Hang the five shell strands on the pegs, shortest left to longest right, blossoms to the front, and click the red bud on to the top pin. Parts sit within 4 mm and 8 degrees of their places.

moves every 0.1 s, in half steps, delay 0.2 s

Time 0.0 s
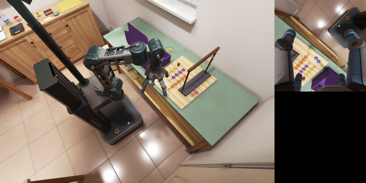C560 R510667357500600500445500583161t500407658i593500658m500593658r407500658e440610360

hold
R500496500
R500484500e500484500
R500468500e500466500
R500454500e500456500
R500444500e500456500
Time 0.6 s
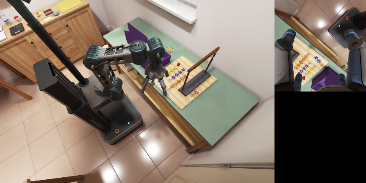C560 R510664357500600500445500583161t500407658i593500658m500593658r407500658e440609360

R500446500e500458500
R498454502e500458500
R500458500e502458500
R500458500e502458500
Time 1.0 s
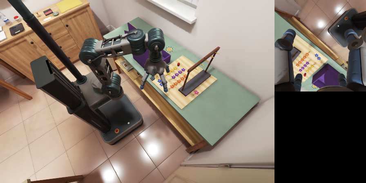C560 R510653357500600500445500584161t500407658i593500658m500593658r407500658e439600360

R500458502e502458500
R500458502e502458500
R500466500e502458500
R500480500e502464500
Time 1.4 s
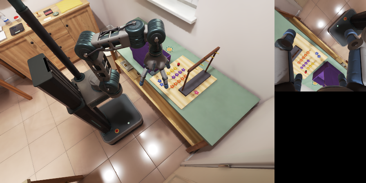C560 R510644357500600500445500583161t500407658i593500658m500593658r407500658e439591360

Re504482500
R500498500
hold
hold
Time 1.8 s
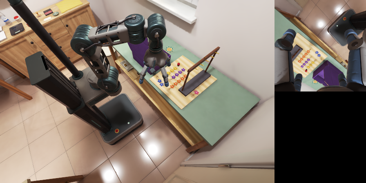C560 R510641357500600500445500583161t500407658i593500658m500593658r407500658e439584360

hold
R500498500500524500500t500511500i490500500m500490500r510500500e501500518
R500500500500550500500t500512500i488500500m500488500r512500500e504502536
R500500502500576500500t500511500i489500500m500489500r511500500
R500500500500596500500t500510499i490500499m500490499r510500499
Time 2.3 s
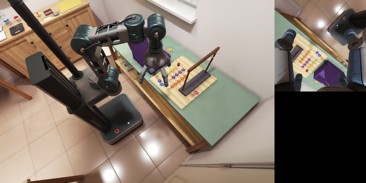C560 R510641357500600500450500587161t500409658i591500658m500591658r409500658e439585361

R500502498500606500500t500511500i489500500m500489500r511500500
R500504500500608500500t500511500i489500500m500489500r511500500
R500504502500608500500t500512500i489500500m500489500r511500500e501500520
R500504500500606502500t500511500i489500500m500489500r511500500
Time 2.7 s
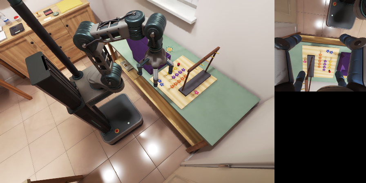C560 R510640357500600500515500599132t500425658i576500658m500576658r424500658e440585368

R500502498500598502500t500511500i489500500m500489500r511500500e503500514
R502502502500586500500t500512500i489500500m500489500r511500500
R494500510500566500500t500512500i489500500m500489500r511500500
R485498523500548500500t500512500i488500500m500488500r512500500
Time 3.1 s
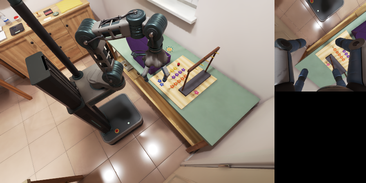C560 R510641357500600500580500560105t500439658i563500658m500563658r437500658e441585371

R478500537500540500500t500512500i488500500m500488500r512500500
R472500545500538500500t500512500i488500500m500488500r512500500e465508528
R470500551500536500500t500506500i487500500m500487500r513500500
R468498551500536500500t500504500i494500500m500494500r506500500
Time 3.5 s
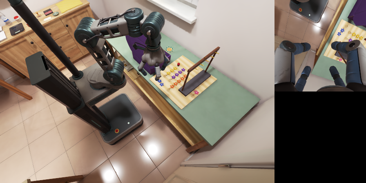C560 R508641362500600500597500523077t500455658i550500658m500550658r450500658e438585375

R472496545500530502500i494500500m500494500r506500500
R476498535500524502500t500505499i495500498m500495498r505500498
R485498521500518500500t500501499i498500499m500498499r502500499
R491498514500512500500i499500500m500499500r501500500
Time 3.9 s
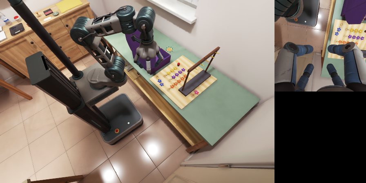C560 R501641372500600500600500497059t500462658i540500658m500540658r460500658e431588381

hold
Rt500499501
R500500500
hold
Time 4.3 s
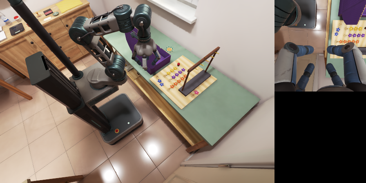C560 R499641375500600500599500487055t500463657i537500657m500537657r463500657e429588384

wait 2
B500500497
B500500490
B500500482
B500500476
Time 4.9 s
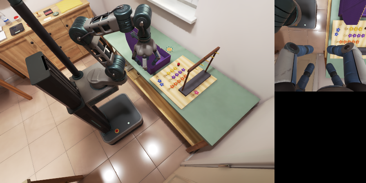C560 R499641375500600500599500487056t500463658i537500658m500537658r463500658e429588383

B500500470
B500500464
R500500498 B500500457
B500500452
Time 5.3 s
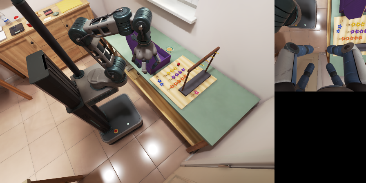C560 R499641368500600500598500480056t500463658i537500658m500537658r463500658e429588381

B500500447
B500500442
B500500437
B500500433
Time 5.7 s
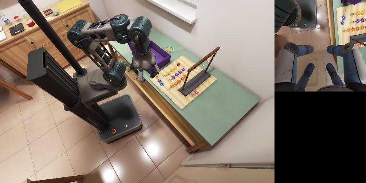C560 R496641353500600500594500466056t500463658i537500658m500537658r463500658e429588377

R500500500500502500500 B500500430
B500500426
B500500423
B500500421
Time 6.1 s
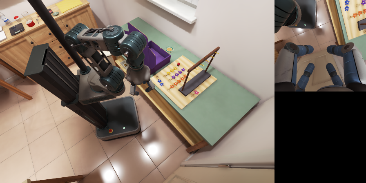C560 R489641333500600500585500447056t500463658i537500658m500537658r463500658e428588370

B500500420
R498500500 B500500418
B500500417
B500500417
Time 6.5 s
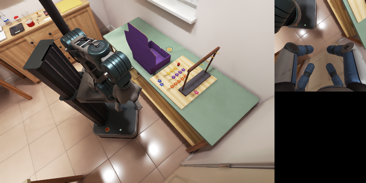C560 R476641312500600500569500428056t500463658i537500658m500537658r463500658e426588363

B500500419
B500500420
B500500421
B500500423
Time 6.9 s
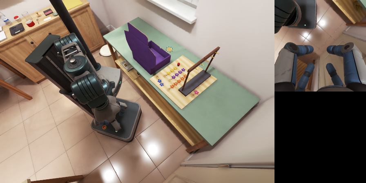C560 R456641295500600500549500413056t500463658i537500658m500537658r463500658e421588356

B500500427
B500500430
B500500434
B500500439
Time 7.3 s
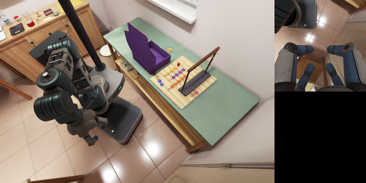C560 R435641283500600500527500404056t500463658i537500658m500537658r463500658e415588351

B500500444
B500500448
B500500454
B500500460
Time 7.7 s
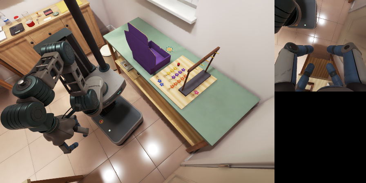C560 R416641278500600500507500400056t500463658i537500658m500537658r463500658e410588348

R502498500 B500500466
B500500472
B500500479
B500500486
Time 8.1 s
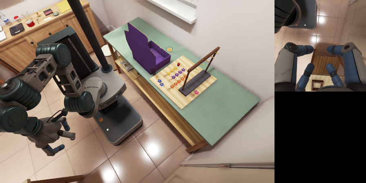C560 R403641276500600500494500400056t500463658i537500658m500537658r463500658e406588347

R502500500500498500500 B500500492
B503500497
B514500500
B529500501
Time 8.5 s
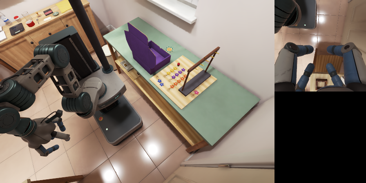C560 R398641276500600500490500400056t500463658i537500658m500537658r463500658e404588347

B542500500
B549500500
B550500500
B544500500
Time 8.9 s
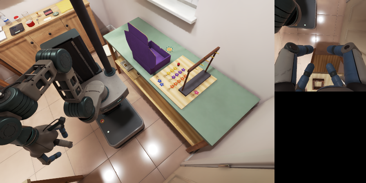C560 R405641266500600500490500400056t500463658i537500658m500537658r463500658e411588337

B533500500
B518500500
hold
hold
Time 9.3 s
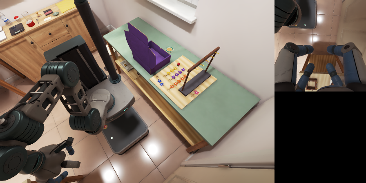C560 R416641250500600500490500400056t500463658i537500658m500537658r463500658e422588321

hold
hold
hold
B501500504
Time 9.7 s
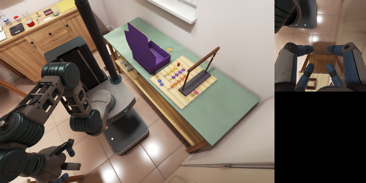C560 R417641250500600500490500400056t500463658i537500658m500537658r463500658e423588320

B502500510
B504500518
B505500524
B507500530
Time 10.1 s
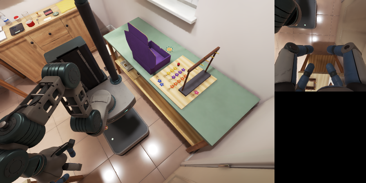C560 R418641249500600500491500400056t500463658i537500658m500537658r463500658e423588320

B509500537
R502500500 B510500543
B511501548
B512501553
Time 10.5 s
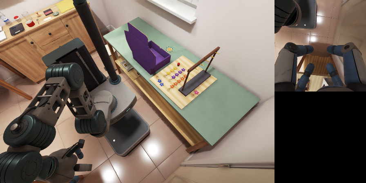C560 R429641247500600500501500400056t500463658i537500658m500537658r463500658e428588318

B513501557
B514501561
B515501566
R502500500 B516501570
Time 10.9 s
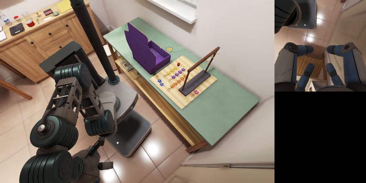C560 R450641247500600500517500401056t500463658i537500658m500537658r463500658e437588317

B517501573
B518501576
B519501579
B519502581
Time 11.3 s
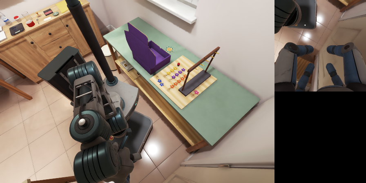C560 R476641251500600500538500407056t500463658i537500658m500537658r463500658e448588316

B519502582
B519502581
B519502580
B519502581
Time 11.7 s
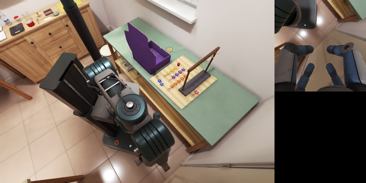C560 R505641263500600500560500420056t500463658i537500658m500537658r463500658e462588319

B518502580
B518502578
B518502576
B517502573
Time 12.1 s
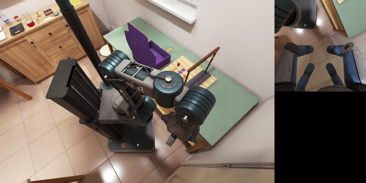C560 R531641282500600500578500438056t500463658i537500658m500537658r463500658e474588326

B516502570
B516502567
B515501563
B513501558
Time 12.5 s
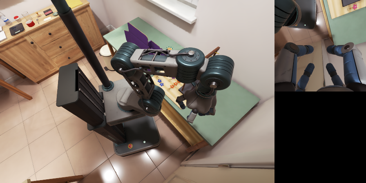C560 R549641305500600500591500458056t500463658i537500658m500537658r463500658e484588334

B512501554
B511501550
B510501544
B509501539
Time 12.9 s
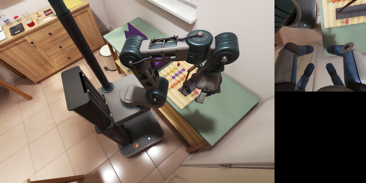C560 R559641326500600500597500475056t500463658i537500658m500537658r463500658e490588342

B507501533
R500500498 B506501526
B505501520
B503501513
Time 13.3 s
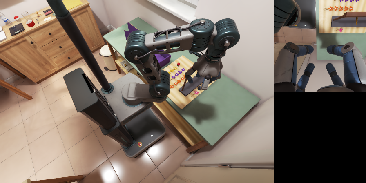C560 R564641340500600500599500487056t500463658i537500658m500537658r463500658e493588348

B501501507
hold
hold
R502500502 B500500500
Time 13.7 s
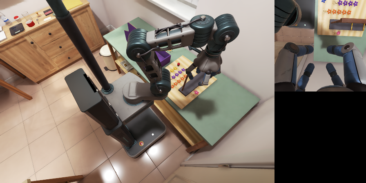C560 R565641345500600500600500491056t500463658i537500658m500537658r463500658e494588350

R507498514
R517498531
R530504557500502500500
R539512578
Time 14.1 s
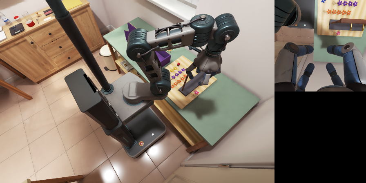C560 R565640346500600500600500491056t500463658i537500658m500537658r463500658e495588351

R546520590500502500500
R546526594
R544530594500502498500
R542530594
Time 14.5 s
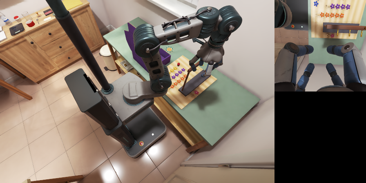C560 R573643361500600500599500490055t500463658i537500658m500537658r463500658e502586354

R544532594502502498500
R548534592
R548536588502502498500
R544534582
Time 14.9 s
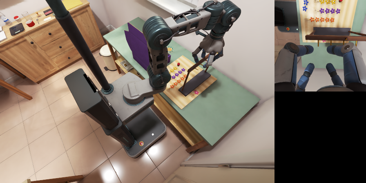C560 R583649381500600499599500488055t500463658i537500658m500537658r463500658e514584362

R535526562
R524518539
R511508517
hold
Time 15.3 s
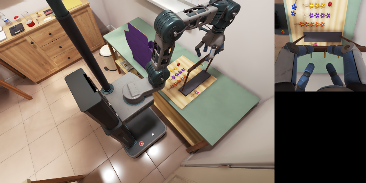C560 R592656398500600500599500487055t500463658i537500658m500537658r463500658e525586371

R500500500500502500500
hold
R500500500500500500500
R500502500
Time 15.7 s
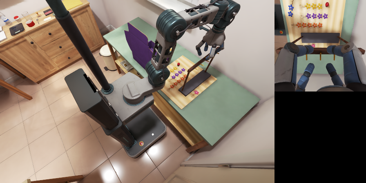C560 R593657400500600500599500487055t500463658i537500658m500537658r463500658e527586372

R500514500
R502528500
R502538502
R500540500
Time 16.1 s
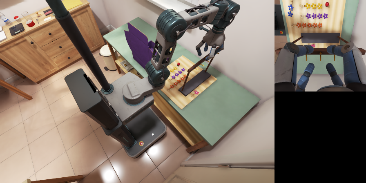C560 R593659400500600500599500487055t500463658i537500658m500537658r463500658e527586373

R500534500502500498500
R500526500
R500514500
hold
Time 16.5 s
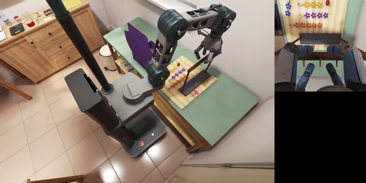C560 R594667400500600500599500487055t500463658i537500658m500537658r463500658e528586373

hold
Rt500506500i495500500m500495500r505500500
hold
Rt500506500i495500500m500495500r505500500
Rt500506500i495500500m500495500r505500500
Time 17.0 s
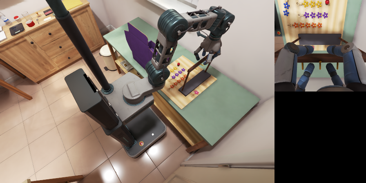C560 R594668400501600501599500487053t500464658i536500658m500536658r464500658e529586373

Rt500506500i495500500m500495500r505500500
Rt500506500i495500500m500495500r505500500
Rt500506500i495500500m500495500r505500500
Rt500506500i495500500m500495500r505500500
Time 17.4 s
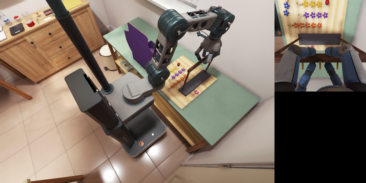C560 R594668400501600501599500487039t500472658i530500658m500530658r470500658e529586373

Rt500501500i495500500m500495500r505500500
Rt500500499i495500500m500495500r505500500
Ri495500500m500497500r506500500
Rt500508497i493500497m500493497r507500497
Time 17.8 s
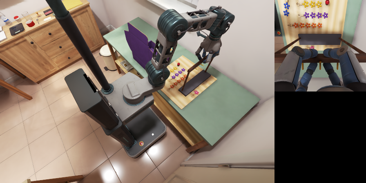C560 R594668401501600501599500487028t500477658i524500658m500524658r476500658e529586373

Rt500518492i479500488m500479488r521500488
Rt500525487i466500478m500467478r533500478
Rt500525486i465500476m500465476r535500476
Rm500466477
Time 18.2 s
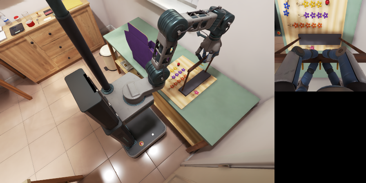C560 R594669401501600501599500487023t500479657i521500657m500521657r479500657e529586373

hold
Rt500519490i473500483m500473484r527500483
Rt500517492i476500486m500476487r524500486
hold
Rm500476486
hold
R502496498
hold
Rt500518491i474500485m500474485r526500484
Rt500521489i471500482m500470482r530500481
Rt500523487i467500478m500467479r533500478
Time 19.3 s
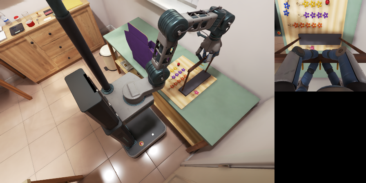C560 R594669400500600501599500487022t500480657i520500657m500520657r480500657e529586373

R502496498500500500500t500524486i466500477m500466477r534500476
R506496494502500502500
R509494488504500502500
R511494484506500502500
R511490488504500502500
R506482494502500502500
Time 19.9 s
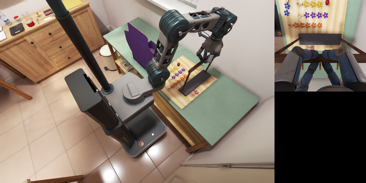C560 R595668399499600503599501487021t500480657i520500657m500520656r480500657e530587372

R504472498500506500500
R502464498500518500500
R506464502500530500500
R516462505500536500500
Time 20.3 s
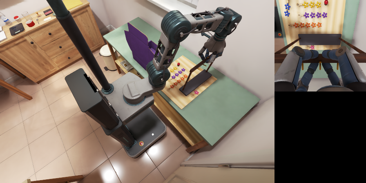C560 R596666398498600504599503484021t500480657i520500657m500520656r480500657e531587371

R520468507500538500500
R522476507500538500500
R522484507498538500500
R522488507498538500500
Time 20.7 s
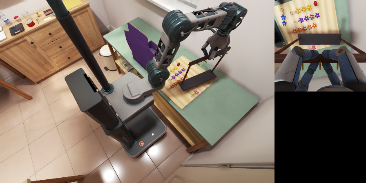C560 R600660399498600504591503458021t500480657i520500657m500520656r480500657e533587372

R522492507500540498500
R522492507500540498500
R524494509500538500500
R524496509500538500500
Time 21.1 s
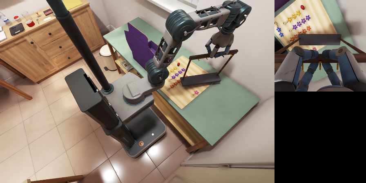C560 R605660401499600504575503434021t500480657i520500657m500520656r480500657e537589375

R522498509500538498500
R522498509500538498500
R522496509500538498500
R524498507500540498500
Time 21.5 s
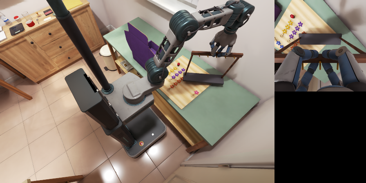C560 R611661403501600504550503413021t500480657i520500657m500520656r480500657e542592378

R524496509500540498500
R524496511502538498500
R524496509502538500500
R522496507500538500500t500523487i466499476r534499476
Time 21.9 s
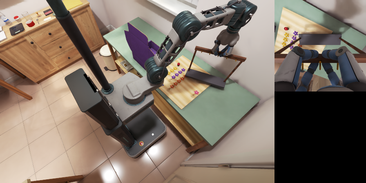C560 R616662405502600503526502403021t500480657i520500657m500520656r480500657e545594380

R518496507500536498500
R514496507502536498500
R508498502502528498500
R502506500500516498500
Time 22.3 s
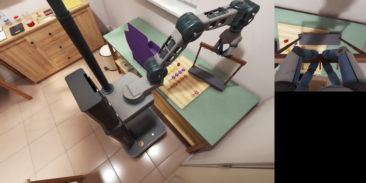C560 R621664407503600503498503400021t500480657i520500657m500520656r480500657e549597382

R498510500
R498508500
R500502500500500502500
R504496504
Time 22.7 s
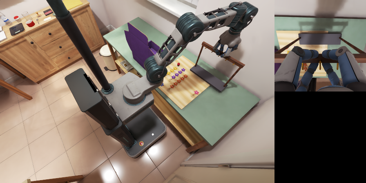C560 R622667407504600503487503401021t500480657i520500656m500520656r480500657e550598383

R508492508498500504500i466499476r535499475
R512492509496500504500i466499476r535499475
R510502506496500504500t500512495i481499490m500482491r519499490
Rt500499500i501500500m500499500r500500499
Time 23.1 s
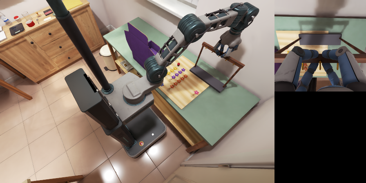C560 R623668408502600502487502401021t500480657i520500656m500520656r480500657e553600384

Rt500498500i502500500m500502500r498500500
Rt500496500i504500500m500504500r496500500
R498500498t500490500i510500500m500511500r490500500
Rt500484500i516500500m500517500r484500500
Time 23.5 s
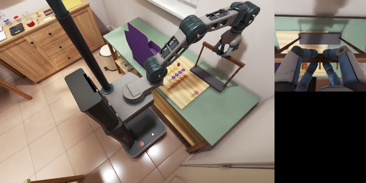C560 R624668409501600500487501401027t500477657i523500657m500522657r477500657e555603386

Rt500484499i516500499m500512500r488500500
Ri512500499m500506500
Rt500499500i502500500
Rt500504501i497500501
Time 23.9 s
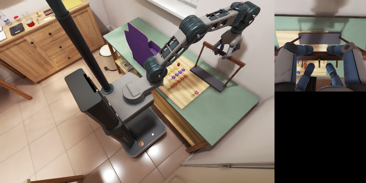C560 R624668409501600500487500401058t500460657i538500657m500537657r464500657e555603386

hold
hold
hold
hold
hold
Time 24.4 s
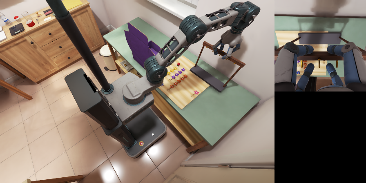C560 R624668409501600500487500401055t500463658i537500658m500537657r463500657e555603386

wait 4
R498502500
hold
R500500500
hold
R500498500
R500490500
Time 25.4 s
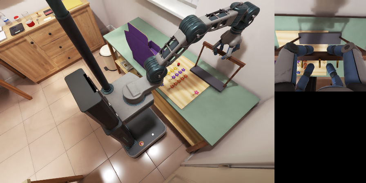C560 R624668409501600500487500401055t500463658i537500658m500537657r463500657e555603386

R500478500
R500462500
R500452500
R500458498
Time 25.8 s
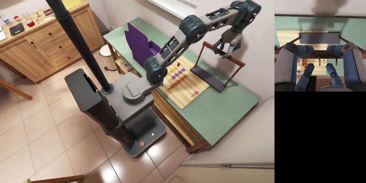C560 R624665409501600500487500401055t500463658i537500658m500537657r463500657e555603386

R500472498
R500488500
hold
hold
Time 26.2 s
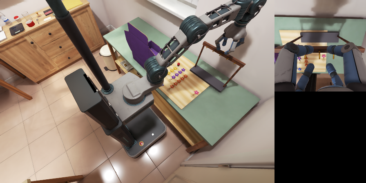C560 R624657409501600500487500401055t500463658i537500658m500537657r463500657e556603386

hold
Rt500497501i504500501m500503501r496500502
Rt500484504i519500503m500516504r478500504
Rt500464504i559500498m500537504r446500500
Rt500453499i572500487m500544501r432500489
Rt500464497i560500482m500541497r441500482
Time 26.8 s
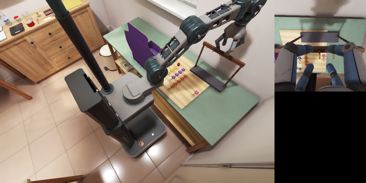C560 R624657409501600500487500401064t500458659i542500659m500541659r457500659e556603386

Rt500478495i537500480m500526495r461500480
Rr482500488
Ri510500492m500505498r489500491
hold
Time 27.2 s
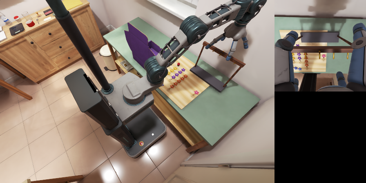C560 R624657409501600500487500401159t500411659i614500646m500588659r386500647e556603386

R494498494t500512500m500488500
R485494483t500513500
R470488465t500512500m500489500
R450480444t500511500m500490500
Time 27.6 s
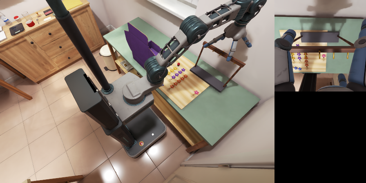C560 R624657408500600500487500401161t500410658i624500638m500591658r376500638e555603386

R435480429t500512500m500489500
R427484425t500512500m500489500
R425498427t500512500m500490500
R423516431t500512500m500489500e422468463
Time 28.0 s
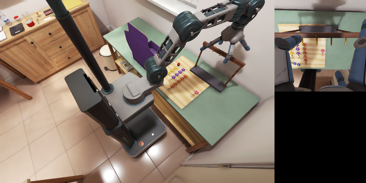C560 R614654398501600501487501401130t500427658i624500638m500576658r376500638e543593379

R427536437500492502500t500512500m500489500
R436558447500478502500t500512500m500489500
R448576462498468502500t500512500m500489500
R457586474498464502500t500512500m500489500
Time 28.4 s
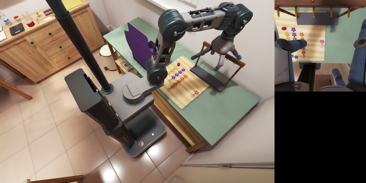C560 R598657383501600501489501401102t500442658i624500638m500563658r376500638e526586372

R467592481498462502500t500512500m500488500
R475598485500462500500t500512500m500487500
R481600487500464500500t500512500m500487500
R485600487500464500500t500513500m500487500
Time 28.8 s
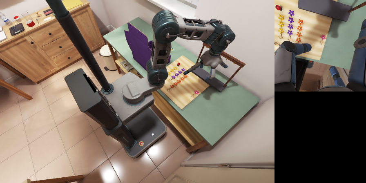C560 R588675377500600500515500401074t500457658i624500638m500550658r376500638e521585369

R489598485500464500500t500513500m500486500
R491596484500464500500t500506500m500486500
R493592480500466498500t500503499m500490499
R497588478500472498500t500508497i498500501m500489496r501500501
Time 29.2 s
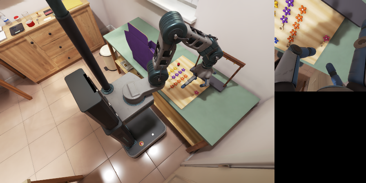C560 R585697374500600500542501409042t500473658i624500638m500534658r376500638e530586368

R499574478500482498500t500503500i499500500m500495500r501500500
R503554486t500505498i498500502m500490496r501500501
R502532494t500498501i501500499m500500501r499500499
Rt500498501r499500499
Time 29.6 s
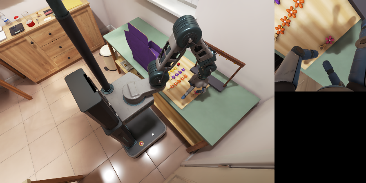C560 R584716369500600500560500420022t500481656i623500639m500522656r376500639e544591366

hold
R500500500
hold
hold
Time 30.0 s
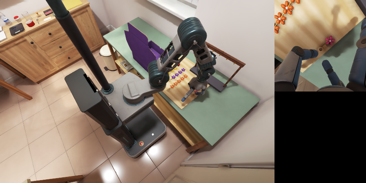C560 R584720368500600500560500420023t500479657i624500638m500521657r376500638e547593366

R506510504
R512522507
R518538511
R520548511
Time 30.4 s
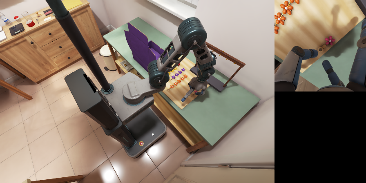C560 R585721369500600500560500420024t500479657i624500638m500521657r376500638e548593366

R514548509
R508540504500500500500
R504530502
R502520500
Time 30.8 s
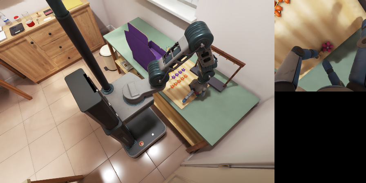C560 R588730371500600500560500420024t500479657i624500638m500521657r376500638e557600368

R500510500
hold
hold
R500500500
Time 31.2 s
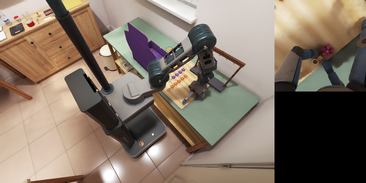C560 R589735371500600500560500420024t500479657i624500638m500521657r376500638e561603368

R500496500t500504500m500496500
hold
R498500500t500505500m500496500
Rt500505500m500496500
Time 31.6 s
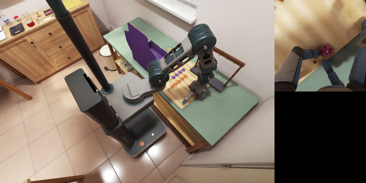C560 R589734371500600500560500420021t500481657i624500638m500520657r376500638e561603368

Rt500505500m500496500
Rt500505500m500496500
Rt500505500m500496500
Rt500504498i500500501m500494497r501500501
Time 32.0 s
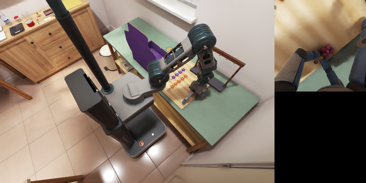C560 R589734371500600500560500420010t500486657i624500638m500515657r376500638e561603368

Rt500513492i498500502m500480488r504500504
Rt500521485i494500505m500468477r507500506
Rt500522485i493500506m500466475
Rt500515490i493500505m500475482r507500505
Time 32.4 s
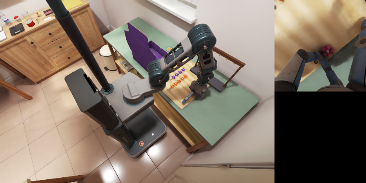C560 R589734371500600500560500420002t500491656i623500639m500511656r378500640e561603368

Rt500516489i493500505m500475481r507500505
Rt500496502i506500495m500503502r493500494
Rt500505497i504500497m500490494r495500496
Rt500513491i498500502m500478484r501500501
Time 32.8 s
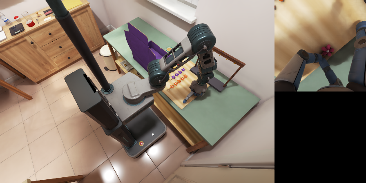C560 R589734371500600500560500420000t500494654i615500645m500508654r386500646e560602368

Rt500518488i493500505m500472479r507500505
Ri493500505r507500505
Ri493500505r507500505
Ri493500505r507500505
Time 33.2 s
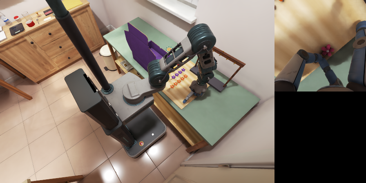C560 R589734371500600500560500420000t500494654i614500646m500507653r385500646e560602368

Ri493500505r507500505
Ri493500504r507500504
Ri494500504r508500504
Ri495500503
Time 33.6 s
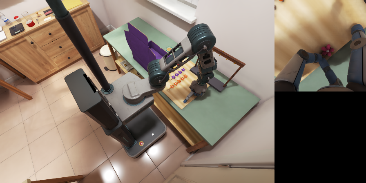C560 R589734371500600500560500420000t500494654i607500651m500507653r393500651e560602368

Ri496500502r506500503
R500502500i499500500
R498492502
R498478502i498500501
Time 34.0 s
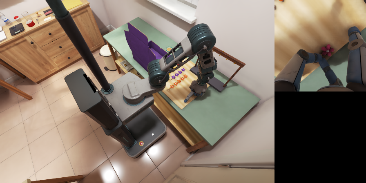C560 R589734371500600500560500420000t500494654i601500655m500507653r401500655e560602368

R498464502502496498500t500517488i497500501
R500458500502494496500
R498466500504488494500i498500501
R498476502504486492500
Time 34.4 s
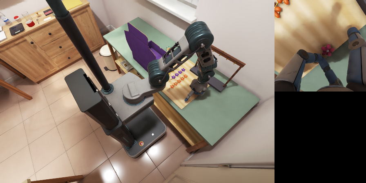C560 R588728371501600501561500421000t500493654i599500655m500507654r402500656e557599368

R500488500504490496500
hold
hold
hold
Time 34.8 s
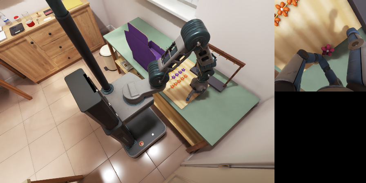C560 R588724371505600504567500426000t500493654i598500656m500507654r402500656e551595366

R498492502500492496500
R496484502502484492500
R494476502507476488500
R494470502507470484500
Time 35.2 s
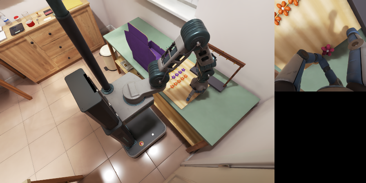C560 R588723372506600505570499428000t500493654i597500656m500507654r402500656e551595366

R492466502507466484500
R492468506505468484500
R494476504505474486500
R496482504502480490500
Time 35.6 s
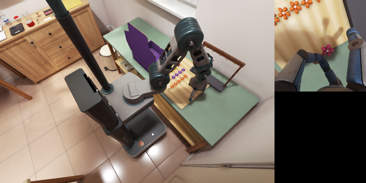C560 R587717372515598511584493446000t500493654i597500656m500507654r402500656e543590362

R498484504502484492500e476494509
R496484504502484490500e471496529
R492480506503480486500e462496534
R490474506501474482500e457496532
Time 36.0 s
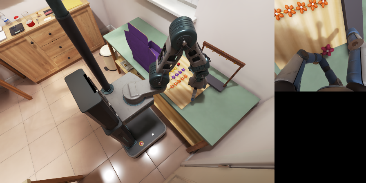C560 R586712373521596516590487458000t500493654i597500656m500507654r402500656e536588361

R492472506501470480500e455496528
R492472510499468480500e457498524
R492472510499468478500e461498520
R494472510499468478500e465498518
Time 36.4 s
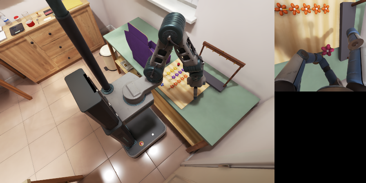C560 R585707375530593523594475477000t500493654i597500656m500507654r402500656e528587368

R494474510497470478500e469498515
R493476512497470476500e471500513
R493476514497470476500e476500509
R493476514495472476500e478500507
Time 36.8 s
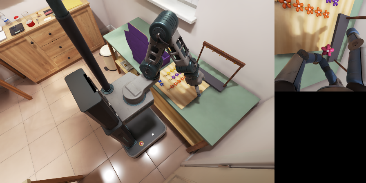C560 R583701378539587529591459500000t500493654i597500656m500507654r402500656e520586372

R493478514495472476500e480502507
R493478516495472474500e480504503
R495478516495474474500e480506501
R497478516493474474500e480508501
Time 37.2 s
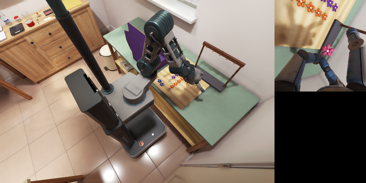C560 R582695381548580536580443520000t500493654i597500656m500507654r402500656e515586374

R495480518491474472500e480508499
R497482518491476472500e478510497
R497482518491476472500e478510495
R497482520491476472500e482512491
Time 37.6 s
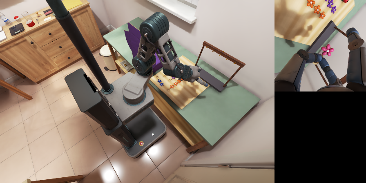C560 R582691385556572542561431538000t500493654i597500656m500507654r402500656e510588374

R499484520491478472500
R499484520489480470500
R499484520489480470500
R499484520489480470500
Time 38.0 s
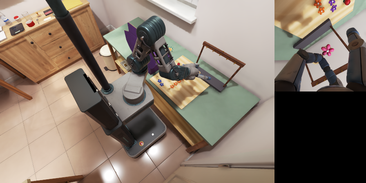C560 R581687389563562547538423552000t500493654i597500656m500507654r402500656e507590372

R501486522487480469500
R503486522487482469500
R503488524487484467500
R503488524487484467500
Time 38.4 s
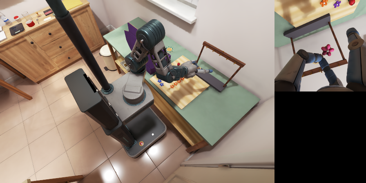C560 R582683394568552551511423563000t500493654i597500656m500507654r402500656e506592370

R503488524487484467500
R505488524485486467500
R505488524485488467500
R507490524485488467500
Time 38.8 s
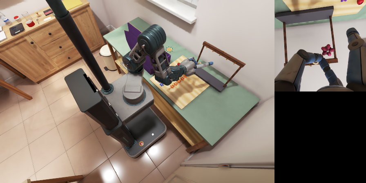C560 R583680399573540555485430570000t500493654i597500656m500507654r402500656e507596367

R507490524485488467500
R509490524485490465500
R509492524485492465500
R511494525485492465500
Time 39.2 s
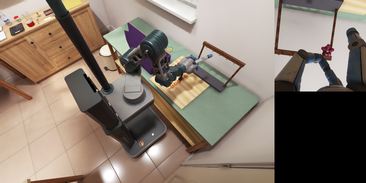C560 R584677405576529558463445575000t500493654i597500656m500507654r402500656e509601365

R513494525484492465500
R513494527484494465500
R515494525484496465500
R517496525485498465500e514546511
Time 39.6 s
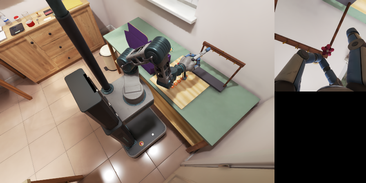C560 R587676410578516560447466578000t500493654i597500656m500507654r402500656e513609364

R517498525485498465500e499550516
R519498523483498467500e491548518
R519496519487500471500e493540516
R519498517491502480500e501534514
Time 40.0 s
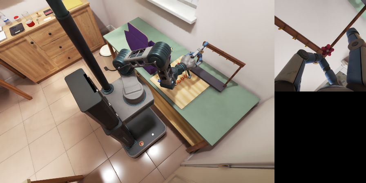C560 R591675416579503561439490579000t500493654i597500656m500507654r402500656e516618366

R512500511495502488500e500518510
Re498506504
hold
hold
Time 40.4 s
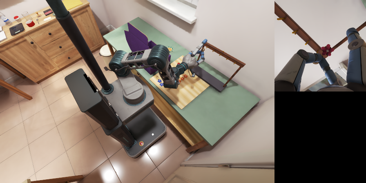C560 R594674418579496561439504579000t500493654i597500656m500507654r402500656e515625369

hold
hold
R508502506
R515502513502502502500
R521504517e505506516
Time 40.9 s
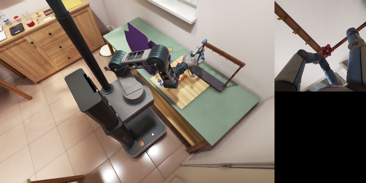C560 R594674418579496561439504579000t500493654i597500656m500507654r402500656e515625369

R521504517e495504518
R519504515e495504516
R517504515e501502514
R516506511500502500500e505502512
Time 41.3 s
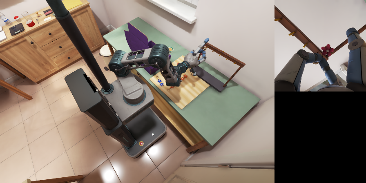C560 R598675421580496560440502580000t500493654i597500656m500507654r402500656e516626372

R512508507
Rt500510493i507500496m500482487r493500497
Rt500496500i518500489m500500498r485500491
R500502502t500486503i518500489m500513503r481500488
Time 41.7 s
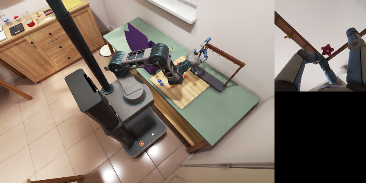C560 R601676424580496560440502580000t500493654i597500656m500507654r402500656e517628374

Rt500486504i514500490m500515504r484500489
Ri512500491r486500489
Ri509500492m500506502
hold
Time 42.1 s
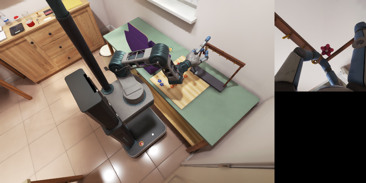C560 R601676424580496560440502580015t500482656i615500646m500515655r385500645e517628374

hold
hold
hold
R490492492500498504500t500503500m500497500
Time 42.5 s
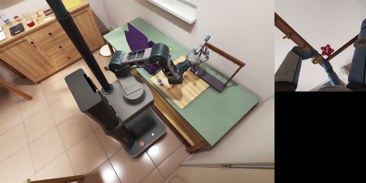C560 R601676424580496560440502580024t500479657i624500638m500521657r376500638e517628374

R483484485500498506500t500505498i499500501m500494497r501500501
R487476487500498506500t500504500i499500500m500496500r499500500
R498476496500498504500t500501500i499500500m500499500
R506484502t500508496i497500502m500487494r503500503
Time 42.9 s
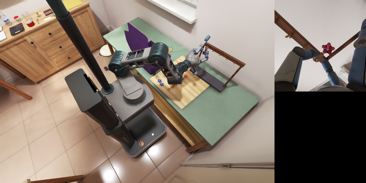C560 R599675423580498560440501580019t500481657i624500638m500519657r376500638e515625373

R508494506t500502500i501500499m500498501r501500500
R510498508t500505497i501500500m500492496r501500501
R510500508t500511495i498500502m500485491r504500503
R510500506t500499500i501500500m500499500r499500499
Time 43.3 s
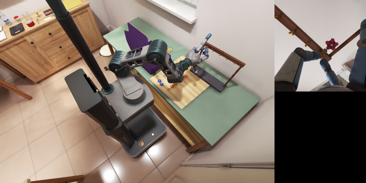C560 R600671423579500561439500579005t500487655i622500639m500511654r378500640e514621374

R508500504t500502499i496500504m500495498r504500503
Rt500492504i502500498m500510505r497500497
Rt500498501i499500500m500504502r499500499
Rt500499501i499500500m500502501r502500502
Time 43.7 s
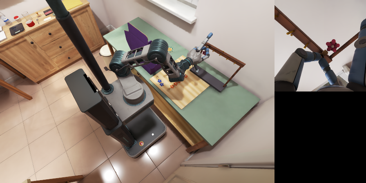C560 R602671424579500561439500579000t500489654i623500640m500507653r379500640e515621375

Rt500503499i496500504m500497499
Rt500503499i495500504m500495498r505500505
R498500500t500503499i494500505m500495498r507500505
R494498496500500502500t500496503i505500496m500507504r495500495
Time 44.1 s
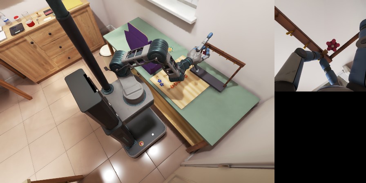C560 R602671424579500561439500579004t500487655i621500641m500510654r380500641e515621375

R488494489t500489503m500516505r493500494
R488488491m500515504
R492484494m500508501
R496488498
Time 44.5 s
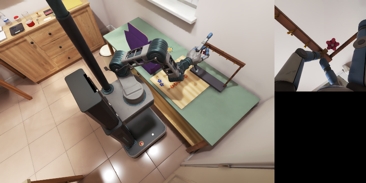C560 R600671423579500561439500579010t500485657i621500641m500513656r379500641e514620374

hold
hold
hold
R496506496t500503499m500497499
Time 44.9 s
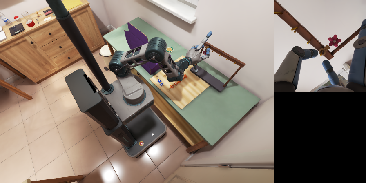C560 R599668423579501561439499579024t500478658i624500638m500521657r376500638e512618374

R494512494498500498500t500508496i498500502m500489495r502500502
R502512498t500505500i500500499m500496500r501500500
R510510506m500498501
R512508509t500499502m500502502r499500499
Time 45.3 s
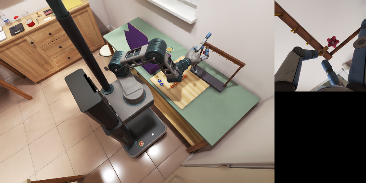C560 R599670422579500561439500579014t500483655i623500639m500516655r377500639e512619373

R510504506t500507496i499500501m500489494r501500501
R508500506t500501500i500500499m500501500r499500499
R508498506t500506497i499500501m500492496r502500502
R506498504t500509496i495500505m500488494r504500504
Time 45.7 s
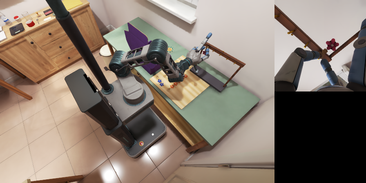C560 R601671423579500561439501579006t500487655i623500639m500512654r377500639e514621374

R506500504t500511494i493500506m500483491r507500506
Rt500506496m500490494r507500506
Rt500499501i493500505m500501501r507500506
Rt500497502i493500505m500506503r507500505
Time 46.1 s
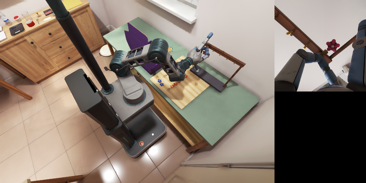C560 R602671424579500561439501579000t500493653i617500644m500503650r382500644e515621375

Ri493500505
R500498500t500497502i493500505m500505504
R494496496i494500504r503500502
R488494489502500500500i497500501m500500501
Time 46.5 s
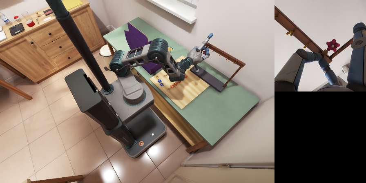C560 R602671424579500561439501579000t500490655i610500649m500508653r389500649e515621375

R488488489t500501499i502500499m500499498r501500500
R492484494t500493500i508500494m500506500r494500496
R496488498t500491501i512500491m500509502r490500492
Rt500491502i511500491m500510503r489500491
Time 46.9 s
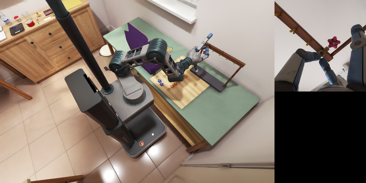C560 R600669423579500561439500579000t500489655i608500650m500509654r391500650e514620374

Ri509500493m500507503r491500493
Rt500498501m500505502r494500495
R498500498t500499501i504500497
R488500489
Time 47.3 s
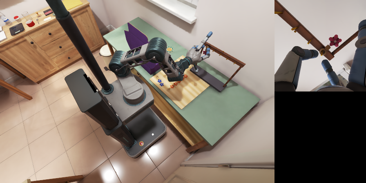C560 R600668423579500561439500579021t500479657i621500640m500520657r378500640e513619374

R477502483498500504500i502500498r499500499
R465506478489500514500i501500499
R455512480481498521500e462436496
R453522484479498527500
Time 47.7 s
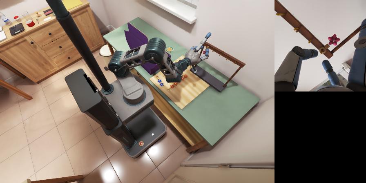C560 R596669420579503561439500579023t500479658i624500638m500521657r376500638e511618373

R456532492477500531500
R458538498477500531500e465442526
R458542502477500531500e471446533
R462544502477500531500
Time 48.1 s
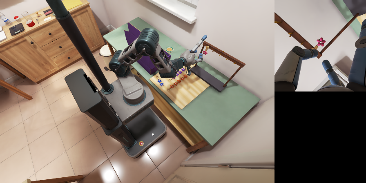C560 R586674417576527559439500579023t500479658i624500638m500521657r376500638e502604374

R464544504477500531500
R466542505477500531500
R468542503475500531500
R468542503475500529500
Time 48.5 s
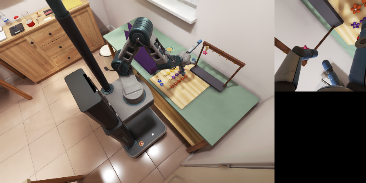C560 R578685418567552552439499579023t500479658i624500638m500521657r376500638e496595380

R470540503477500529500
R472540503477500531500
R472540501477500531500
R470540501477500529500
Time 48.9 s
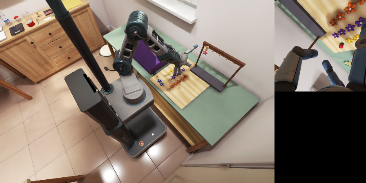C560 R571694418554574541439500579023t500479658i624500638m500521657r376500638e492592387

R472538501477500529500
R472538499477500529500
R472540499475500529500
R472542499475500529500
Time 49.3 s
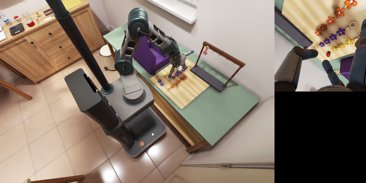C560 R564703418536589528439500579023t500479658i624500638m500521657r376500638e493591392

R472544497477500531500
R474546495479500529500
R478544495479500527500
R484538495483500521500
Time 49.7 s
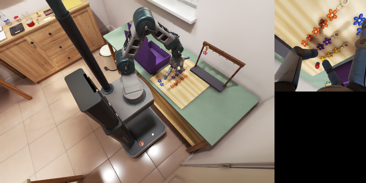C560 R557713417515598511439500580023t500479658i624500638m500521657r376500638e500594398

R490528498487500515500
R496514498
R498504500
hold
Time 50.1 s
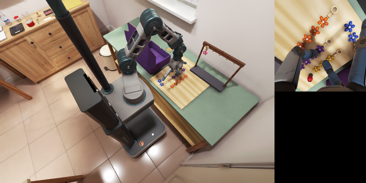C560 R554720416500600500439500580023t500479658i624500638m500521657r376500638e508599403

hold
R494510496
R488524491
R483538487
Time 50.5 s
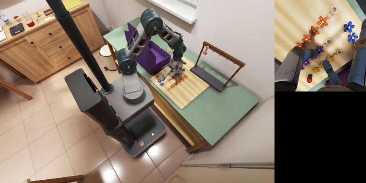C560 R554720416500600500439500580023t500479658i624500638m500521657r376500638e509600404

R481548485
R484548489
R490540494500500502500e516526503
R496530498e510522502
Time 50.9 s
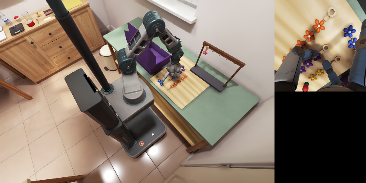C560 R550729413500600500439500580023t500479658i624500638m500521657r376500638e512602404

R500520498
R500510500
R500504500
Rt500499500
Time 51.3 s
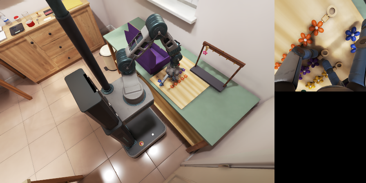C560 R549735412499600500439500580023t500479657i624500638m500521657r376500638e515607404

Rm500501500
hold
R500500500
R500496500t500504501m500496501
hold
R500500500t500505500m500495500
Rt500506500m500494500
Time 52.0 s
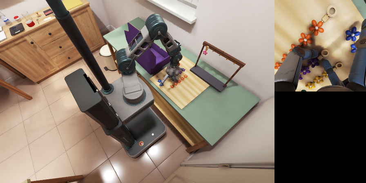C560 R549734413500600500439500580020t500481658i624500638m500520658r376500638e514607404

Rt500506500m500494500
Rt500506500m500494500
Rt500505497m500493496
Rt500514491i495500504m500479486r503500503
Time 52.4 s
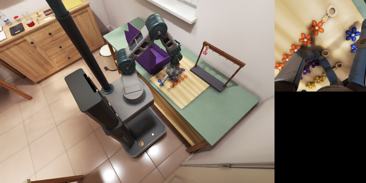C560 R549734412500600500440500580009t500487658i624500638m500514658r376500638e515607404

Rt500522485i493500506m500467476r506500505
Rt500524484m500464473r507500506
Rt500520487i493500505m500468477r507500506
Ri493500505m500474480r507500505
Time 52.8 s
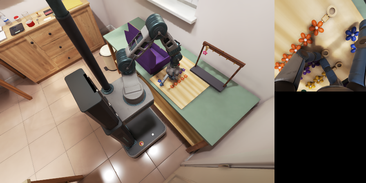C560 R549734413500600500439500580000t500494654i619500642m500507654r380500642e515607404

Ri493500505m500473479r507500505
Rt500501500i507500494m500495498r493500494
Rt500509494i504500497m500482488r496500497
Rt500517488i497500502m500471477r503500502
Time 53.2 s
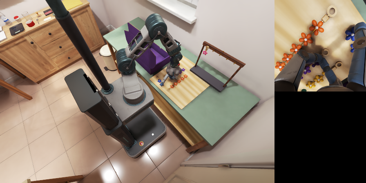C560 R549734413500600500439500580000t500494654i612500647m500507654r388500648e514606404

Ri494500504
Ri493500505r507500505
Ri493500504r507500505
Ri494500504r507500505
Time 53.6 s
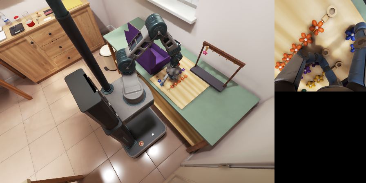C560 R549734413500600500439500580000t500493654i612500647m500507654r388500648e514606404

Ri494500504r507500504
Ri495500503r503500502
Ri494500503
R500502500i493500504r502500501
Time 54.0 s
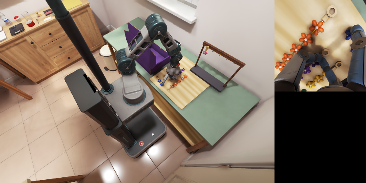C560 R549734413500600500439500580000t500493654i605500652m500507654r396500653e514606404

R500494500r501500500
R498480498
R500464498500502498500r501500500
R500458500500504498500r503500502
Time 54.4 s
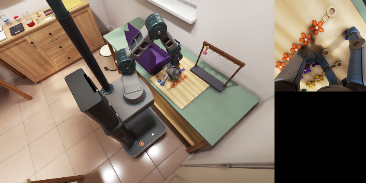C560 R549733413499600500439500580000t500493654i598500655m500507654r397500654e514606404

R502466500500510500500r504500502
R504478500500514500500
R504490498r501500500
Rr502500500
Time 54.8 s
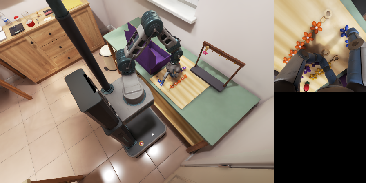C560 R549725412500600500444500583000t500493654i598500656m500507654r400500655e509601403

Rr502500501
hold
R500500500500502500500
R502494500502508498500
R506486500504516496500
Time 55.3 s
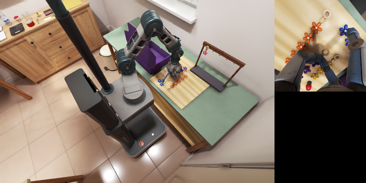C560 R550725412500600500446500584000t500493654i598500656m500507654r402500656e509601403

R510480498506524492500
R512478499510530490500
R514478497513534489500
R518476495513534489500
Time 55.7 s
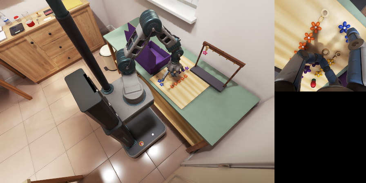C560 R551722412504600502455500590000t500493654i598500656m500507654r403500656e507599401

R520478497515534489500
R522480495515534489500
R522480495516532491500
R522480495518532491500
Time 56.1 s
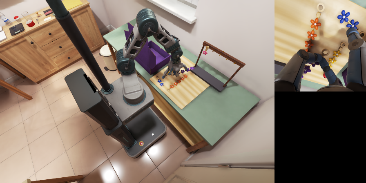C560 R555717412514599510479493598000t500493654i598500656m500507654r403500656e503596398

R522480493518532491500
R522482493518532493500
R524482495518532493500
R526482493520532493500
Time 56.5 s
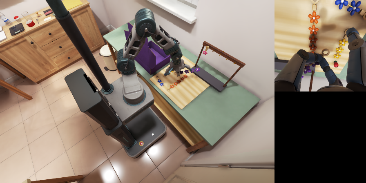C560 R560713411524596517502482598000t500493654i598500656m500507654r403500656e501594394

R524482493522530493500
R524482491522530495500
R526482491522528495500
R526482491524528495500e499506480
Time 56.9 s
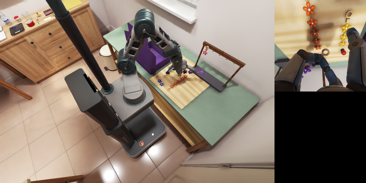C560 R566709410534591524524467591000t500493654i598500656m500507654r403500656e500593391

R526482489524528495500e501506480
R525480489524528495500
R526482489526528497500
R526484489528528497500
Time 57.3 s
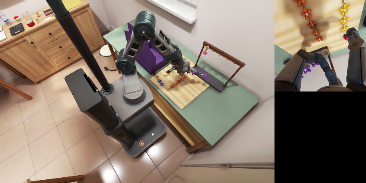C560 R571705408543585531541451577000t500493654i598500656m500507654r403500656e500593387

R526482489528526497500
R529482487528526499500
R529482487528524499500
R529480487528524499500
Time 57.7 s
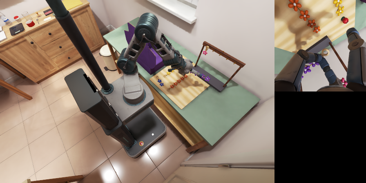C560 R577701406552577537554437556000t500493654i598500656m500507654r403500656e503594384

R527480487530522499500
R529482485532522499500
R529482485532522499500
R529480485532520501500
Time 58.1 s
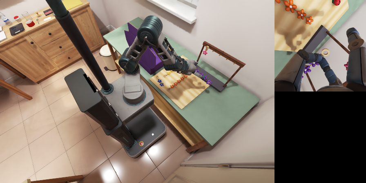C560 R583696403559569543562428531000t500493654i598500656m500507654r403500656e506595379

R529478485532520501500
R529480485532520501500
R529480485534518501500
R529480483534516501500
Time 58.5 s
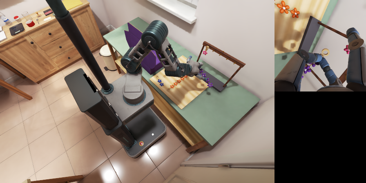C560 R590692400565558548565424503000t500493654i598500656m500507654r403500656e511597374

R529480483534516501500
R529480485536514504500
R529480485536514504500
R531480483536514504500
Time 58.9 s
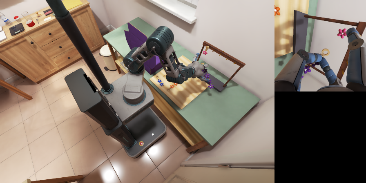C560 R596687397571547552565428476000t500493654i598500656m500507654r403500656e517600367

R529480483536512504500
R529482485536510504500
R529482485536510504500
R529482485536508506500
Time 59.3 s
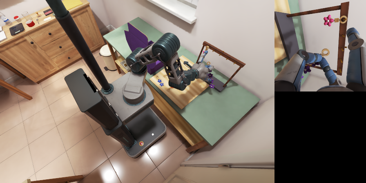C560 R603683394575535556564440452000t500493654i598500656m500507654r403500656e523605361

R527482485536508506500
R527484487538508506500
R525484489538506504500
R524486491538504504500
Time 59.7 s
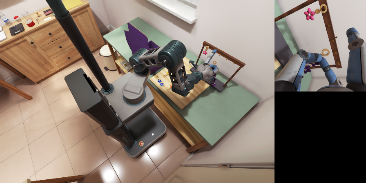C560 R609678390578523558562458434000t500493654i598500656m500507654r403500656e529610355

R522488491536504506500e517540487
R520492495534502507500e481550515
R514492501528502507500e477540521
R512494503520502507500e496522510
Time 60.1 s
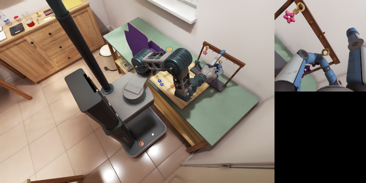C560 R614675388579509560561481423000t500493654i598500656m500507654r403500656e535617350

R510498498510502504500e500506504
hold
R498498502
hold
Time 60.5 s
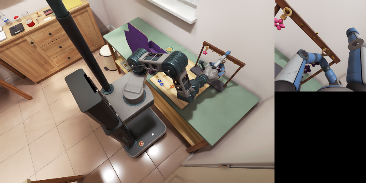C560 R617674388579504561561496421000t500493654i598500656m500507654r403500656e532622353

hold
hold
R508502506500498498500
R519504513502496498500
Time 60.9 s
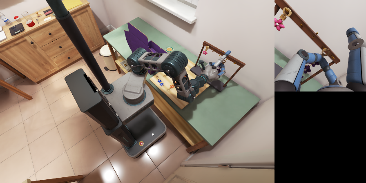C560 R617674388580504560561496420000t500493654i598500656m500507654r403500656e532622353

R523504517502496498500e520516507
R523504517e516516511
R519504515500498500500e512510511
R517504513
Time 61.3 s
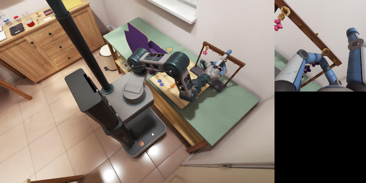C560 R620674391578503562562496422000t500493654i598500656m500507654r403500656e535625353

R516506511
R512508509m500472478
Rt500510493i507500496m500480486r493500496
Rt500496500i518500489m500499497r482500489
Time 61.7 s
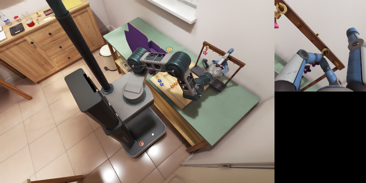C560 R624675394578503563563496422000t500493654i598500656m500507654r403500656e538626355

Rt500486504i518500489m500513503r482500489
Rt500486504i514500490m500515504r486500490
Ri512500490r488500491
Ri509500492r491500492
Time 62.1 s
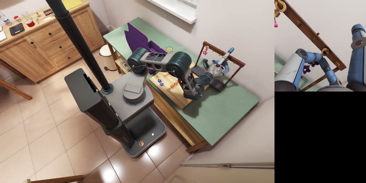C560 R625676394578503563563496422001t500489654i611500648m500509654r389500648e539627356

Ri505500496
Rr497500497
Ri501500500
Ri501500499r499500500
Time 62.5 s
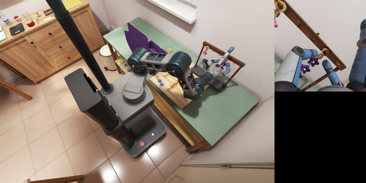C560 R625676394578503563563496422024t500478658i623500639m500521658r378500639e539627356

hold
hold
hold
R488500491
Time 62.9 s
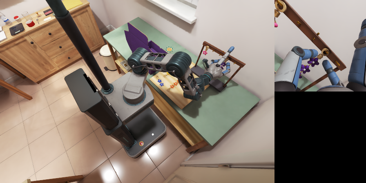C560 R625676394578503563563496422024t500478658i624500638m500521658r376500638e539627356

R477498481
R461498470496500506500
R449502466491500512500
R435508469485500521500
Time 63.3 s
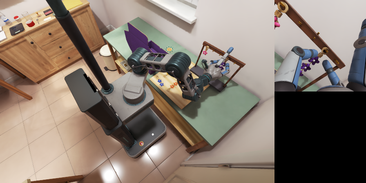C560 R622676392578503563563496422024t500478658i624500638m500521658r376500638e537627354

R427516479479498527500
R423524487477498531500
R422530491477500533500e447426526
R422534497477500533500e461424528
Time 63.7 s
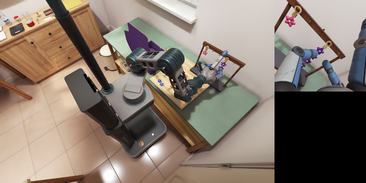C560 R609678386577519561563496422024t500478658i624500638m500521658r376500638e526616353

R422538501477500533500e469428533
R422540503477498533500e462442542
R424542505477498533500
R424542505477500533500
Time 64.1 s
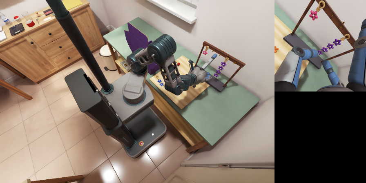C560 R593686385570546555563498422024t500478658i624500638m500521658r376500638e516601359

R426542503475500533500
R428542503475500533500
R428542505475500533500
R428542503477502533500e456486546
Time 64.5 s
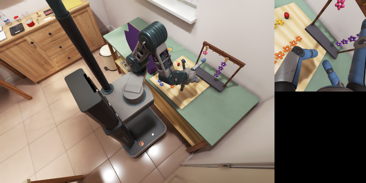C560 R576695385557569545563499422024t500478658i624500638m500521658r376500638e507593369

R428540501477502531500
R428538499475502531500
R432540499475502533500e473496533
R436538499475500531500e481504527
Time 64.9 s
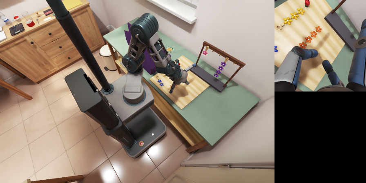C560 R560704386540586532562500422024t500478658i624500638m500521658r376500638e499590379

R438536499475500531500e491508524
R450538500475502531500
R460538502475502529500
R476532503481502523500
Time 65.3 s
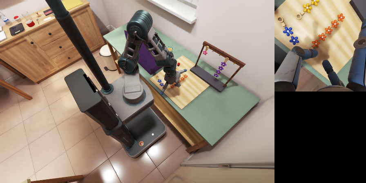C560 R546713385519597516562500421024t500478658i624500638m500521658r376500638e495590384

R492524504485500517500
R500514502
hold
hold
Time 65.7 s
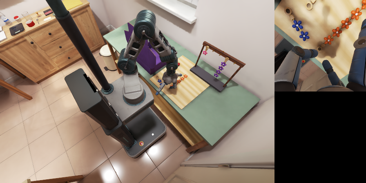C560 R540720385502600501561500421024t500478658i624500638m500521658r376500638e502593389

hold
R504510504
R510522508
R515536513
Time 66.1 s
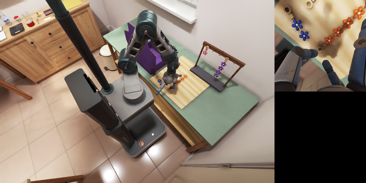C560 R540721385501600500561500421024t500478658i624500638m500521658r376500638e503593389

R515546513500502502500
R512546511
R506538506500500500500
R504528502
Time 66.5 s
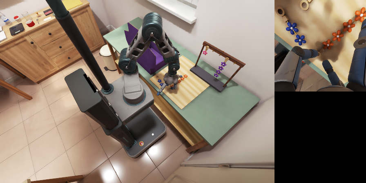C560 R542728387500600500561500421024t500478658i624500638m500521658r376500638e510598390

R502520500
R500512500
hold
hold
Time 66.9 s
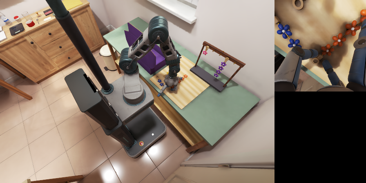C560 R543734388500600500561500421024t500478658i624500638m500521658r376500638e517602390

R500500500
R500496500t500505500m500495500
hold
R498500500t500505500m500495500
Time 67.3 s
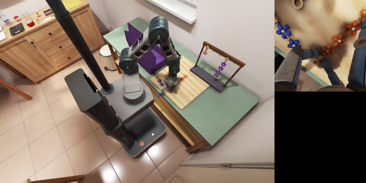C560 R543735388500600500561500421024t500478657i624500638m500521657r376500638e517602390

Rt500505500m500495500
R500500500t500505500m500495500
Rt500505500m500495500
Rt500501499m500498499
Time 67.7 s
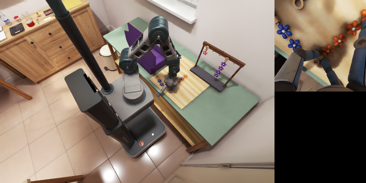C560 R543734388500600500561500421013t500484658i624500638m500516658r376500638e516602390

Rt500509494i498500502m500485491r502500501
Rt500518488i495500504m500472481r505500504
Rt500523485i493500506m500466474r507500506
Rt500515490i493500506m500476482r507500505
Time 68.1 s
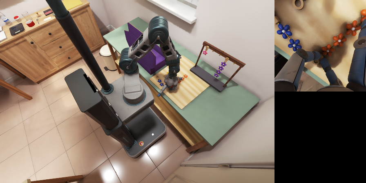C560 R543734388500600500561500421000t500492654i622500640m500507654r378500640e516602390

Rt500515490i493500505m500476482r507500505
Rt500496503i506500495m500503502r494500495
Rt500505498i504500497m500489494r496500497
Rt500513492i498500501m500477484r502500502
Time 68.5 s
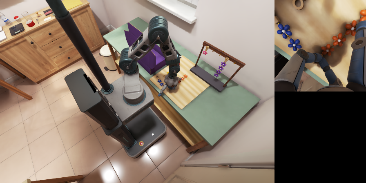C560 R543734388500600500561500421000t500493654i615500646m500506654r385500645e516602390

Rt500518487i493500505m500471477r507500505
Ri493500505r507500505
Rt500496502i508500493m500503502r492500493
Rt500505497i506500496m500489493r494500496
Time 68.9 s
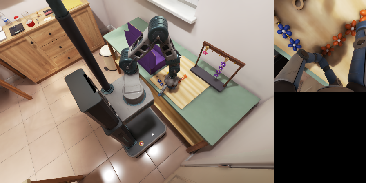C560 R543734388500600500561500421000t500493654i615500646m500506654r385500646e516602390

Rt500514491i499500501m500477483r501500501
Rt500519488i493500505m500472478r507500505
Rt500518488i493500505m500472478r507500505
Ri493500505r507500505
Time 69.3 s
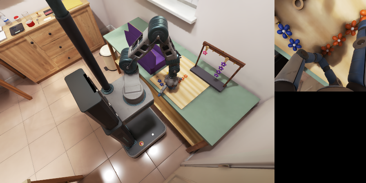C560 R543734388500600500561500421000t500492654i618500644m500506654r383500644e516602390

Ri493500505r507500505
Ri493500505r507500505
Ri493500504r507500504
R498494500i495500503r506500503
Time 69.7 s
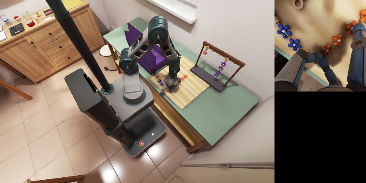C560 R543734388500600500561500421000t500492654i609500650m500506654r391500650e516602390

R498484502i496500502
R500472502500498500500i496500502r505500502
R500466502500494498500r505500502
R502470500504486494500i497500501
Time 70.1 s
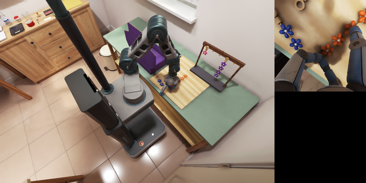C560 R543732388500600500561500421000t500492654i603500654m500506654r398500654e515601390

R502478498506478492500i497500501
R504484496506478492500i497500501
R502490496504484494500e480498489
R502496498502492496500
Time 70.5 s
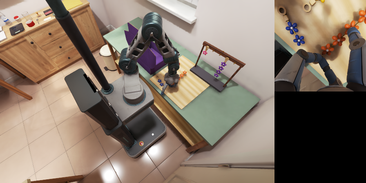C560 R544726388504600503570499428000t500492654i599500655m500506654r402500655e509596389

R500498500
hold
hold
R502494498502492496500
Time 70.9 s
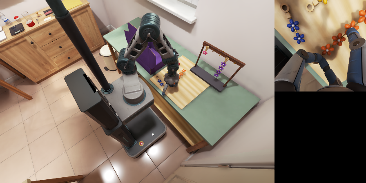C560 R544725388506600505574499432000t500492654i597500656m500506654r402500655e506596388

R504490496504484492500
R508484492505476488500
R512478493507468484500
R516478491507466482500
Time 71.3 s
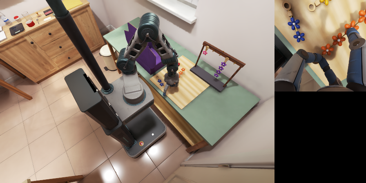C560 R545723388510599507579497438000t500492654i597500656m500506654r402500655e505595387

R519478489505466482500
R521478489503466482500
R521476489503468482500
R523476489503468480500
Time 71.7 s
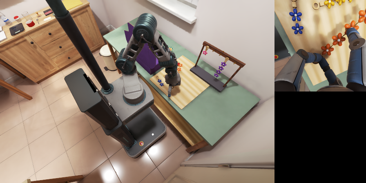C560 R548718386519597515591488460000t500492654i597500656m500506654r403500655e501593383

R525478489503468480500
R525478489501468478500
R526478489501468478500
R528478489501468478500e503500484
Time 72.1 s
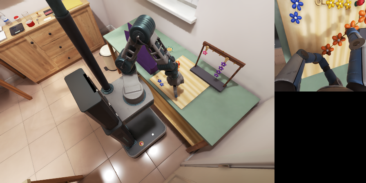C560 R554713384529593522595475482000t500492654i597500656m500506654r403500655e498593380

R528478489499470478500e511498486
R530478489497470476500e511498484
R530478489497470476500e515500481
R530478489497470476500e517504481
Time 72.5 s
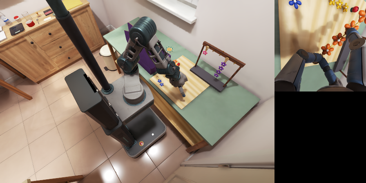C560 R560708382538588529591459505000t500492654i597500656m500506654r403500655e498593377

R532478489497472474500e517504479
R532478491495472474500e517506479
R532478491495474474500e521506477
R534480491495474472500e521506475
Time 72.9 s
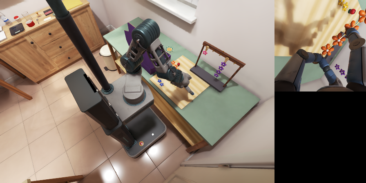C560 R567703380547581536579444525000t500492654i597500656m500506654r403500655e501593373

R536480492493474472500e523508475
R534478491491474472500e525506475
R534478491491476472500e529506473
R536480492493478472500e527510471
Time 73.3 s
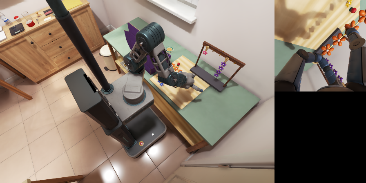C560 R574699378554573542559431542000t500492654i597500656m500506654r403500655e505594368

R536480494491478470500e525512471
R536478494489478470500
R538478494489478470500
R538478494489480468500e527514469
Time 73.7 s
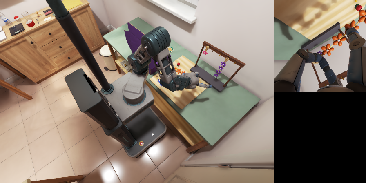C560 R582694377561563547535425556000t500492654i597500656m500506654r403500655e511596362

R536478494489482468500
R536480494489482468500
R536480496487482467500
R538480496487484467500
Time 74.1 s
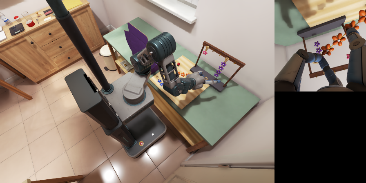C560 R591689375567553552508425566000t500492654i597500656m500506654r403500655e516598357

R538480496487486467500
R536480498487486467500
R536480498485488467500
R538480498485488465500
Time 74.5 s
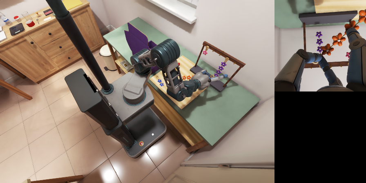C560 R599684374572541556482433572000t500492654i597500656m500506654r403500655e520604352

R536480500485488465500
R536482500485490465500
R536482502485492465500
R536484502485494465500
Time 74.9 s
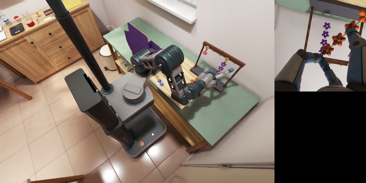C560 R607680374575529559460449577000t500492654i597500656m500506654r403500655e524609349

R536484502485494465500
R536486506485494465500
R534488507484496465500
R534490509484498465500e514542507
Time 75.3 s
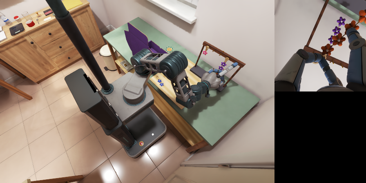C560 R615676375578517560445471578000t500492654i597500656m500506654r403500655e530616347

R532492511485498465500e497562518
R527496513489500474500e489560524
R519496515495502482500e495544518
R512498509e495520512
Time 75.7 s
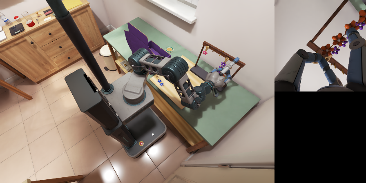C560 R622674377579504562439495579000t500492654i597500656m500506654r403500655e533626348

Re498508504
R500500500500500500500
R500500500
hold
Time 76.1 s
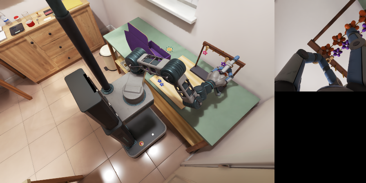C560 R624673378579501561439499579000t500492654i597500656m500506654r403500655e532632350

R500500502
R508502508498502500500
R517502515498504500500
R521504519
R523504517
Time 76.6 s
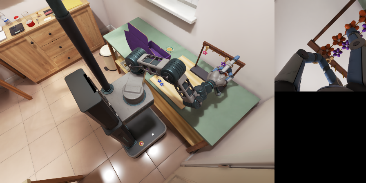C560 R625673379580501561439500580000t500492654i597500656m500506654r403500655e532632351

R521506515500502500500
R517506513
R513506513
R512506509t500517488
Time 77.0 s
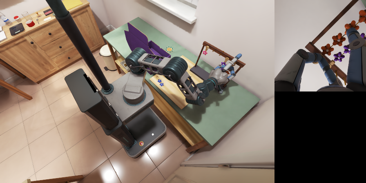C560 R630674383580501559441500580000t500492654i597500656m500506654r403500655e535632353

Rt500510493i507500497m500481486r493500497
R502502500t500497500i518500490m500500498r486500492
Rt500487503i520500487m500514503r480500488
Rt500487504i516500489m500516504r485500490
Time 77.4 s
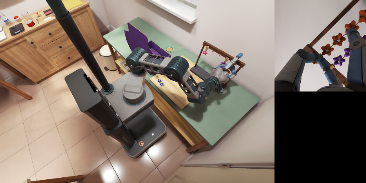C560 R632675385581501559441500581000t500492654i599500655m500506654r401500655e537633355

Ri512500490r487500490
Rr491500492
Ri505500496r494500495
hold
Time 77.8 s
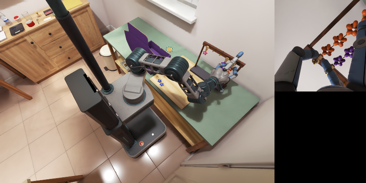C560 R632676385581501559441500581021t500479657i619500642m500519657r382500643e537634355

hold
hold
hold
hold
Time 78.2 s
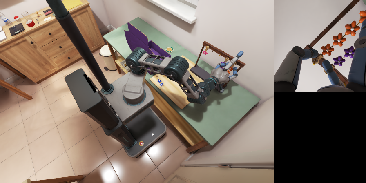C560 R632676385581501559441500581024t500479658i624500638m500521657r376500638e537634355

hold
hold
hold
hold
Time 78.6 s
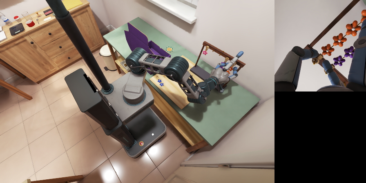C560 R632676385581501559441500581024t500479658i624500638m500521657r376500638e537634355

hold
hold
R488500491
R475500483498500500500
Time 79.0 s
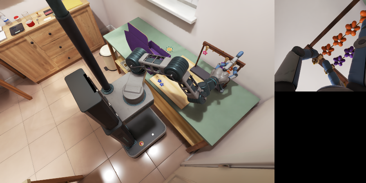C560 R632676385581501559441500581024t500479658i624500638m500521657r376500638e537634355

R461500476494500506500
R453500480489500516500
R450504490483500523500
R446512506479498529500
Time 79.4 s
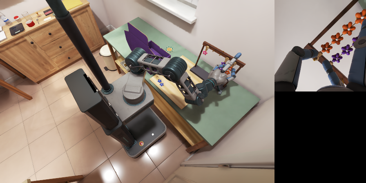C560 R627676381581504559441501581024t500479658i624500638m500522657r376500638e533631353

R439520521477498531500
R433524529477500533500e452416544
R428528537477500533500e456418550
R424532545475498533500e455422558
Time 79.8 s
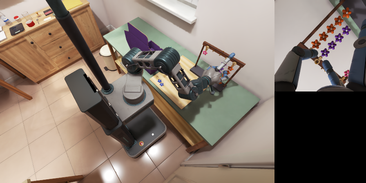C560 R615679382578527557441501581024t500479658i624500638m500522657r376500638e522617357

R420534551475498533500e449436564
R418536554475500533500
R415538556477500533500
R415538558477500533500
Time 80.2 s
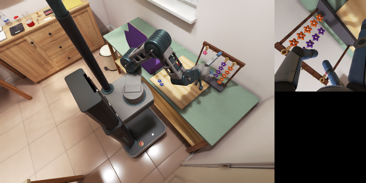C560 R599686390569553550441501581024t500479658i624500638m500522657r376500638e512601369

R415538560474498535500
R415538562474498535500
R417540562475500533500
R419540561475500533500
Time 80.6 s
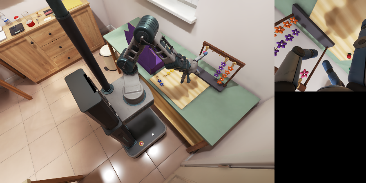C560 R581695402553575539441500580024t500479658i624500638m500522657r376500638e500593382

R423538561475500533500
R427540559475500531500
R434540555475500531500
R440542549477500531500
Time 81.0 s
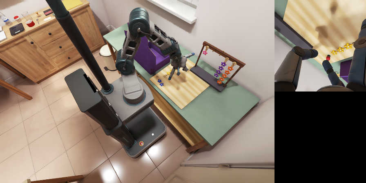C560 R563704415533591524440500580024t500479658i624500638m500522657r376500638e494591393

R448544542477500531500
R457546532479498531500
R471542521485498521500
R484534507491500512500
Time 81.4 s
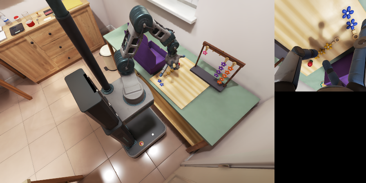C560 R549713425511599507441501580024t500479658i624500638m500522657r376500638e497594404

R492518502
R498506500
hold
hold
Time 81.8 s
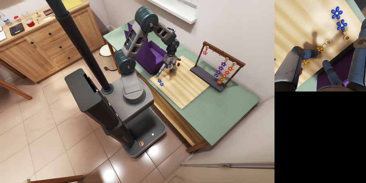C560 R544720427500600499440501580024t500479658i624500638m500522657r376500638e503599409

R494510496e500508500
R488522491e500514500
R483536487
R481546485502500502500
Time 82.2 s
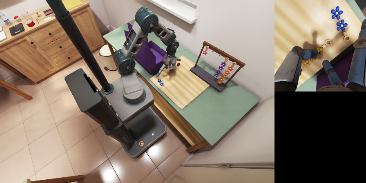C560 R544722427500600500440501580024t500479658i624500638m500522657r376500638e503599409

R486548489
R492540494500500500500
R496530498
R498522500
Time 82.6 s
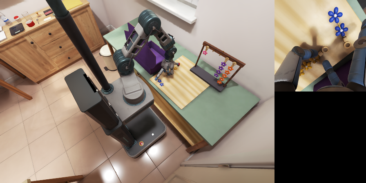C560 R540731424499600500440499580024t500479658i624500638m500522657r376500638e506603410

hold
hold
R500500500
R500498500t500504500m500496500
Rt500505500
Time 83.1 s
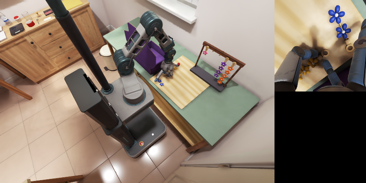C560 R540735424500600500440500580024t500479657i624500638m500522657r376500638e509606411

Rt500505500m500495500
Rt500505500m500495500
Rt500505500m500495500
Rt500505500m500495500
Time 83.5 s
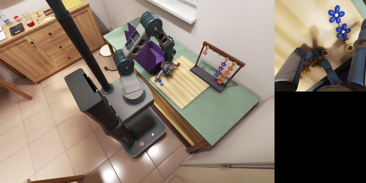C560 R540734424500600500440500580015t500484657i624500638m500517657r376500638e508606411

Rm500495500
Rt500509495i499500501m500487493r501500501
Rt500517488i496500504m500474482r504500504
Rt500524483i493500506m500464472r507500506
Rt500519487i493500506m500469477r507500506
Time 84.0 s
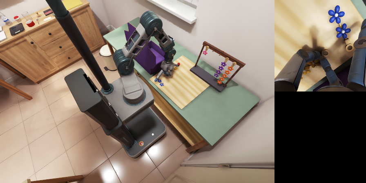C560 R540734424500600500440500580007t500488658i624500638m500514658r376500638e508606411

Rt500514491i493500505m500476482r507500505
Rt500515490i493500505m500475481r507500505
Rt500500501i505500495m500495498r494500495
Rt500508495i503500498m500483489r497500498
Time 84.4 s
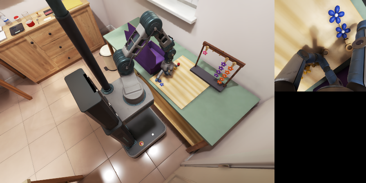C560 R540734424500600500440500580000t500494654i617500645m500507654r384500645e508606411

Rt500516489i496500503m500471478r503500502
Rt500517488i493500505
Ri493500505r507500505
Ri493500505r507500505
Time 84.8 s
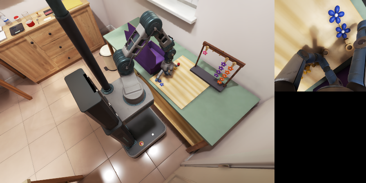C560 R540734424500600500440500580000t500493654i617500644m500507654r383500644e508606411

Ri493500505r507500505
Ri493500504r507500504
Ri496500502r503500502
hold
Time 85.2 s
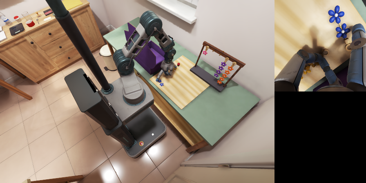C560 R540734424500600500440500580000t500494654i608500651m500507654r392500651e508606411

Ri496500502r502500501
R500494500i496500502r501500500
R498484498i496500502
R500470498i497500501r502500501
R500464498i497500501r504500502
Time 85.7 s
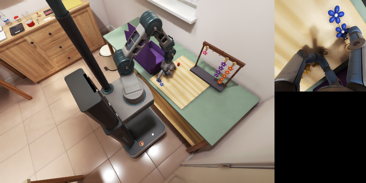C560 R540734424500600500440500580000t500494654i601500654m500507654r397500653e508605410

R502466500
R504472498
R502484498r503500501
hold
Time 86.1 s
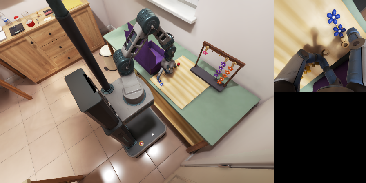C560 R540727424500600500440500580000t500494654i598500656m500507654r399500654e504601409

R500500500r502500501
hold
R502498500500500498500
R506492498502502496500
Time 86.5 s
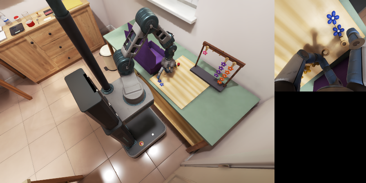C560 R540725424500600500440500580000t500494654i597500656m500507654r402500656e503600408

R508486494506508492500
R512486493511518488500
R514488491513528487500
R518488491515532487500
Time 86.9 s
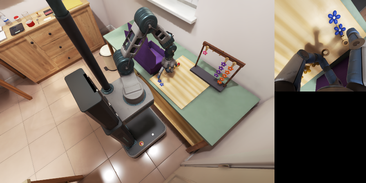C560 R542723423504600503444500583000t500494654i597500656m500507654r402500656e502599407

R520488491515534487500
R522488491517534487500
R523490489519534489500
R525488489519532489500
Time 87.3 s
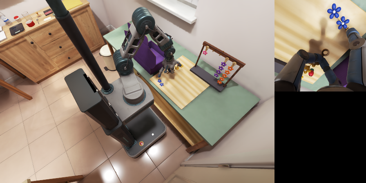C560 R546720421516598511465495593000t500494654i597500656m500507654r402500656e499596402

R526488489518532491500e495500480
R526486491520532491500
R528486489522532491500
R530484489522530493500
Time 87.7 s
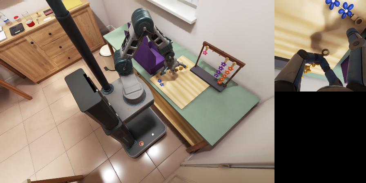C560 R552718419527594519488484598000t500494654i597500656m500507654r402500656e497595398

R530484491522530493500
R530482491524530493500
R530480491526530493500
R532478489526528495500
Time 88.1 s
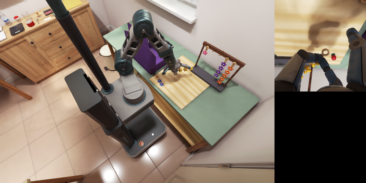C560 R558714418538589527509468594000t500494654i597500656m500507654r402500656e498595394

R532478489526528495500
R532478491528528495500
R532478491528526497500
R532476489530524497500
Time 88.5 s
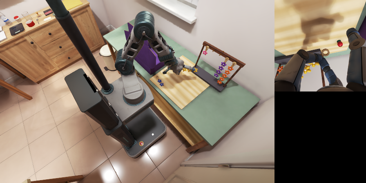C560 R566709416548581534527450582000t500494654i597500656m500507654r402500656e500594390

R532474489530524497500
R532472489530524497500
R532472489532524499500
R532474489532522499500
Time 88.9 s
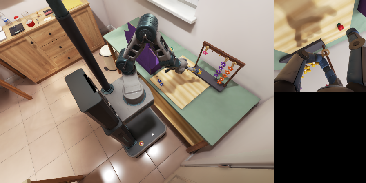C560 R573704414556572541539433563000t500494654i597500656m500507654r402500656e503595385

R532474489532522499500
R532472489534522499500
R532470489534520501500
R533472487534518501500
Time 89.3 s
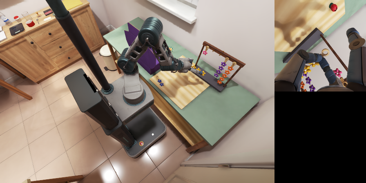C560 R580697412564561547548421538000t500494654i597500656m500507654r402500656e507596380

R530472489536516502500
R528472489536516502500
R531472487536516502500e517520475
R529474487536516504500
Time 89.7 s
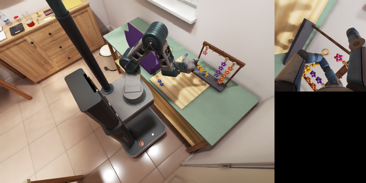C560 R587691410570550552553416510000t500494654i597500656m500507654r402500656e511599375

R526474489538514504500
R529474487538512504500
R529476487536510504500
R525478487538510504500
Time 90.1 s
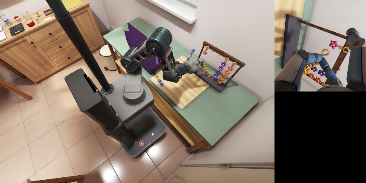C560 R593685407574537555555419481000t500494654i597500656m500507654r402500656e515603370

R525478487538510506500
R525480487538508506500
R523482487538506506500
R521484487538506506500
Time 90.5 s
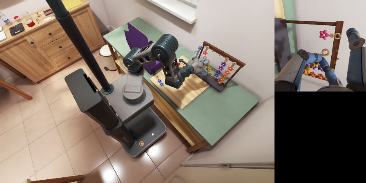C560 R599680404577525558556430455000t500494654i597500656m500507654r402500656e521607364

R521484487538506506500
R519486487538504506500e517536481
R519490489538502508500e492546498
R516490491537502514500e486534505
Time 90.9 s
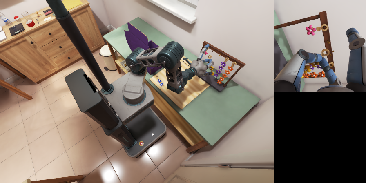C560 R603676402579512560556448436000t500494654i597500656m500507654r402500656e528613358

R514490491533502517500e492516504
R516494491531504521500
R514496495529502523500
R512496499525502519500
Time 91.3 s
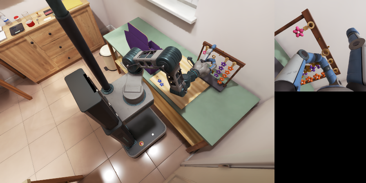C560 R607674399579504561560473424000t500494654i597500656m500507654r402500656e526620358

R510498500519502515500
hold
hold
R500500500500500500500
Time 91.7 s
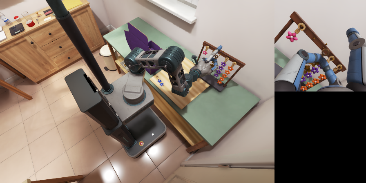C560 R609673399579505561561495421000t500494654i597500656m500507654r402500656e529619358

hold
R502500500
R510502504500498500500
R520506509502496500500
R523506513502496500500
R523506515
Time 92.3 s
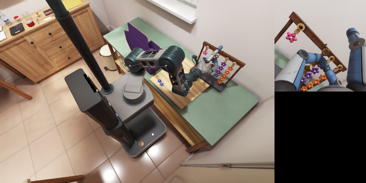C560 R610673399579505561561495421000t500494654i597500656m500507654r402500656e530619358

R519506515
R517506513
R516506509500500500500
R510506508m500472478
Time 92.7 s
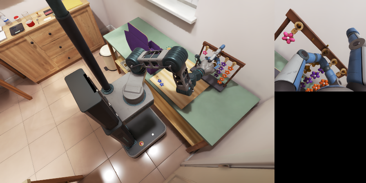C560 R615675403578504563563496422000t500494654i597500656m500507654r402500656e534621359

R506504504t500510493i507500497m500481485r493500496
R502502502t500496500i515500492m500499497r485500491
Rt500486504i520500488m500513503r481500488
Rt500486504m500515504r482500488
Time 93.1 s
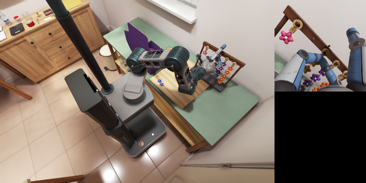C560 R617676404578504563563496422000t500494654i598500655m500507654r401500655e536623360

Ri512500490r486500489
Ri508500493
Ri506500494
hold
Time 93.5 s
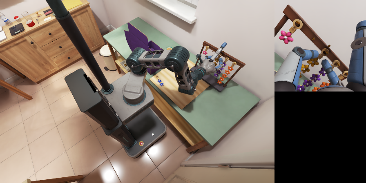C560 R617676404578504563563496422021t500480657i618500644m500519657r380500642e536623360

hold
hold
R488498489t500488500i500500501m500512500
R475498479500498500500t500487500m500513500
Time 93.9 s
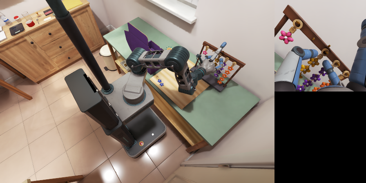C560 R617676404578504563563496422024t500479657i623500638m500522657r376500638e536623360

R463498468494494500500i501500500
R456498464488488499500
R450500460480482499500
R444502458474476497500
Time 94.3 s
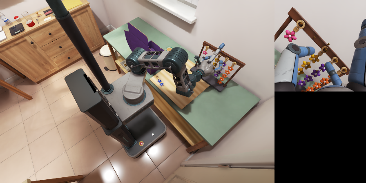C560 R613676400577505564564494423047t500467657i624500638m500533657r376500638e533622357

R440506457470474497500
R438508459470472497500e475472471
R436510461470472497500e483468471
R436514463472472499500e483466477
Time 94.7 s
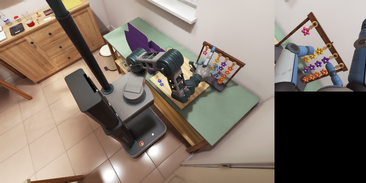C560 R599677391565517574576478438050t500466657i625500638m500534657r376500638e524615349

R433516467472472499500e481468485
R433518469470472499500e486464489
R433520471470472497500e484466495
R435522475470472497500e484468503
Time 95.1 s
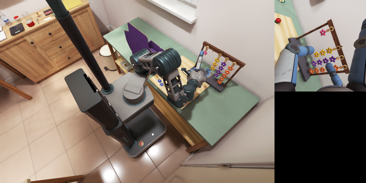C560 R586679385553530579584467456050t500466657i625500638m500534657r376500638e521610346

R435524481470472499500e485468511
R437526483470472499500e485468517
R439526485470472499500e487468523
R438526489470472499500e485468531
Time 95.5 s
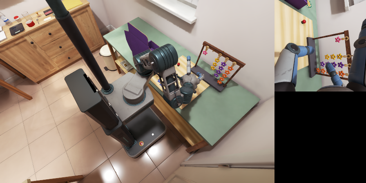C560 R572684380539546580589458481050t500466657i625500638m500534657r376500638e517603346

R442528493470474499500e484468539
R444530498470474499500e486468543
R446530502470472499500e482472549
R448528504470472499500
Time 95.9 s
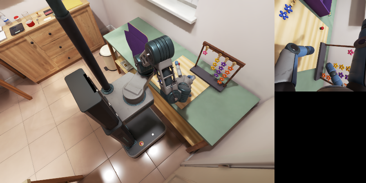C560 R559691377526562574589454507050t500466657i625500638m500534657r376500638e513597352

R450528508470474499500
R453530512468474499500
R457530516468474499500
R461528518470474497500
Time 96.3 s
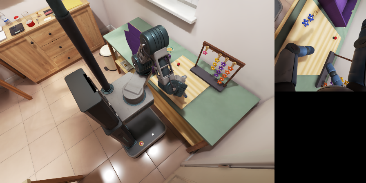C560 R547697378514576564584457533050t500466657i625500638m500534657r376500638e508592362

R463526520470474497500
R465526524470474499500
R469526529470474499500
R473524531470474497500
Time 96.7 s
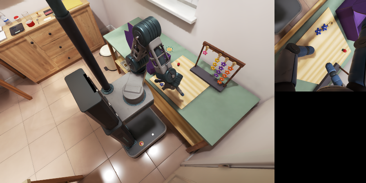C560 R538704381506588548574464557050t500466657i625500638m500534657r376500638e501590374

R475522533470474497500e460498542
R479522533470476497500e458502536
R482522535470476497500e468504535
R486522537470474497500e476506535
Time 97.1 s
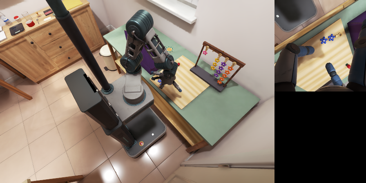C560 R532710387500596528561478576050t500466657i625500638m500534657r376500638e494588383

R490522540472476497500e483510533
R490524538474478495500
R493528530484486497500
R497528522
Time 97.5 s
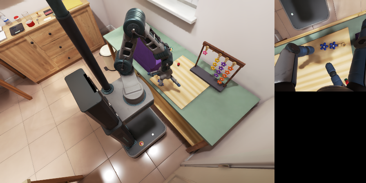C560 R529715394499600507545494589050t500466657i625500638m500534657r376500638e489590390

R499518512
hold
hold
hold
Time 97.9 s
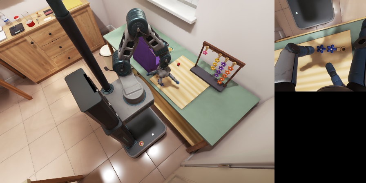C560 R528720399500600500540500592050t500466657i625500638m500534657r376500638e491593394

R500512500
R500524500
R502538500
R502546500
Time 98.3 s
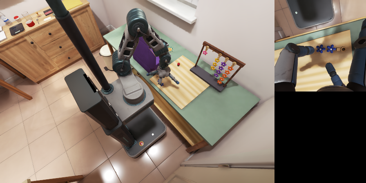C560 R528721399500600500540500592050t500466657i625500638m500534657r376500638e492593395

R500546502
R500538502
R500528500
R500520500
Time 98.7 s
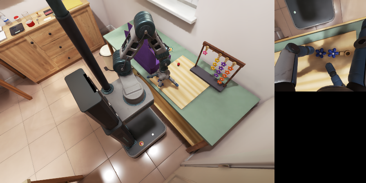C560 R528730399499600500540500592050t500466657i625500638m500534657r376500638e500598396

R500510500
hold
hold
Rt500505500m500495500
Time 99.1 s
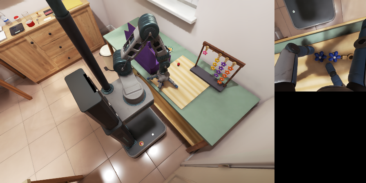C560 R528734400500600500540500592050t500466657i625500638m500534657r376500638e504601396

hold
Rt500505500m500495500
Rt500505500m500495500
Rt500505500m500495500
Rt500505500m500495500
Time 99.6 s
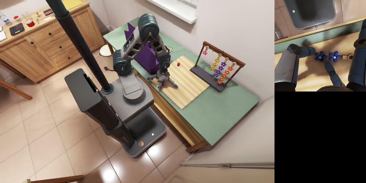C560 R528734400500600500540500592041t500470657i625500638m500530657r376500638e504601396

Rt500505500m500495500
Rt500505500m500495500
Rt500505500m500495500
Rt500501500m500499500
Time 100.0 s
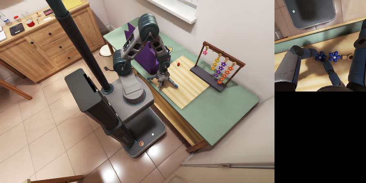C560 R528734400500600500540500592029t500477658i625500638m500524657r376500638e504601396

Rt500503498i499500501m500495497r501500501
Rt500505497i496500504m500492496r503500503
Ri494500505r505500505
Rt500505498i494500505m500493497r506500505
Ri495500504
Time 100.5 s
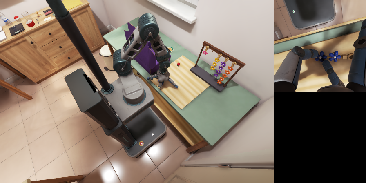C560 R528734399500600500540500592023t500480657i623500640m500521657r378500640e504601396

Ri493500505r503500503
Ri493500505r504500503
R506502494
R519502485i495500503
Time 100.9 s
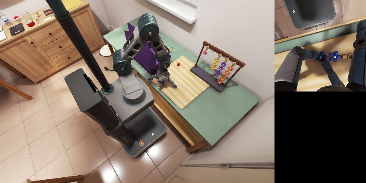C560 R528734399500600500540500592021t500481656i616500644m500520656r383500644e504601396

R531500473t500503499r503500502
R540502466
R544502464r503500502
R544502464r503500502
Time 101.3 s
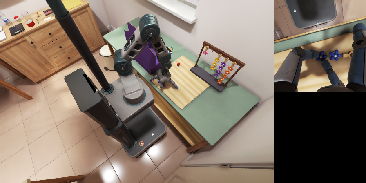C560 R531734397500600500540500592017t500483656i610500649m500518655r387500647e506601395

R544502462
R544502462r502500501
R546502462e519514479
R546502462e519510481
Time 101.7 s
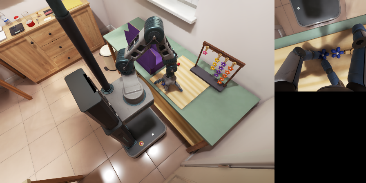C560 R540734389499600500540500592015t500483656i609500649m500517655r390500649e512602390

R540500466e521510483
R535500472
R525500479t500499500i502500499m500499500r498500499
R510502490t500494501i507500496m500506502r493500495
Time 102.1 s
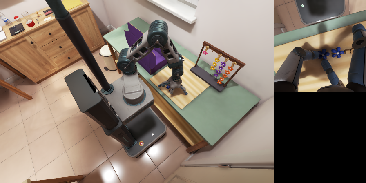C560 R549734382499600500540500592015t500483656i609500649m500517655r391500650e516605386

R504500498t500488502i513500491m500513503r488500491
Rt500488502i512500490m500514503r487500490
hold
Rt500496500
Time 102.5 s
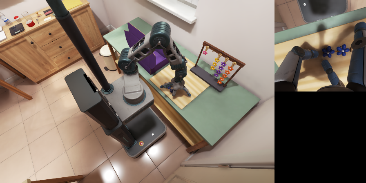C560 R552734379500600500540500592024t500478657i616500645m500520656r385500645e518606385

Ri502500498
hold
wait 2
R500494500500508500500
R498486500500516500500
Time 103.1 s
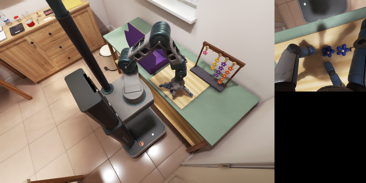C560 R552734379500600500540500592042t500469657i624500638m500530658r376500638e518606385

R498478502500524500500
R498472506500532500500t500505500m500494500
R498470508500534500500
R496474510500534500500t500505500m500494500
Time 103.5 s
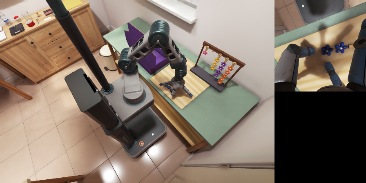C560 R552731379500600500549500587042t500469657i624500638m500530658r376500638e516604385

R493476514500536500500t500505500m500495500
R493478516500536500500t500502499m500496498
R493480520500534500500t500508497i498500502m500486494r502500502
R491482522502534500500t500502499i500500499m500495498r501500500
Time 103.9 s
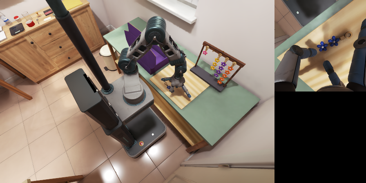C560 R551725381500600500571500571029t500476657i624500638m500524658r376500638e512600387

R489484526502536500500t500506498i498500502m500490496r503500502
R489488526500534500500t500509496i495500505m500488494r506500505
R491492522500526500500t500498501i501500499m500503502r499500499
R493494516500518500500t500494503m500511505
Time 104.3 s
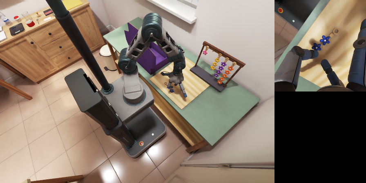C560 R549721386501600500587499550015t500481655i623500639m500515654r377500639e508597389

R496496508500510500500t500493504
Rr498500498
hold
hold
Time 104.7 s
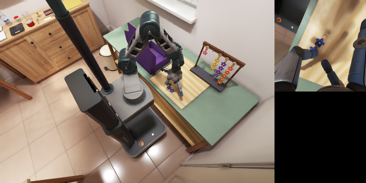C560 R548720389501600500593499536021t500479657i623500639m500519656r377500639e506596391

R494506506500496500500
R487512513500492500500
R477524521502486502500
R471532527502480502500
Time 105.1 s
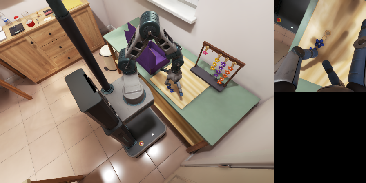C560 R547721390501600500593499538024t500478657i624500638m500521657r376500638e506596392

R469536527500478500500e501520512
R473538523500480500500
R483536515500488500500
R492532508
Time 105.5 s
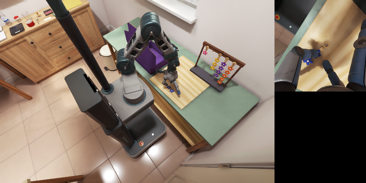C560 R541728396500600500586500551024t500479657i624500638m500521657r376500638e507598394

R496526504
R496520502
hold
hold
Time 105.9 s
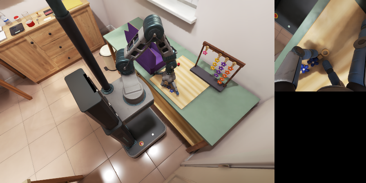C560 R539734397500600500584500553024t500479657i624500638m500521657r376500638e510602395

hold
R500500500
R500498500t500505500m500496500
hold
Rt500505500m500495500
Rt500505500m500495500
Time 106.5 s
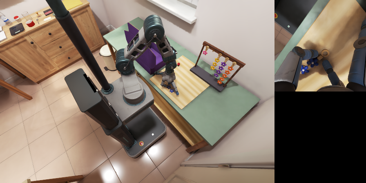C560 R539734397500600500585500553020t500481657i624500638m500520657r376500638e511603395

Rt500505500m500495500
Rt500505500m500495500
Rt500501500m500498500
Rt500509495i499500501m500486493r502500502
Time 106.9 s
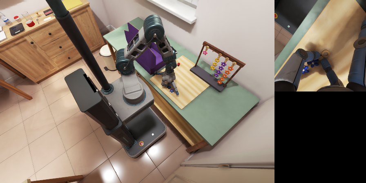C560 R539734397500600500585500553009t500487658i624500638m500515658r376500638e511603395

Rt500518488i496500504m500473482r505500505
Rt500524483i493500506m500464472r507500506
Rt500520487i493500506m500468476r507500505
R500504500t500515491i493500506m500476482r507500505
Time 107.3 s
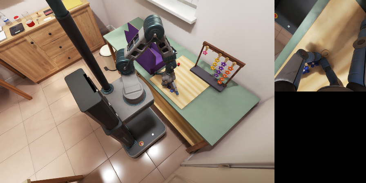C560 R539734397500600500585500553000t500493654i622500640m500508655r379500641e511603395

Rt500515490i493500505m500475481r507500505
Rt500500501i506500495m500495497r493500495
Rt500508495i504500496m500482489r497500498
Rt500516489i499500501m500471478r504500502
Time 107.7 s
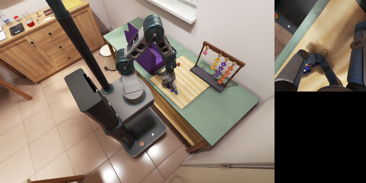C560 R539734397500600500585500553000t500494654i613500647m500507654r387500647e511603395

Rt500517488i493500505r507500505
Ri493500505r507500505
Ri493500505r507500505
Ri493500505r507500504
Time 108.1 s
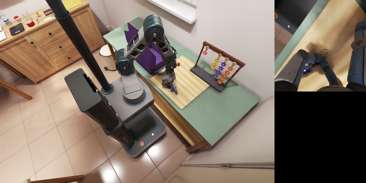C560 R539734397500600500585500553000t500493654i614500647m500507654r388500648e510603395

Ri493500505r507500504
Ri496500502r507500504
Ri500500499r507500504
Ri504500498
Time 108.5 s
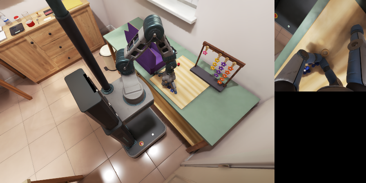C560 R539734397500600500585500553000t500493654i606500652m500507654r396500652e510603395

hold
R500502500
R500494500
R498484500
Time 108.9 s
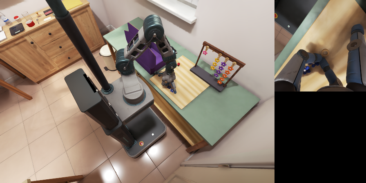C560 R539734397500600500585500553000t500493654i608500651m500507654r401500656e510603395

R498470500
R500462500
R502464498
R504470498
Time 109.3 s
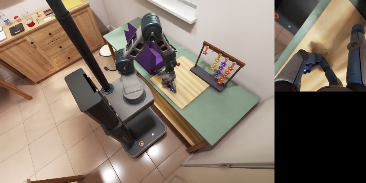C560 R538729397500600500585500553000t500494654i609500650m500507654r402500656e508600395

R502484498
R502494500
R500500500
hold
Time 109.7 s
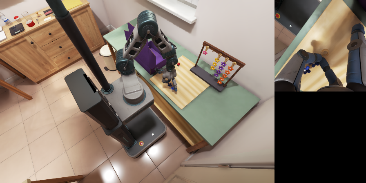C560 R539724397500600500585500553000t500494654i609500650m500507654r402500656e503596395

R500498498
R506488496500502500500
R514476495500508498500
R526466491504516492500
R532460489511522486500
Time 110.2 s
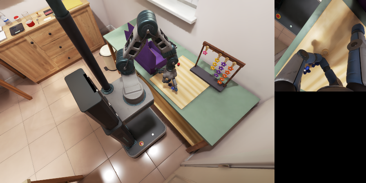C560 R540723397500600500585500552000t500494654i609500650m500507654r402500656e503596394

R538460490517526483500
R542464492521526481500
R546466496523526479500
R548466498523524481500
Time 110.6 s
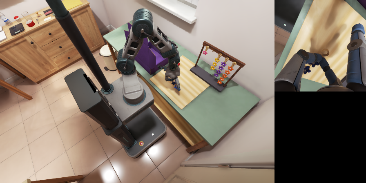C560 R548714395511599508592487537000t500494654i609500650m500507654r402500656e498592391

R548466502523524481500
R550466504525524481500
R550466506527524483500
R550466508527522483500
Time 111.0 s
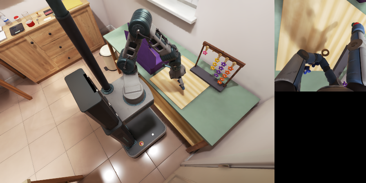C560 R558707395528594521594469516000t500494654i609500650m500507654r402500656e496590387

R550466512527522483500e503506484
R547466514529522483500
R545466514531520485500
R547466514531518485500
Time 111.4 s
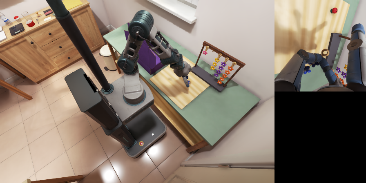C560 R569699398543584532590457493000t500494654i609500650m500507654r402500656e496590384

R547466514531518485500
R543466514533518487500
R541468514533518487500
R539468514533516487500
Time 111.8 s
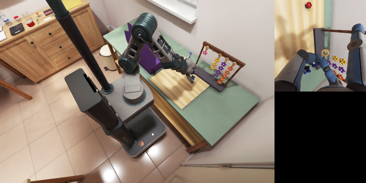C560 R580692401556571543583453470000t500494654i609500650m500507654r402500656e500591381

R535470516535514487500
R535470514535512487500
R534472511536512490500
R532474509536512490500
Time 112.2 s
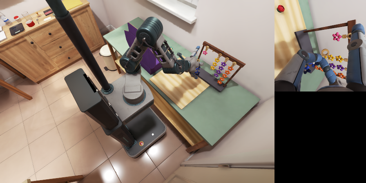C560 R588684404567554551574456449000t500494654i609500650m500507654r402500656e505594377

R530476507536510490500
R528478507536508490500
R524480505536508490500
R522482505536506490500
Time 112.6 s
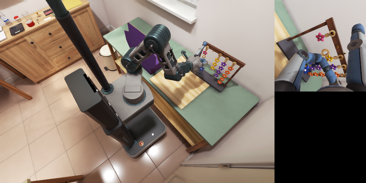C560 R595678407575535557567467433000t500494654i609500650m500507654r402500656e513599371

R520486505538504492500
R518492505536502492500e537566474
R514496505530502493500e519566487
R508498506524502495500e490556504
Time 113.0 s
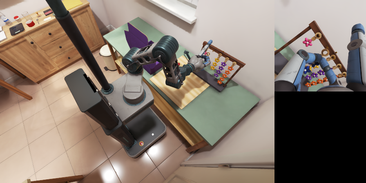C560 R600674408579514560562483423000t500494654i609500650m500507654r402500656e522609364

R504498504514500497500e486536505
hold
hold
hold
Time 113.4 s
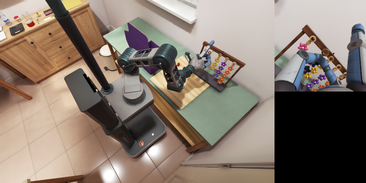C560 R602673408579502561561492421000t500494654i609500650m500507654r402500656e523620363

R508502508500498500500
R519504513502496500500
R525504515
R523504517502498498500
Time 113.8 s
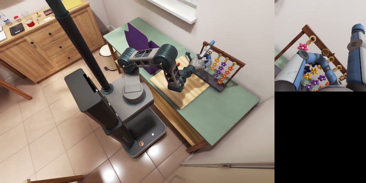C560 R603674409578502562562492422000t500494654i609500650m500507654r402500656e523621364

R519506517
R517506513500500500500
R514506509
R510506508t500516489m500472478
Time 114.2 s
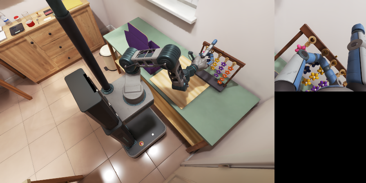C560 R608675413578501563563493423000t500494654i609500650m500507654r402500656e528623366

R506506504t500509493i504500497m500481485r493500496
Rt500496500i506500496m500499497r485500491
Rt500486504i512500490m500513503r479500486
Rt500486504m500515504r482500487
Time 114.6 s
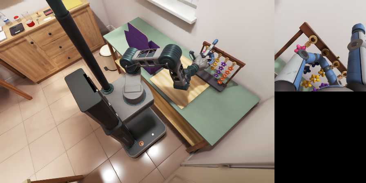C560 R610676414578501563563493423000t500493653i611500649m500507654r399500654e530624367

Ri509500492r487500490
Rr493500494
Ri503500497
hold
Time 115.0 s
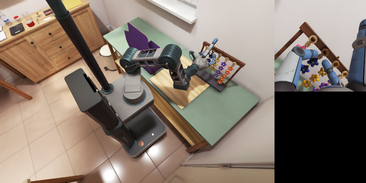C560 R610676414578501563563493423022t500479657i622500640m500520657r378500640e530624367

hold
hold
hold
hold
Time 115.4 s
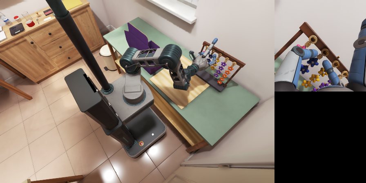C560 R610676414578501563563493423024t500478657i624500638m500521657r376500638e530624367

hold
hold
hold
hold
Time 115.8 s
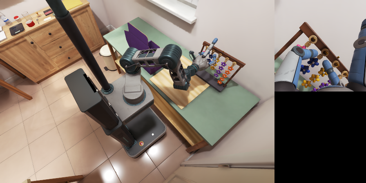C560 R610676414578501563563493423024t500478657i624500638m500521657r376500638e530624367

R494500496
R486498489
R475498479
R469500473e471500481
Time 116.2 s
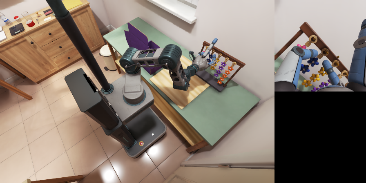C560 R609676414578501563563493423024t500478657i624500638m500521657r376500638e529624366

R473500477e465504486
R481500485e474506491
R490500494
hold
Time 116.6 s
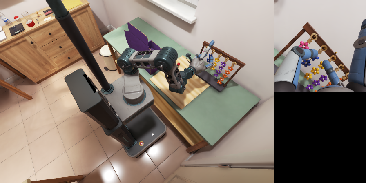C560 R603676409578501563563492423024t500478657i624500638m500521657r376500638e524624363

hold
hold
Rt500490504i496500504m500510504r504500504
Rt500467507i487500510m500534507r514500510
Rt500450505i476500516m500557504r524500516
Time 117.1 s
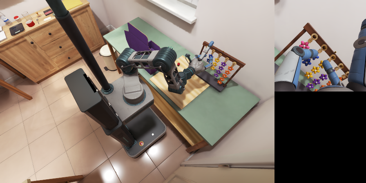C560 R602676408578501563563493423025t500478657i624500638m500522657r376500638e522624363

Rt500445497i474500515m500560496r526500515
Rt500459493i481500510m500543493
Rr510500505
hold
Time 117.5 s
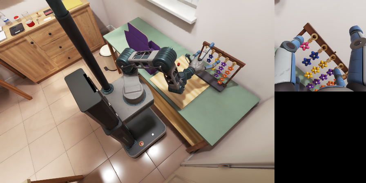C560 R602676408578501563563493423139t500421662i600500654m500579662r400500654e522624363

hold
R490500494496502508500t500506500i493500501m500495500r507500501
R480500491491502516500t500512500i487500500m500488500r512500500
R468502495487504523500t500511500i488500500r512500500
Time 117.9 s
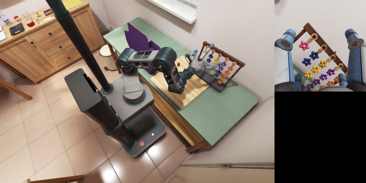C560 R602676408578502563563493423161t500407658i594500657m500593658r406500657e522624363

R462506500483506529500t500511499i490500499m500490499r510500499
R458512510481506533500t500511500i489500500m500490500r511500500e454408542
R457516520480506535500t500511500i489500500m500489500r511500500e464412552
R461524528480506535500t500512500i488500500m500489500r512500500e461424562
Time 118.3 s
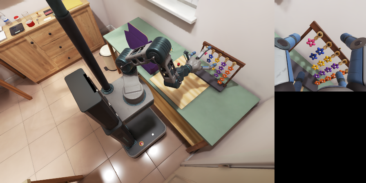C560 R595677407578522559561496421138t500422658i579500658m500579658r421500658e515611366

R460528534480508535500t500511500i489500500m500489500r511500500e449440570
R462530540480508535500t500511500i489500500m500489500r511500500e447452572
R466532547480506535500t500512500i488500500m500489500r511500500e453464568
R470536549480506535500t500512500i488500500m500489500r511500500
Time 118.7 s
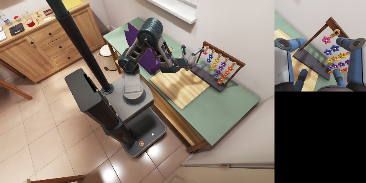C560 R586683414572548550557500418111t500437658i566500658m500566658r434500658e506596378

R470538549480508535500t500512500i488500500m500489500r511500500
R474540551479508533500t500512500i488500500m500488500r512500500
R478544555479508533500t500512500i488500500m500488500r512500500
R480544555480508535500t500513500i488500500m500487500r513500500
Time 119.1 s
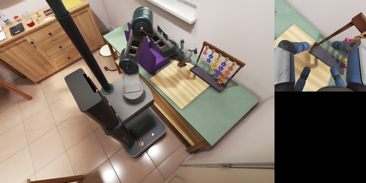C560 R579692424558571539553503415083t500452658i552500658m500553658r447500658e498590391

R480544555480508535500t500512500i487500500m500487500r513500500
R482546553481508533500t500506500i487500500m500487500r513500500
R484548553481508533500t500504500i494500500m500494500r506500500
R488548550481506533500i495500500m500494500r506500500
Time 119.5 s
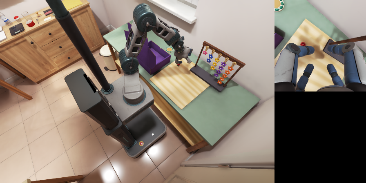C560 R574702435540588525547503412053t500467658i537500658m500538658r462500658e500592401

R490548546481506533500t500505499i495500498m500495498r505500498
R492548540483506533500t500501500i498500500m500497500r503500500
R495546532483506531500t500499500m500499500r501500500
R499536520487506525500t500498500
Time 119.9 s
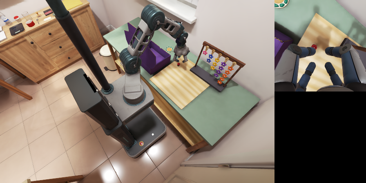C560 R571713445517598510542501409041t500471657i530500657m500531657r469500657e511599412

R500526510491504520500
R500514504
hold
R500500500500500500500
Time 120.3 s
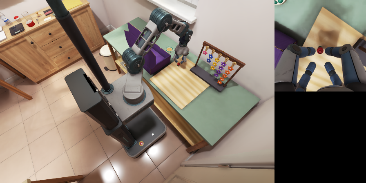C560 R570720449500600500538500408042t500469657i531500658m500531658r470500658e522608420

hold
hold
R500510498
R498522498
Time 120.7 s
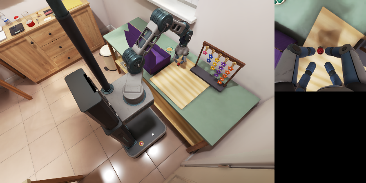C560 R570720449500600500538500408043t500469657i531500658m500531658r470500658e523609420

R500536498
R500546498
R500544498
R500538500
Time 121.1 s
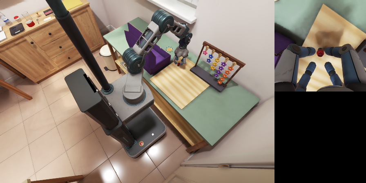C560 R570727448500600500538500408043t500469657i531500658m500531658r470500658e526612421

R500528500
R500520500
hold
hold
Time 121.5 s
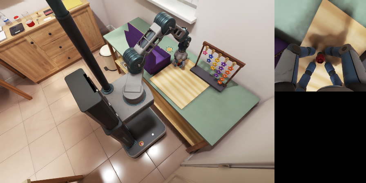C560 R570733448500600500538500408043t500469657i531500658m500531658r470500658e528615422

R500500500
Rt500505500i494500500m500495500r505500500
hold
Rt500505500i494500500m500495500r505500500
Rt500505500i494500500m500495500r505500500
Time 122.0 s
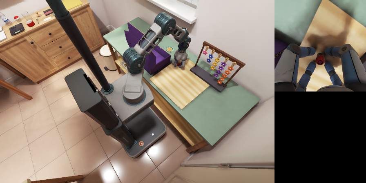C560 R570734448500600500538500408041t500470657i530500658m500530658r470500658e528616423

Rt500505500i494500500m500495500r505500500
Rt500505500i494500500m500495500r505500500
Rt500505500i494500500m500495500r505500500
Rt500505500i494500500m500495500r505500500
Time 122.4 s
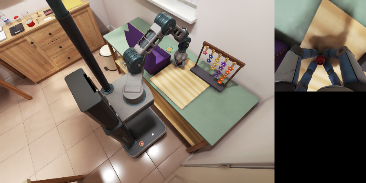C560 R570734448500600500538500408027t500477657i522500658m500523658r477500658e528616423

Rt500505500i494500500m500495500r505500500
Rt500501500i499500499m500497500r501500500
Rt500509495i485500491m500486492r515500492
Rt500518489i471500481m500473483r528500482
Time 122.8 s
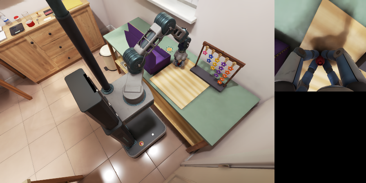C560 R570734448500600500538500408018t500482658i517500659m500519658r481500659e528616423

Rt500525484i463500473m500464474r537500473
Rt500523485r536500474
Rr535500475
hold
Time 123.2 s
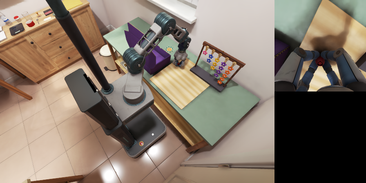C560 R570734448500600500538500408013t500484656i515500657m500516657r483500657e528616423

hold
R500484502
R500466502
R500444502500496500500
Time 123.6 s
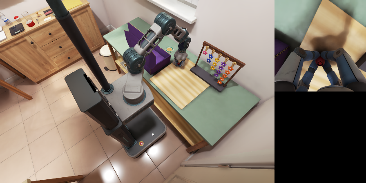C560 R570734448500600500538500408013t500484656i515500657m500516657r483500657e528616423

R500424500500490500500e469464485
R502404498500484500500
R502394496500478500500
R507392488500474500500
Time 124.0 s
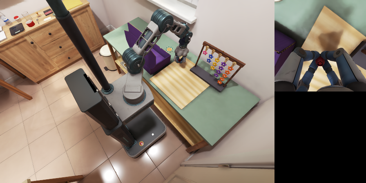C560 R570720449500600500543500410013t500484656i515500657m500516657r483500657e524610420

R511392482498472502500
R519394473498470502500
R526398463500470502500
R534404451500470502500
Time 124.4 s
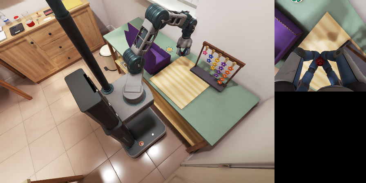C560 R572697446501600500560500420013t500484656i515500657m500516657r483500657e516600415

R540410446498468500500
R549418442498468500500
R555422438500468502500
R563430437500468502500
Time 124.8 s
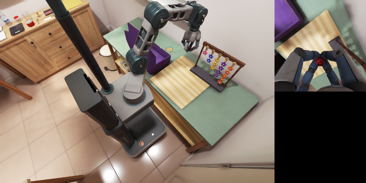C560 R579677436501600500576499435013t500484656i515500657m500516657r483500657e515594407

R569436437500468500500
R575444441498466500500
R583450444498466502500
R592462450500466502500
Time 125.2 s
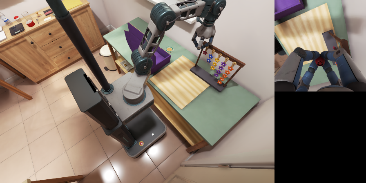C560 R592662423501600501589500455013t500484656i515500657m500516657r483500657e522593400

R600474456500464500500e599550482
R604492466500470500500e605564489
R599508478500478500500e607566483
R577516483500488500500e583554480
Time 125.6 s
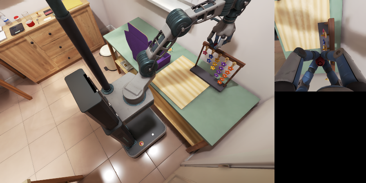C560 R612654412500600500598500479013t500484656i515500657m500516657r483500657e540599395

R549516484e551538484
R520510495e520518495
Re504504500
hold
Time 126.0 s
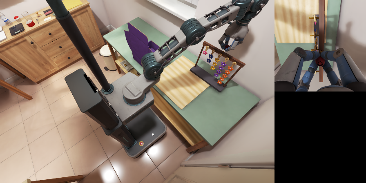C560 R625657409499600500599500487013t500484656i515500657m500516657r483500657e558610392

hold
R500506502502500498500
R500512506
R498514508
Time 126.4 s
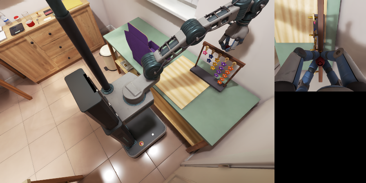C560 R626657409500600500599500487013t500484656i515500657m500516657r483500657e558611392

R498516506
R500514502
R498512500
R500510500t500522487
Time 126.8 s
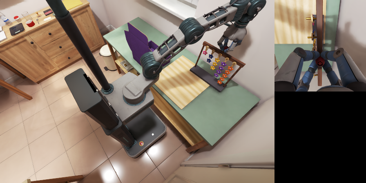C560 R625661410500600501599500487013t500484656i515500657m500516657r483500657e557610393

R500508500
hold
hold
R500500500
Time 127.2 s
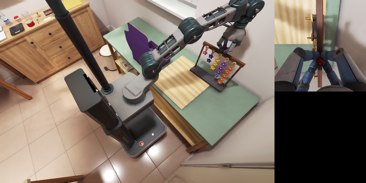C560 R625662410501600501599499487013t500485656i515500657m500516657r483500657e556610394

R500494500
hold
hold
hold
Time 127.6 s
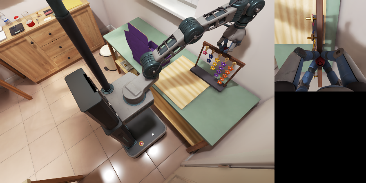C560 R625661410501600501599500487013t500484656i515500657m500516657r483500657e556610394

hold
R498498502
R498500504498500500500
R498504504
R500508500
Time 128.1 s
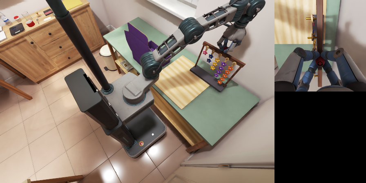C560 R625661410501600501599500487013t500484656i515500657m500516657r483500657e556610394

R500508500
R500506500
R500506500
hold
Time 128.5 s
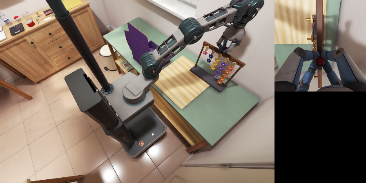C560 R625662411501600500599499487013t500484656i515500657m500516657r483500657e556610393

hold
hold
R500506500
R500510500
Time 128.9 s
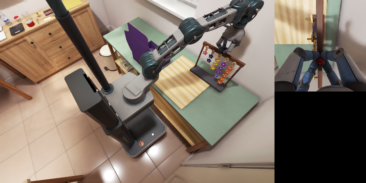C560 R625663411500600500599500487013t500484656i515500657m500516657r483500657e556610393

R500512500
R500514500t500521487i465499475m500465474r535499474
R500518502500500502500
R500520502
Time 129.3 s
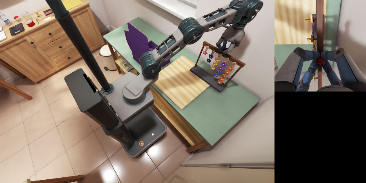C560 R625663411501600500599499487013t500484656i515500657m500516657r483500657e556610393

hold
R500520502t500522486i464500474m500466475r535500475
hold
hold
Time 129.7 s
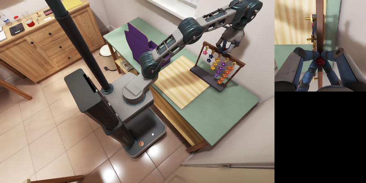C560 R625664411501600500599499486013t500484656i515500657m500516656r483500657e555610393

hold
R502514502
R502508502
R500504502
R500500502
R500498502
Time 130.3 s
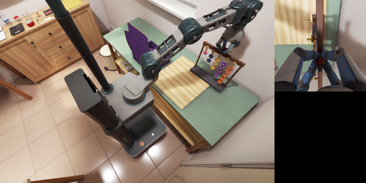C560 R625664411501600500599499487013t500484656i515500657m500516656r483500657e556610393

R500496502
hold
hold
Rt500517490i472500482m500473483r527500483
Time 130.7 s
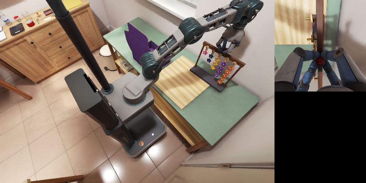C560 R625664411500600500599500487013t500484656i515500657m500516656r483500657e556610393

Rt500506497i490500495m500490495r510500495
Rt500499500i501500500m500501500r499500500
Rt500497500i503500500m500503500r497500500
Rt500495500i505500500m500505500r496500500
R500498500t500482500i520500499m500517499r484500499
Rt500481501i519500500m500519500r480500499
Rt500487501m500514500r485500500
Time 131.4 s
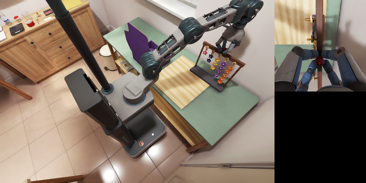C560 R625663411500600500599500487023t500479656i519500657m500521657r478500657e556610393

Rr494500500
Rm500501500
Rr501500500
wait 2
R504510500
R508522500
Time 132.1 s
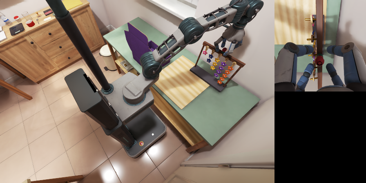C560 R625663411500600500599500487055t500463658i537500657m500537657r462500657e556610393

R508526500e504516510
R504522500
R500514502
hold
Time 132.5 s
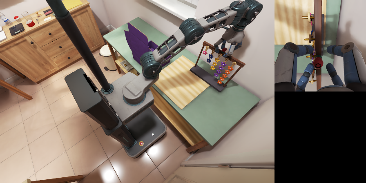C560 R626667411500600500599500487055t500463658i537500657m500537657r463500657e557611394

hold
Rt500505500i495500500m500496500r504500500
hold
Rt500505500m500496500e500508506
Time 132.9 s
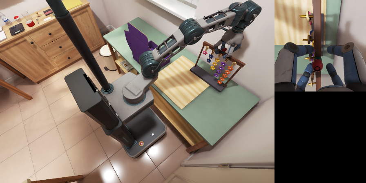C560 R626668411500600500599500487055t500463658i537500657m500537657r463500657e557612394

Rt500505500i495500500m500496500r504500500
Rt500505500i496500500m500496500
Rt500501500i496500500m500496500r504500500
Rt500499499i496500500m500496500r504500500
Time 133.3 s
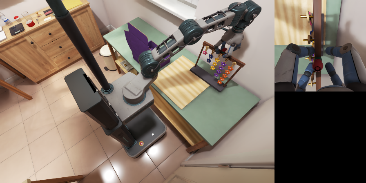C560 R626668411500600500599500487045t500469658i532500657m500532657r467500657e557613395

Ri496500500m500496500
Ri496500500m500496500r499500500
Ri496500500m500496500
Rt500499500i496500500m500496500
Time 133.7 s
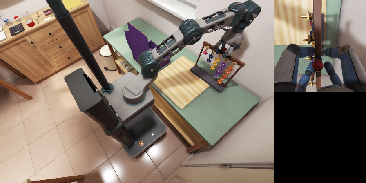C560 R626668411500600500599500487040t500469657i527500657m500528657r470500657e557613395

Ri496500500m500496500
Ri495500500m500496500
Rm500496500
Rt500499500i495500500m500496500
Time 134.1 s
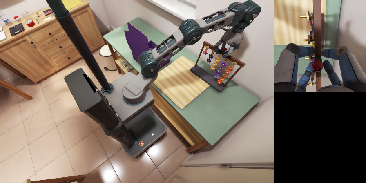C560 R626668411500600500599500487036t500468657i522500657m500523657r468500657e557613395

Ri495500500m500496500
Ri495500500m500496500
Ri495500500m500496500
Ri499500500m500496500
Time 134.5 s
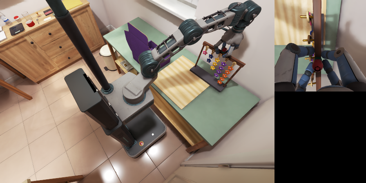C560 R626668411500600500599500487032t500467657i516500657m500518657r468500657e557613395

Rt500499500i501500499m500496500
Ri501500499m500496500
Rt500505499i491500496m500493497r508500498
Rt500515494i476500487m500480487r522500490
Rt500523489i466500476m500468476r535500481
Rt500522489i465500474m500467474r537500479
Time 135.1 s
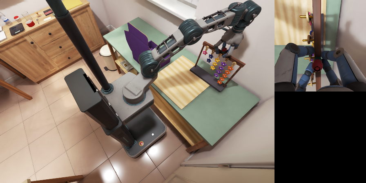C560 R626668411500600500599500487028t500467657i515500657m500514658r469500657e557613395

Rt500519491i469500478m500471478r533500482
Rt500513495i476500485m500478485r525500488
Rt500516493i472500481m500474482r528500485
Rt500518492i469500478m500471479r532500483
Rt500521491i466500475m500468476r535500480
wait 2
R500496500t500515493i473501481m500475482r528501485
Rt500513494i476501484m500478485r525501487
Ri475501484r525501488
Rt500515494i474501483m500476484r527501487
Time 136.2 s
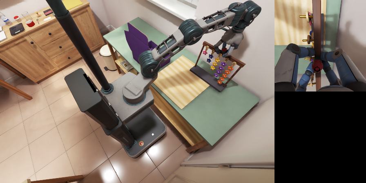C560 R626669411500600500599500487022t500471656i511500656m500512656r471500656e557613395

Rt500517492i470501479m500473481r531501484
R498496498t500521490i466501474m500468476r535501479
R494496496502498498500t500518491i469501477m500472479r532501482e489508514
R492494494t500520490i466501474m500469476r535501479e489518518
R488494495502500496500i466501474r535501479e485516515
R486494489502500496500t500518492i469501477m500471479r532501482
R486494489502500496500t500519491i467501475m500470478r533501481
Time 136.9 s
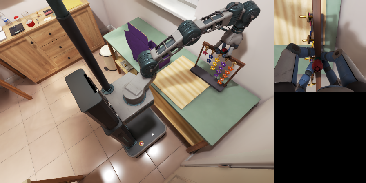C560 R626669411501600501599499487022t500471655i511500656m500512656r471500656e556616398

R492492494t500520491i466501474m500469477r535501480
R496486496i466501474r535501480
R496480498500498500500i466501474r535501480
R494472498500492500500i466501474r535501480
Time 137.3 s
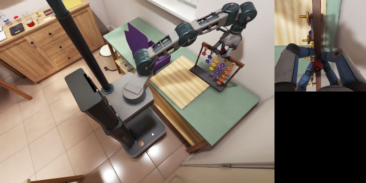C560 R624668409504600503599497487022t500471655i511500656m500512656r471500656e552619400

R490470498500482500500i466501474r535501480
R488466493500474500500i466501474r535501480
R482470493498468500500i466501473r535502479
R476476493498468500500i466501473r535502479
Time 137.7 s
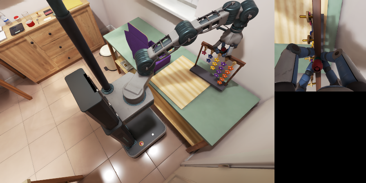C560 R623665409503600503600497493022t500471655i511500656m500511656r471500656e552617399

R474484493500466502500i466502473r535502479
R476488493500466502500i466502473r535502479
R476490491498468502500i466502473m499469477r535502479
R472490491498468500500i466502473m499469477r535502479
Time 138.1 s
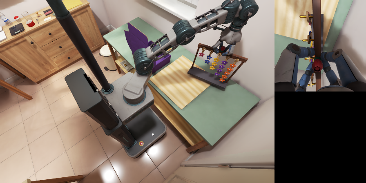C560 R619662408503600503598497518022t500471656i511500656m500511656r471500656e549615399

R472490493500468500500i466502473m499469477r535502479e478502501
R474492493500466500500i466502473m499469477r535502479e480506499
R476494491498466502500i465502473m499469477r535502479
R474496491498468502500i465502473m499469477r535502479
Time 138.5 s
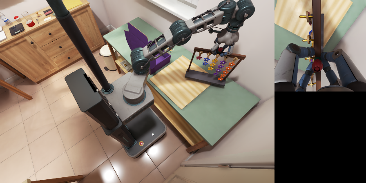C560 R614662406502600504591497541022t500471656i511500656m500511656r471500656e544616399

R474494491500468500500i465502473m499470477r535502479
R474496493500466500500i465502473m499470478r535502479
R474496491498468500500i465502473m499470478r535502479
R474494491498468500500i465502473m499470478r535502479
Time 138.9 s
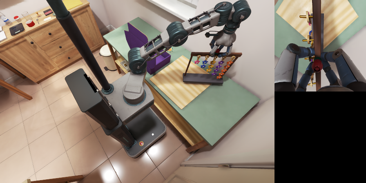C560 R610662405500600504578497562022t500471656i511500656m500512656r471500656e540617399

R472492491500468500500i465502473m499470478r535502479
R474492491500466502500i465502473m499470478r535502479
R474492489498466502500i465502473m499470478r535503479
R472492489498468500500i465502473m499470478r535503479
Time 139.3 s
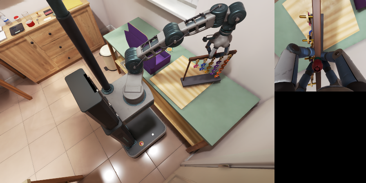C560 R604663403500600504560497580022t500471656i511500656m500512656r471500656e535618399

R470490489500468500500i465502473m499470478r535503479
R473488487500468500500i465502473m499470478r535503479
R477490487500468500500i465503473m499470478r535503479
R478492489500468500500i465503472m499470478r535503479
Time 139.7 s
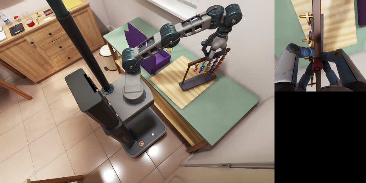C560 R599664401498600504539497592022t500471656i511500656m500512656r471500656e531618398

R484496493500474500500i465503472m499470478r536503479e490508494
R490502496500482500500i465503472m499470478r536503479
R494506498500490500500i465503472m499470478r536503479
R498506500i465503472m499470478r536503479
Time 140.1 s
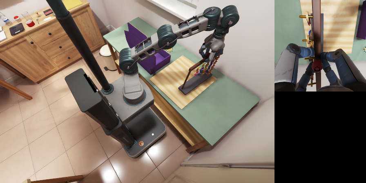C560 R595664399497600504517497598022t500471656i511500656m500512656r471500656e527619396

R498506498i465503472m499470478r536503479
R498502498i465503472m499470478r536503479
R498498500498500498500i465503472m499470478r536503479
R496494504i465503472m499470478r536503479
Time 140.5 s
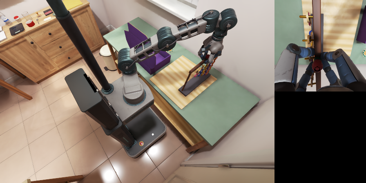C560 R594667399497600504513497599022t500471656i511500656m500512656r471500656e527621396

R494494506496500498500i465503472m499470478r536503479
R492494508496502496500i465503472m499470478r536503479
R492494510496500496500i465503472m499470478r536503479
R492494510496500498500i465503472m499470478r536503479e482494495
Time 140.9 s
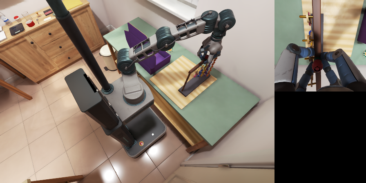C560 R594668399498600502513498599022t500471656i511500656m500512656r471500656e525620397

R494494506498500498500i465503472m499470478r536503479e490500498
Ri465503472m499470478r536503478e494498500
R498502500t500510496i480502488m499484490r519502491
Rt500499500i501500500m500499500r500500501
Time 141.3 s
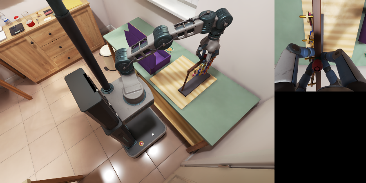C560 R592669401500600500513500599022t500471655i511500656m500512656r471500656e522618396

Rt500498500i502500500m500502500r498500500
Rt500496500i504500500m500504500r496500500
Rt500490501i516500500m500516500r490500500
Rt500487501i526500500m500526500r489500500
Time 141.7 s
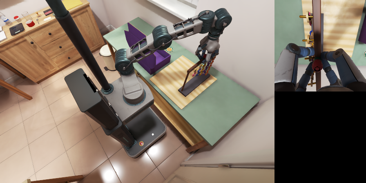C560 R592668401500600500513500599026t500469656i514500657m500514657r469500657e522618396

Rt500492501i523500500r493500500
Rt500501500i512500500m500512500r501500500
Rt500506500i503500500m500502500
Rt500505501i499500501
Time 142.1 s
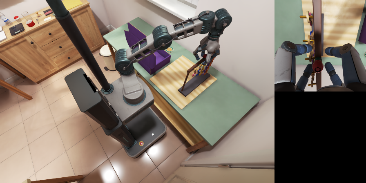C560 R592669401500600500513500599059t500457657i535500657m500535657r460500657e522618396

hold
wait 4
R500500500
hold
hold
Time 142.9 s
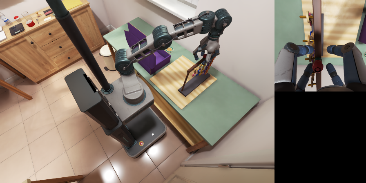C560 R592669401500600500513500599055t500463658i537500658m500537657r463500657e522618396

R500486500
R500468500
R496450504
R488440507
R471438521
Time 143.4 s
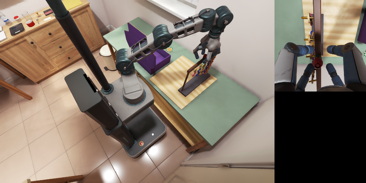C560 R592664401500600500513500599055t500463658i537500658m500537657r463500657e522617396

R452442534
R434458547e443482514
R422478555
R417492558
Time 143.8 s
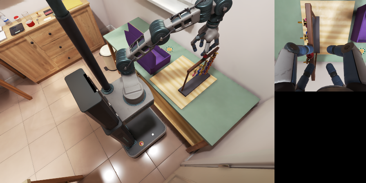C560 R584652407500600500513500599055t500463658i537500658m500537657r463500657e518611398

R419500557
R438502543
R459502528
R481502515
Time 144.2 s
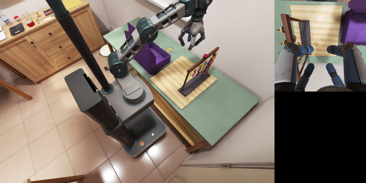C560 R567651419500600500513500599055t500463658i537500658m500537657r463500657e503607400

R494502506
hold
hold
hold
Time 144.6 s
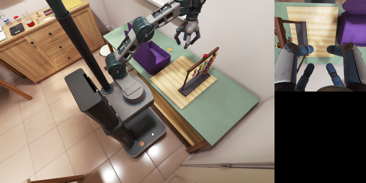C560 R564651422500600500513500599055t500463658i537500658m500537657r463500657e498606401

hold
hold
hold
hold
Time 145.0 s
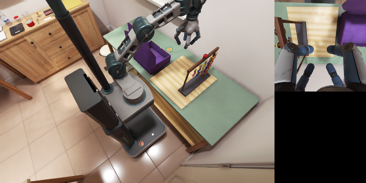C560 R564651422500600500513500599055t500463658i537500658m500537657r463500657e498606401

hold
hold
hold
hold
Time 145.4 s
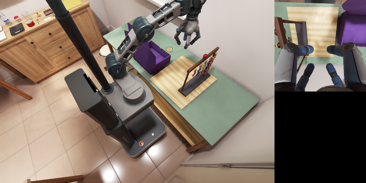C560 R564651422500600500513500599055t500463658i537500658m500537657r463500657e498606401

done
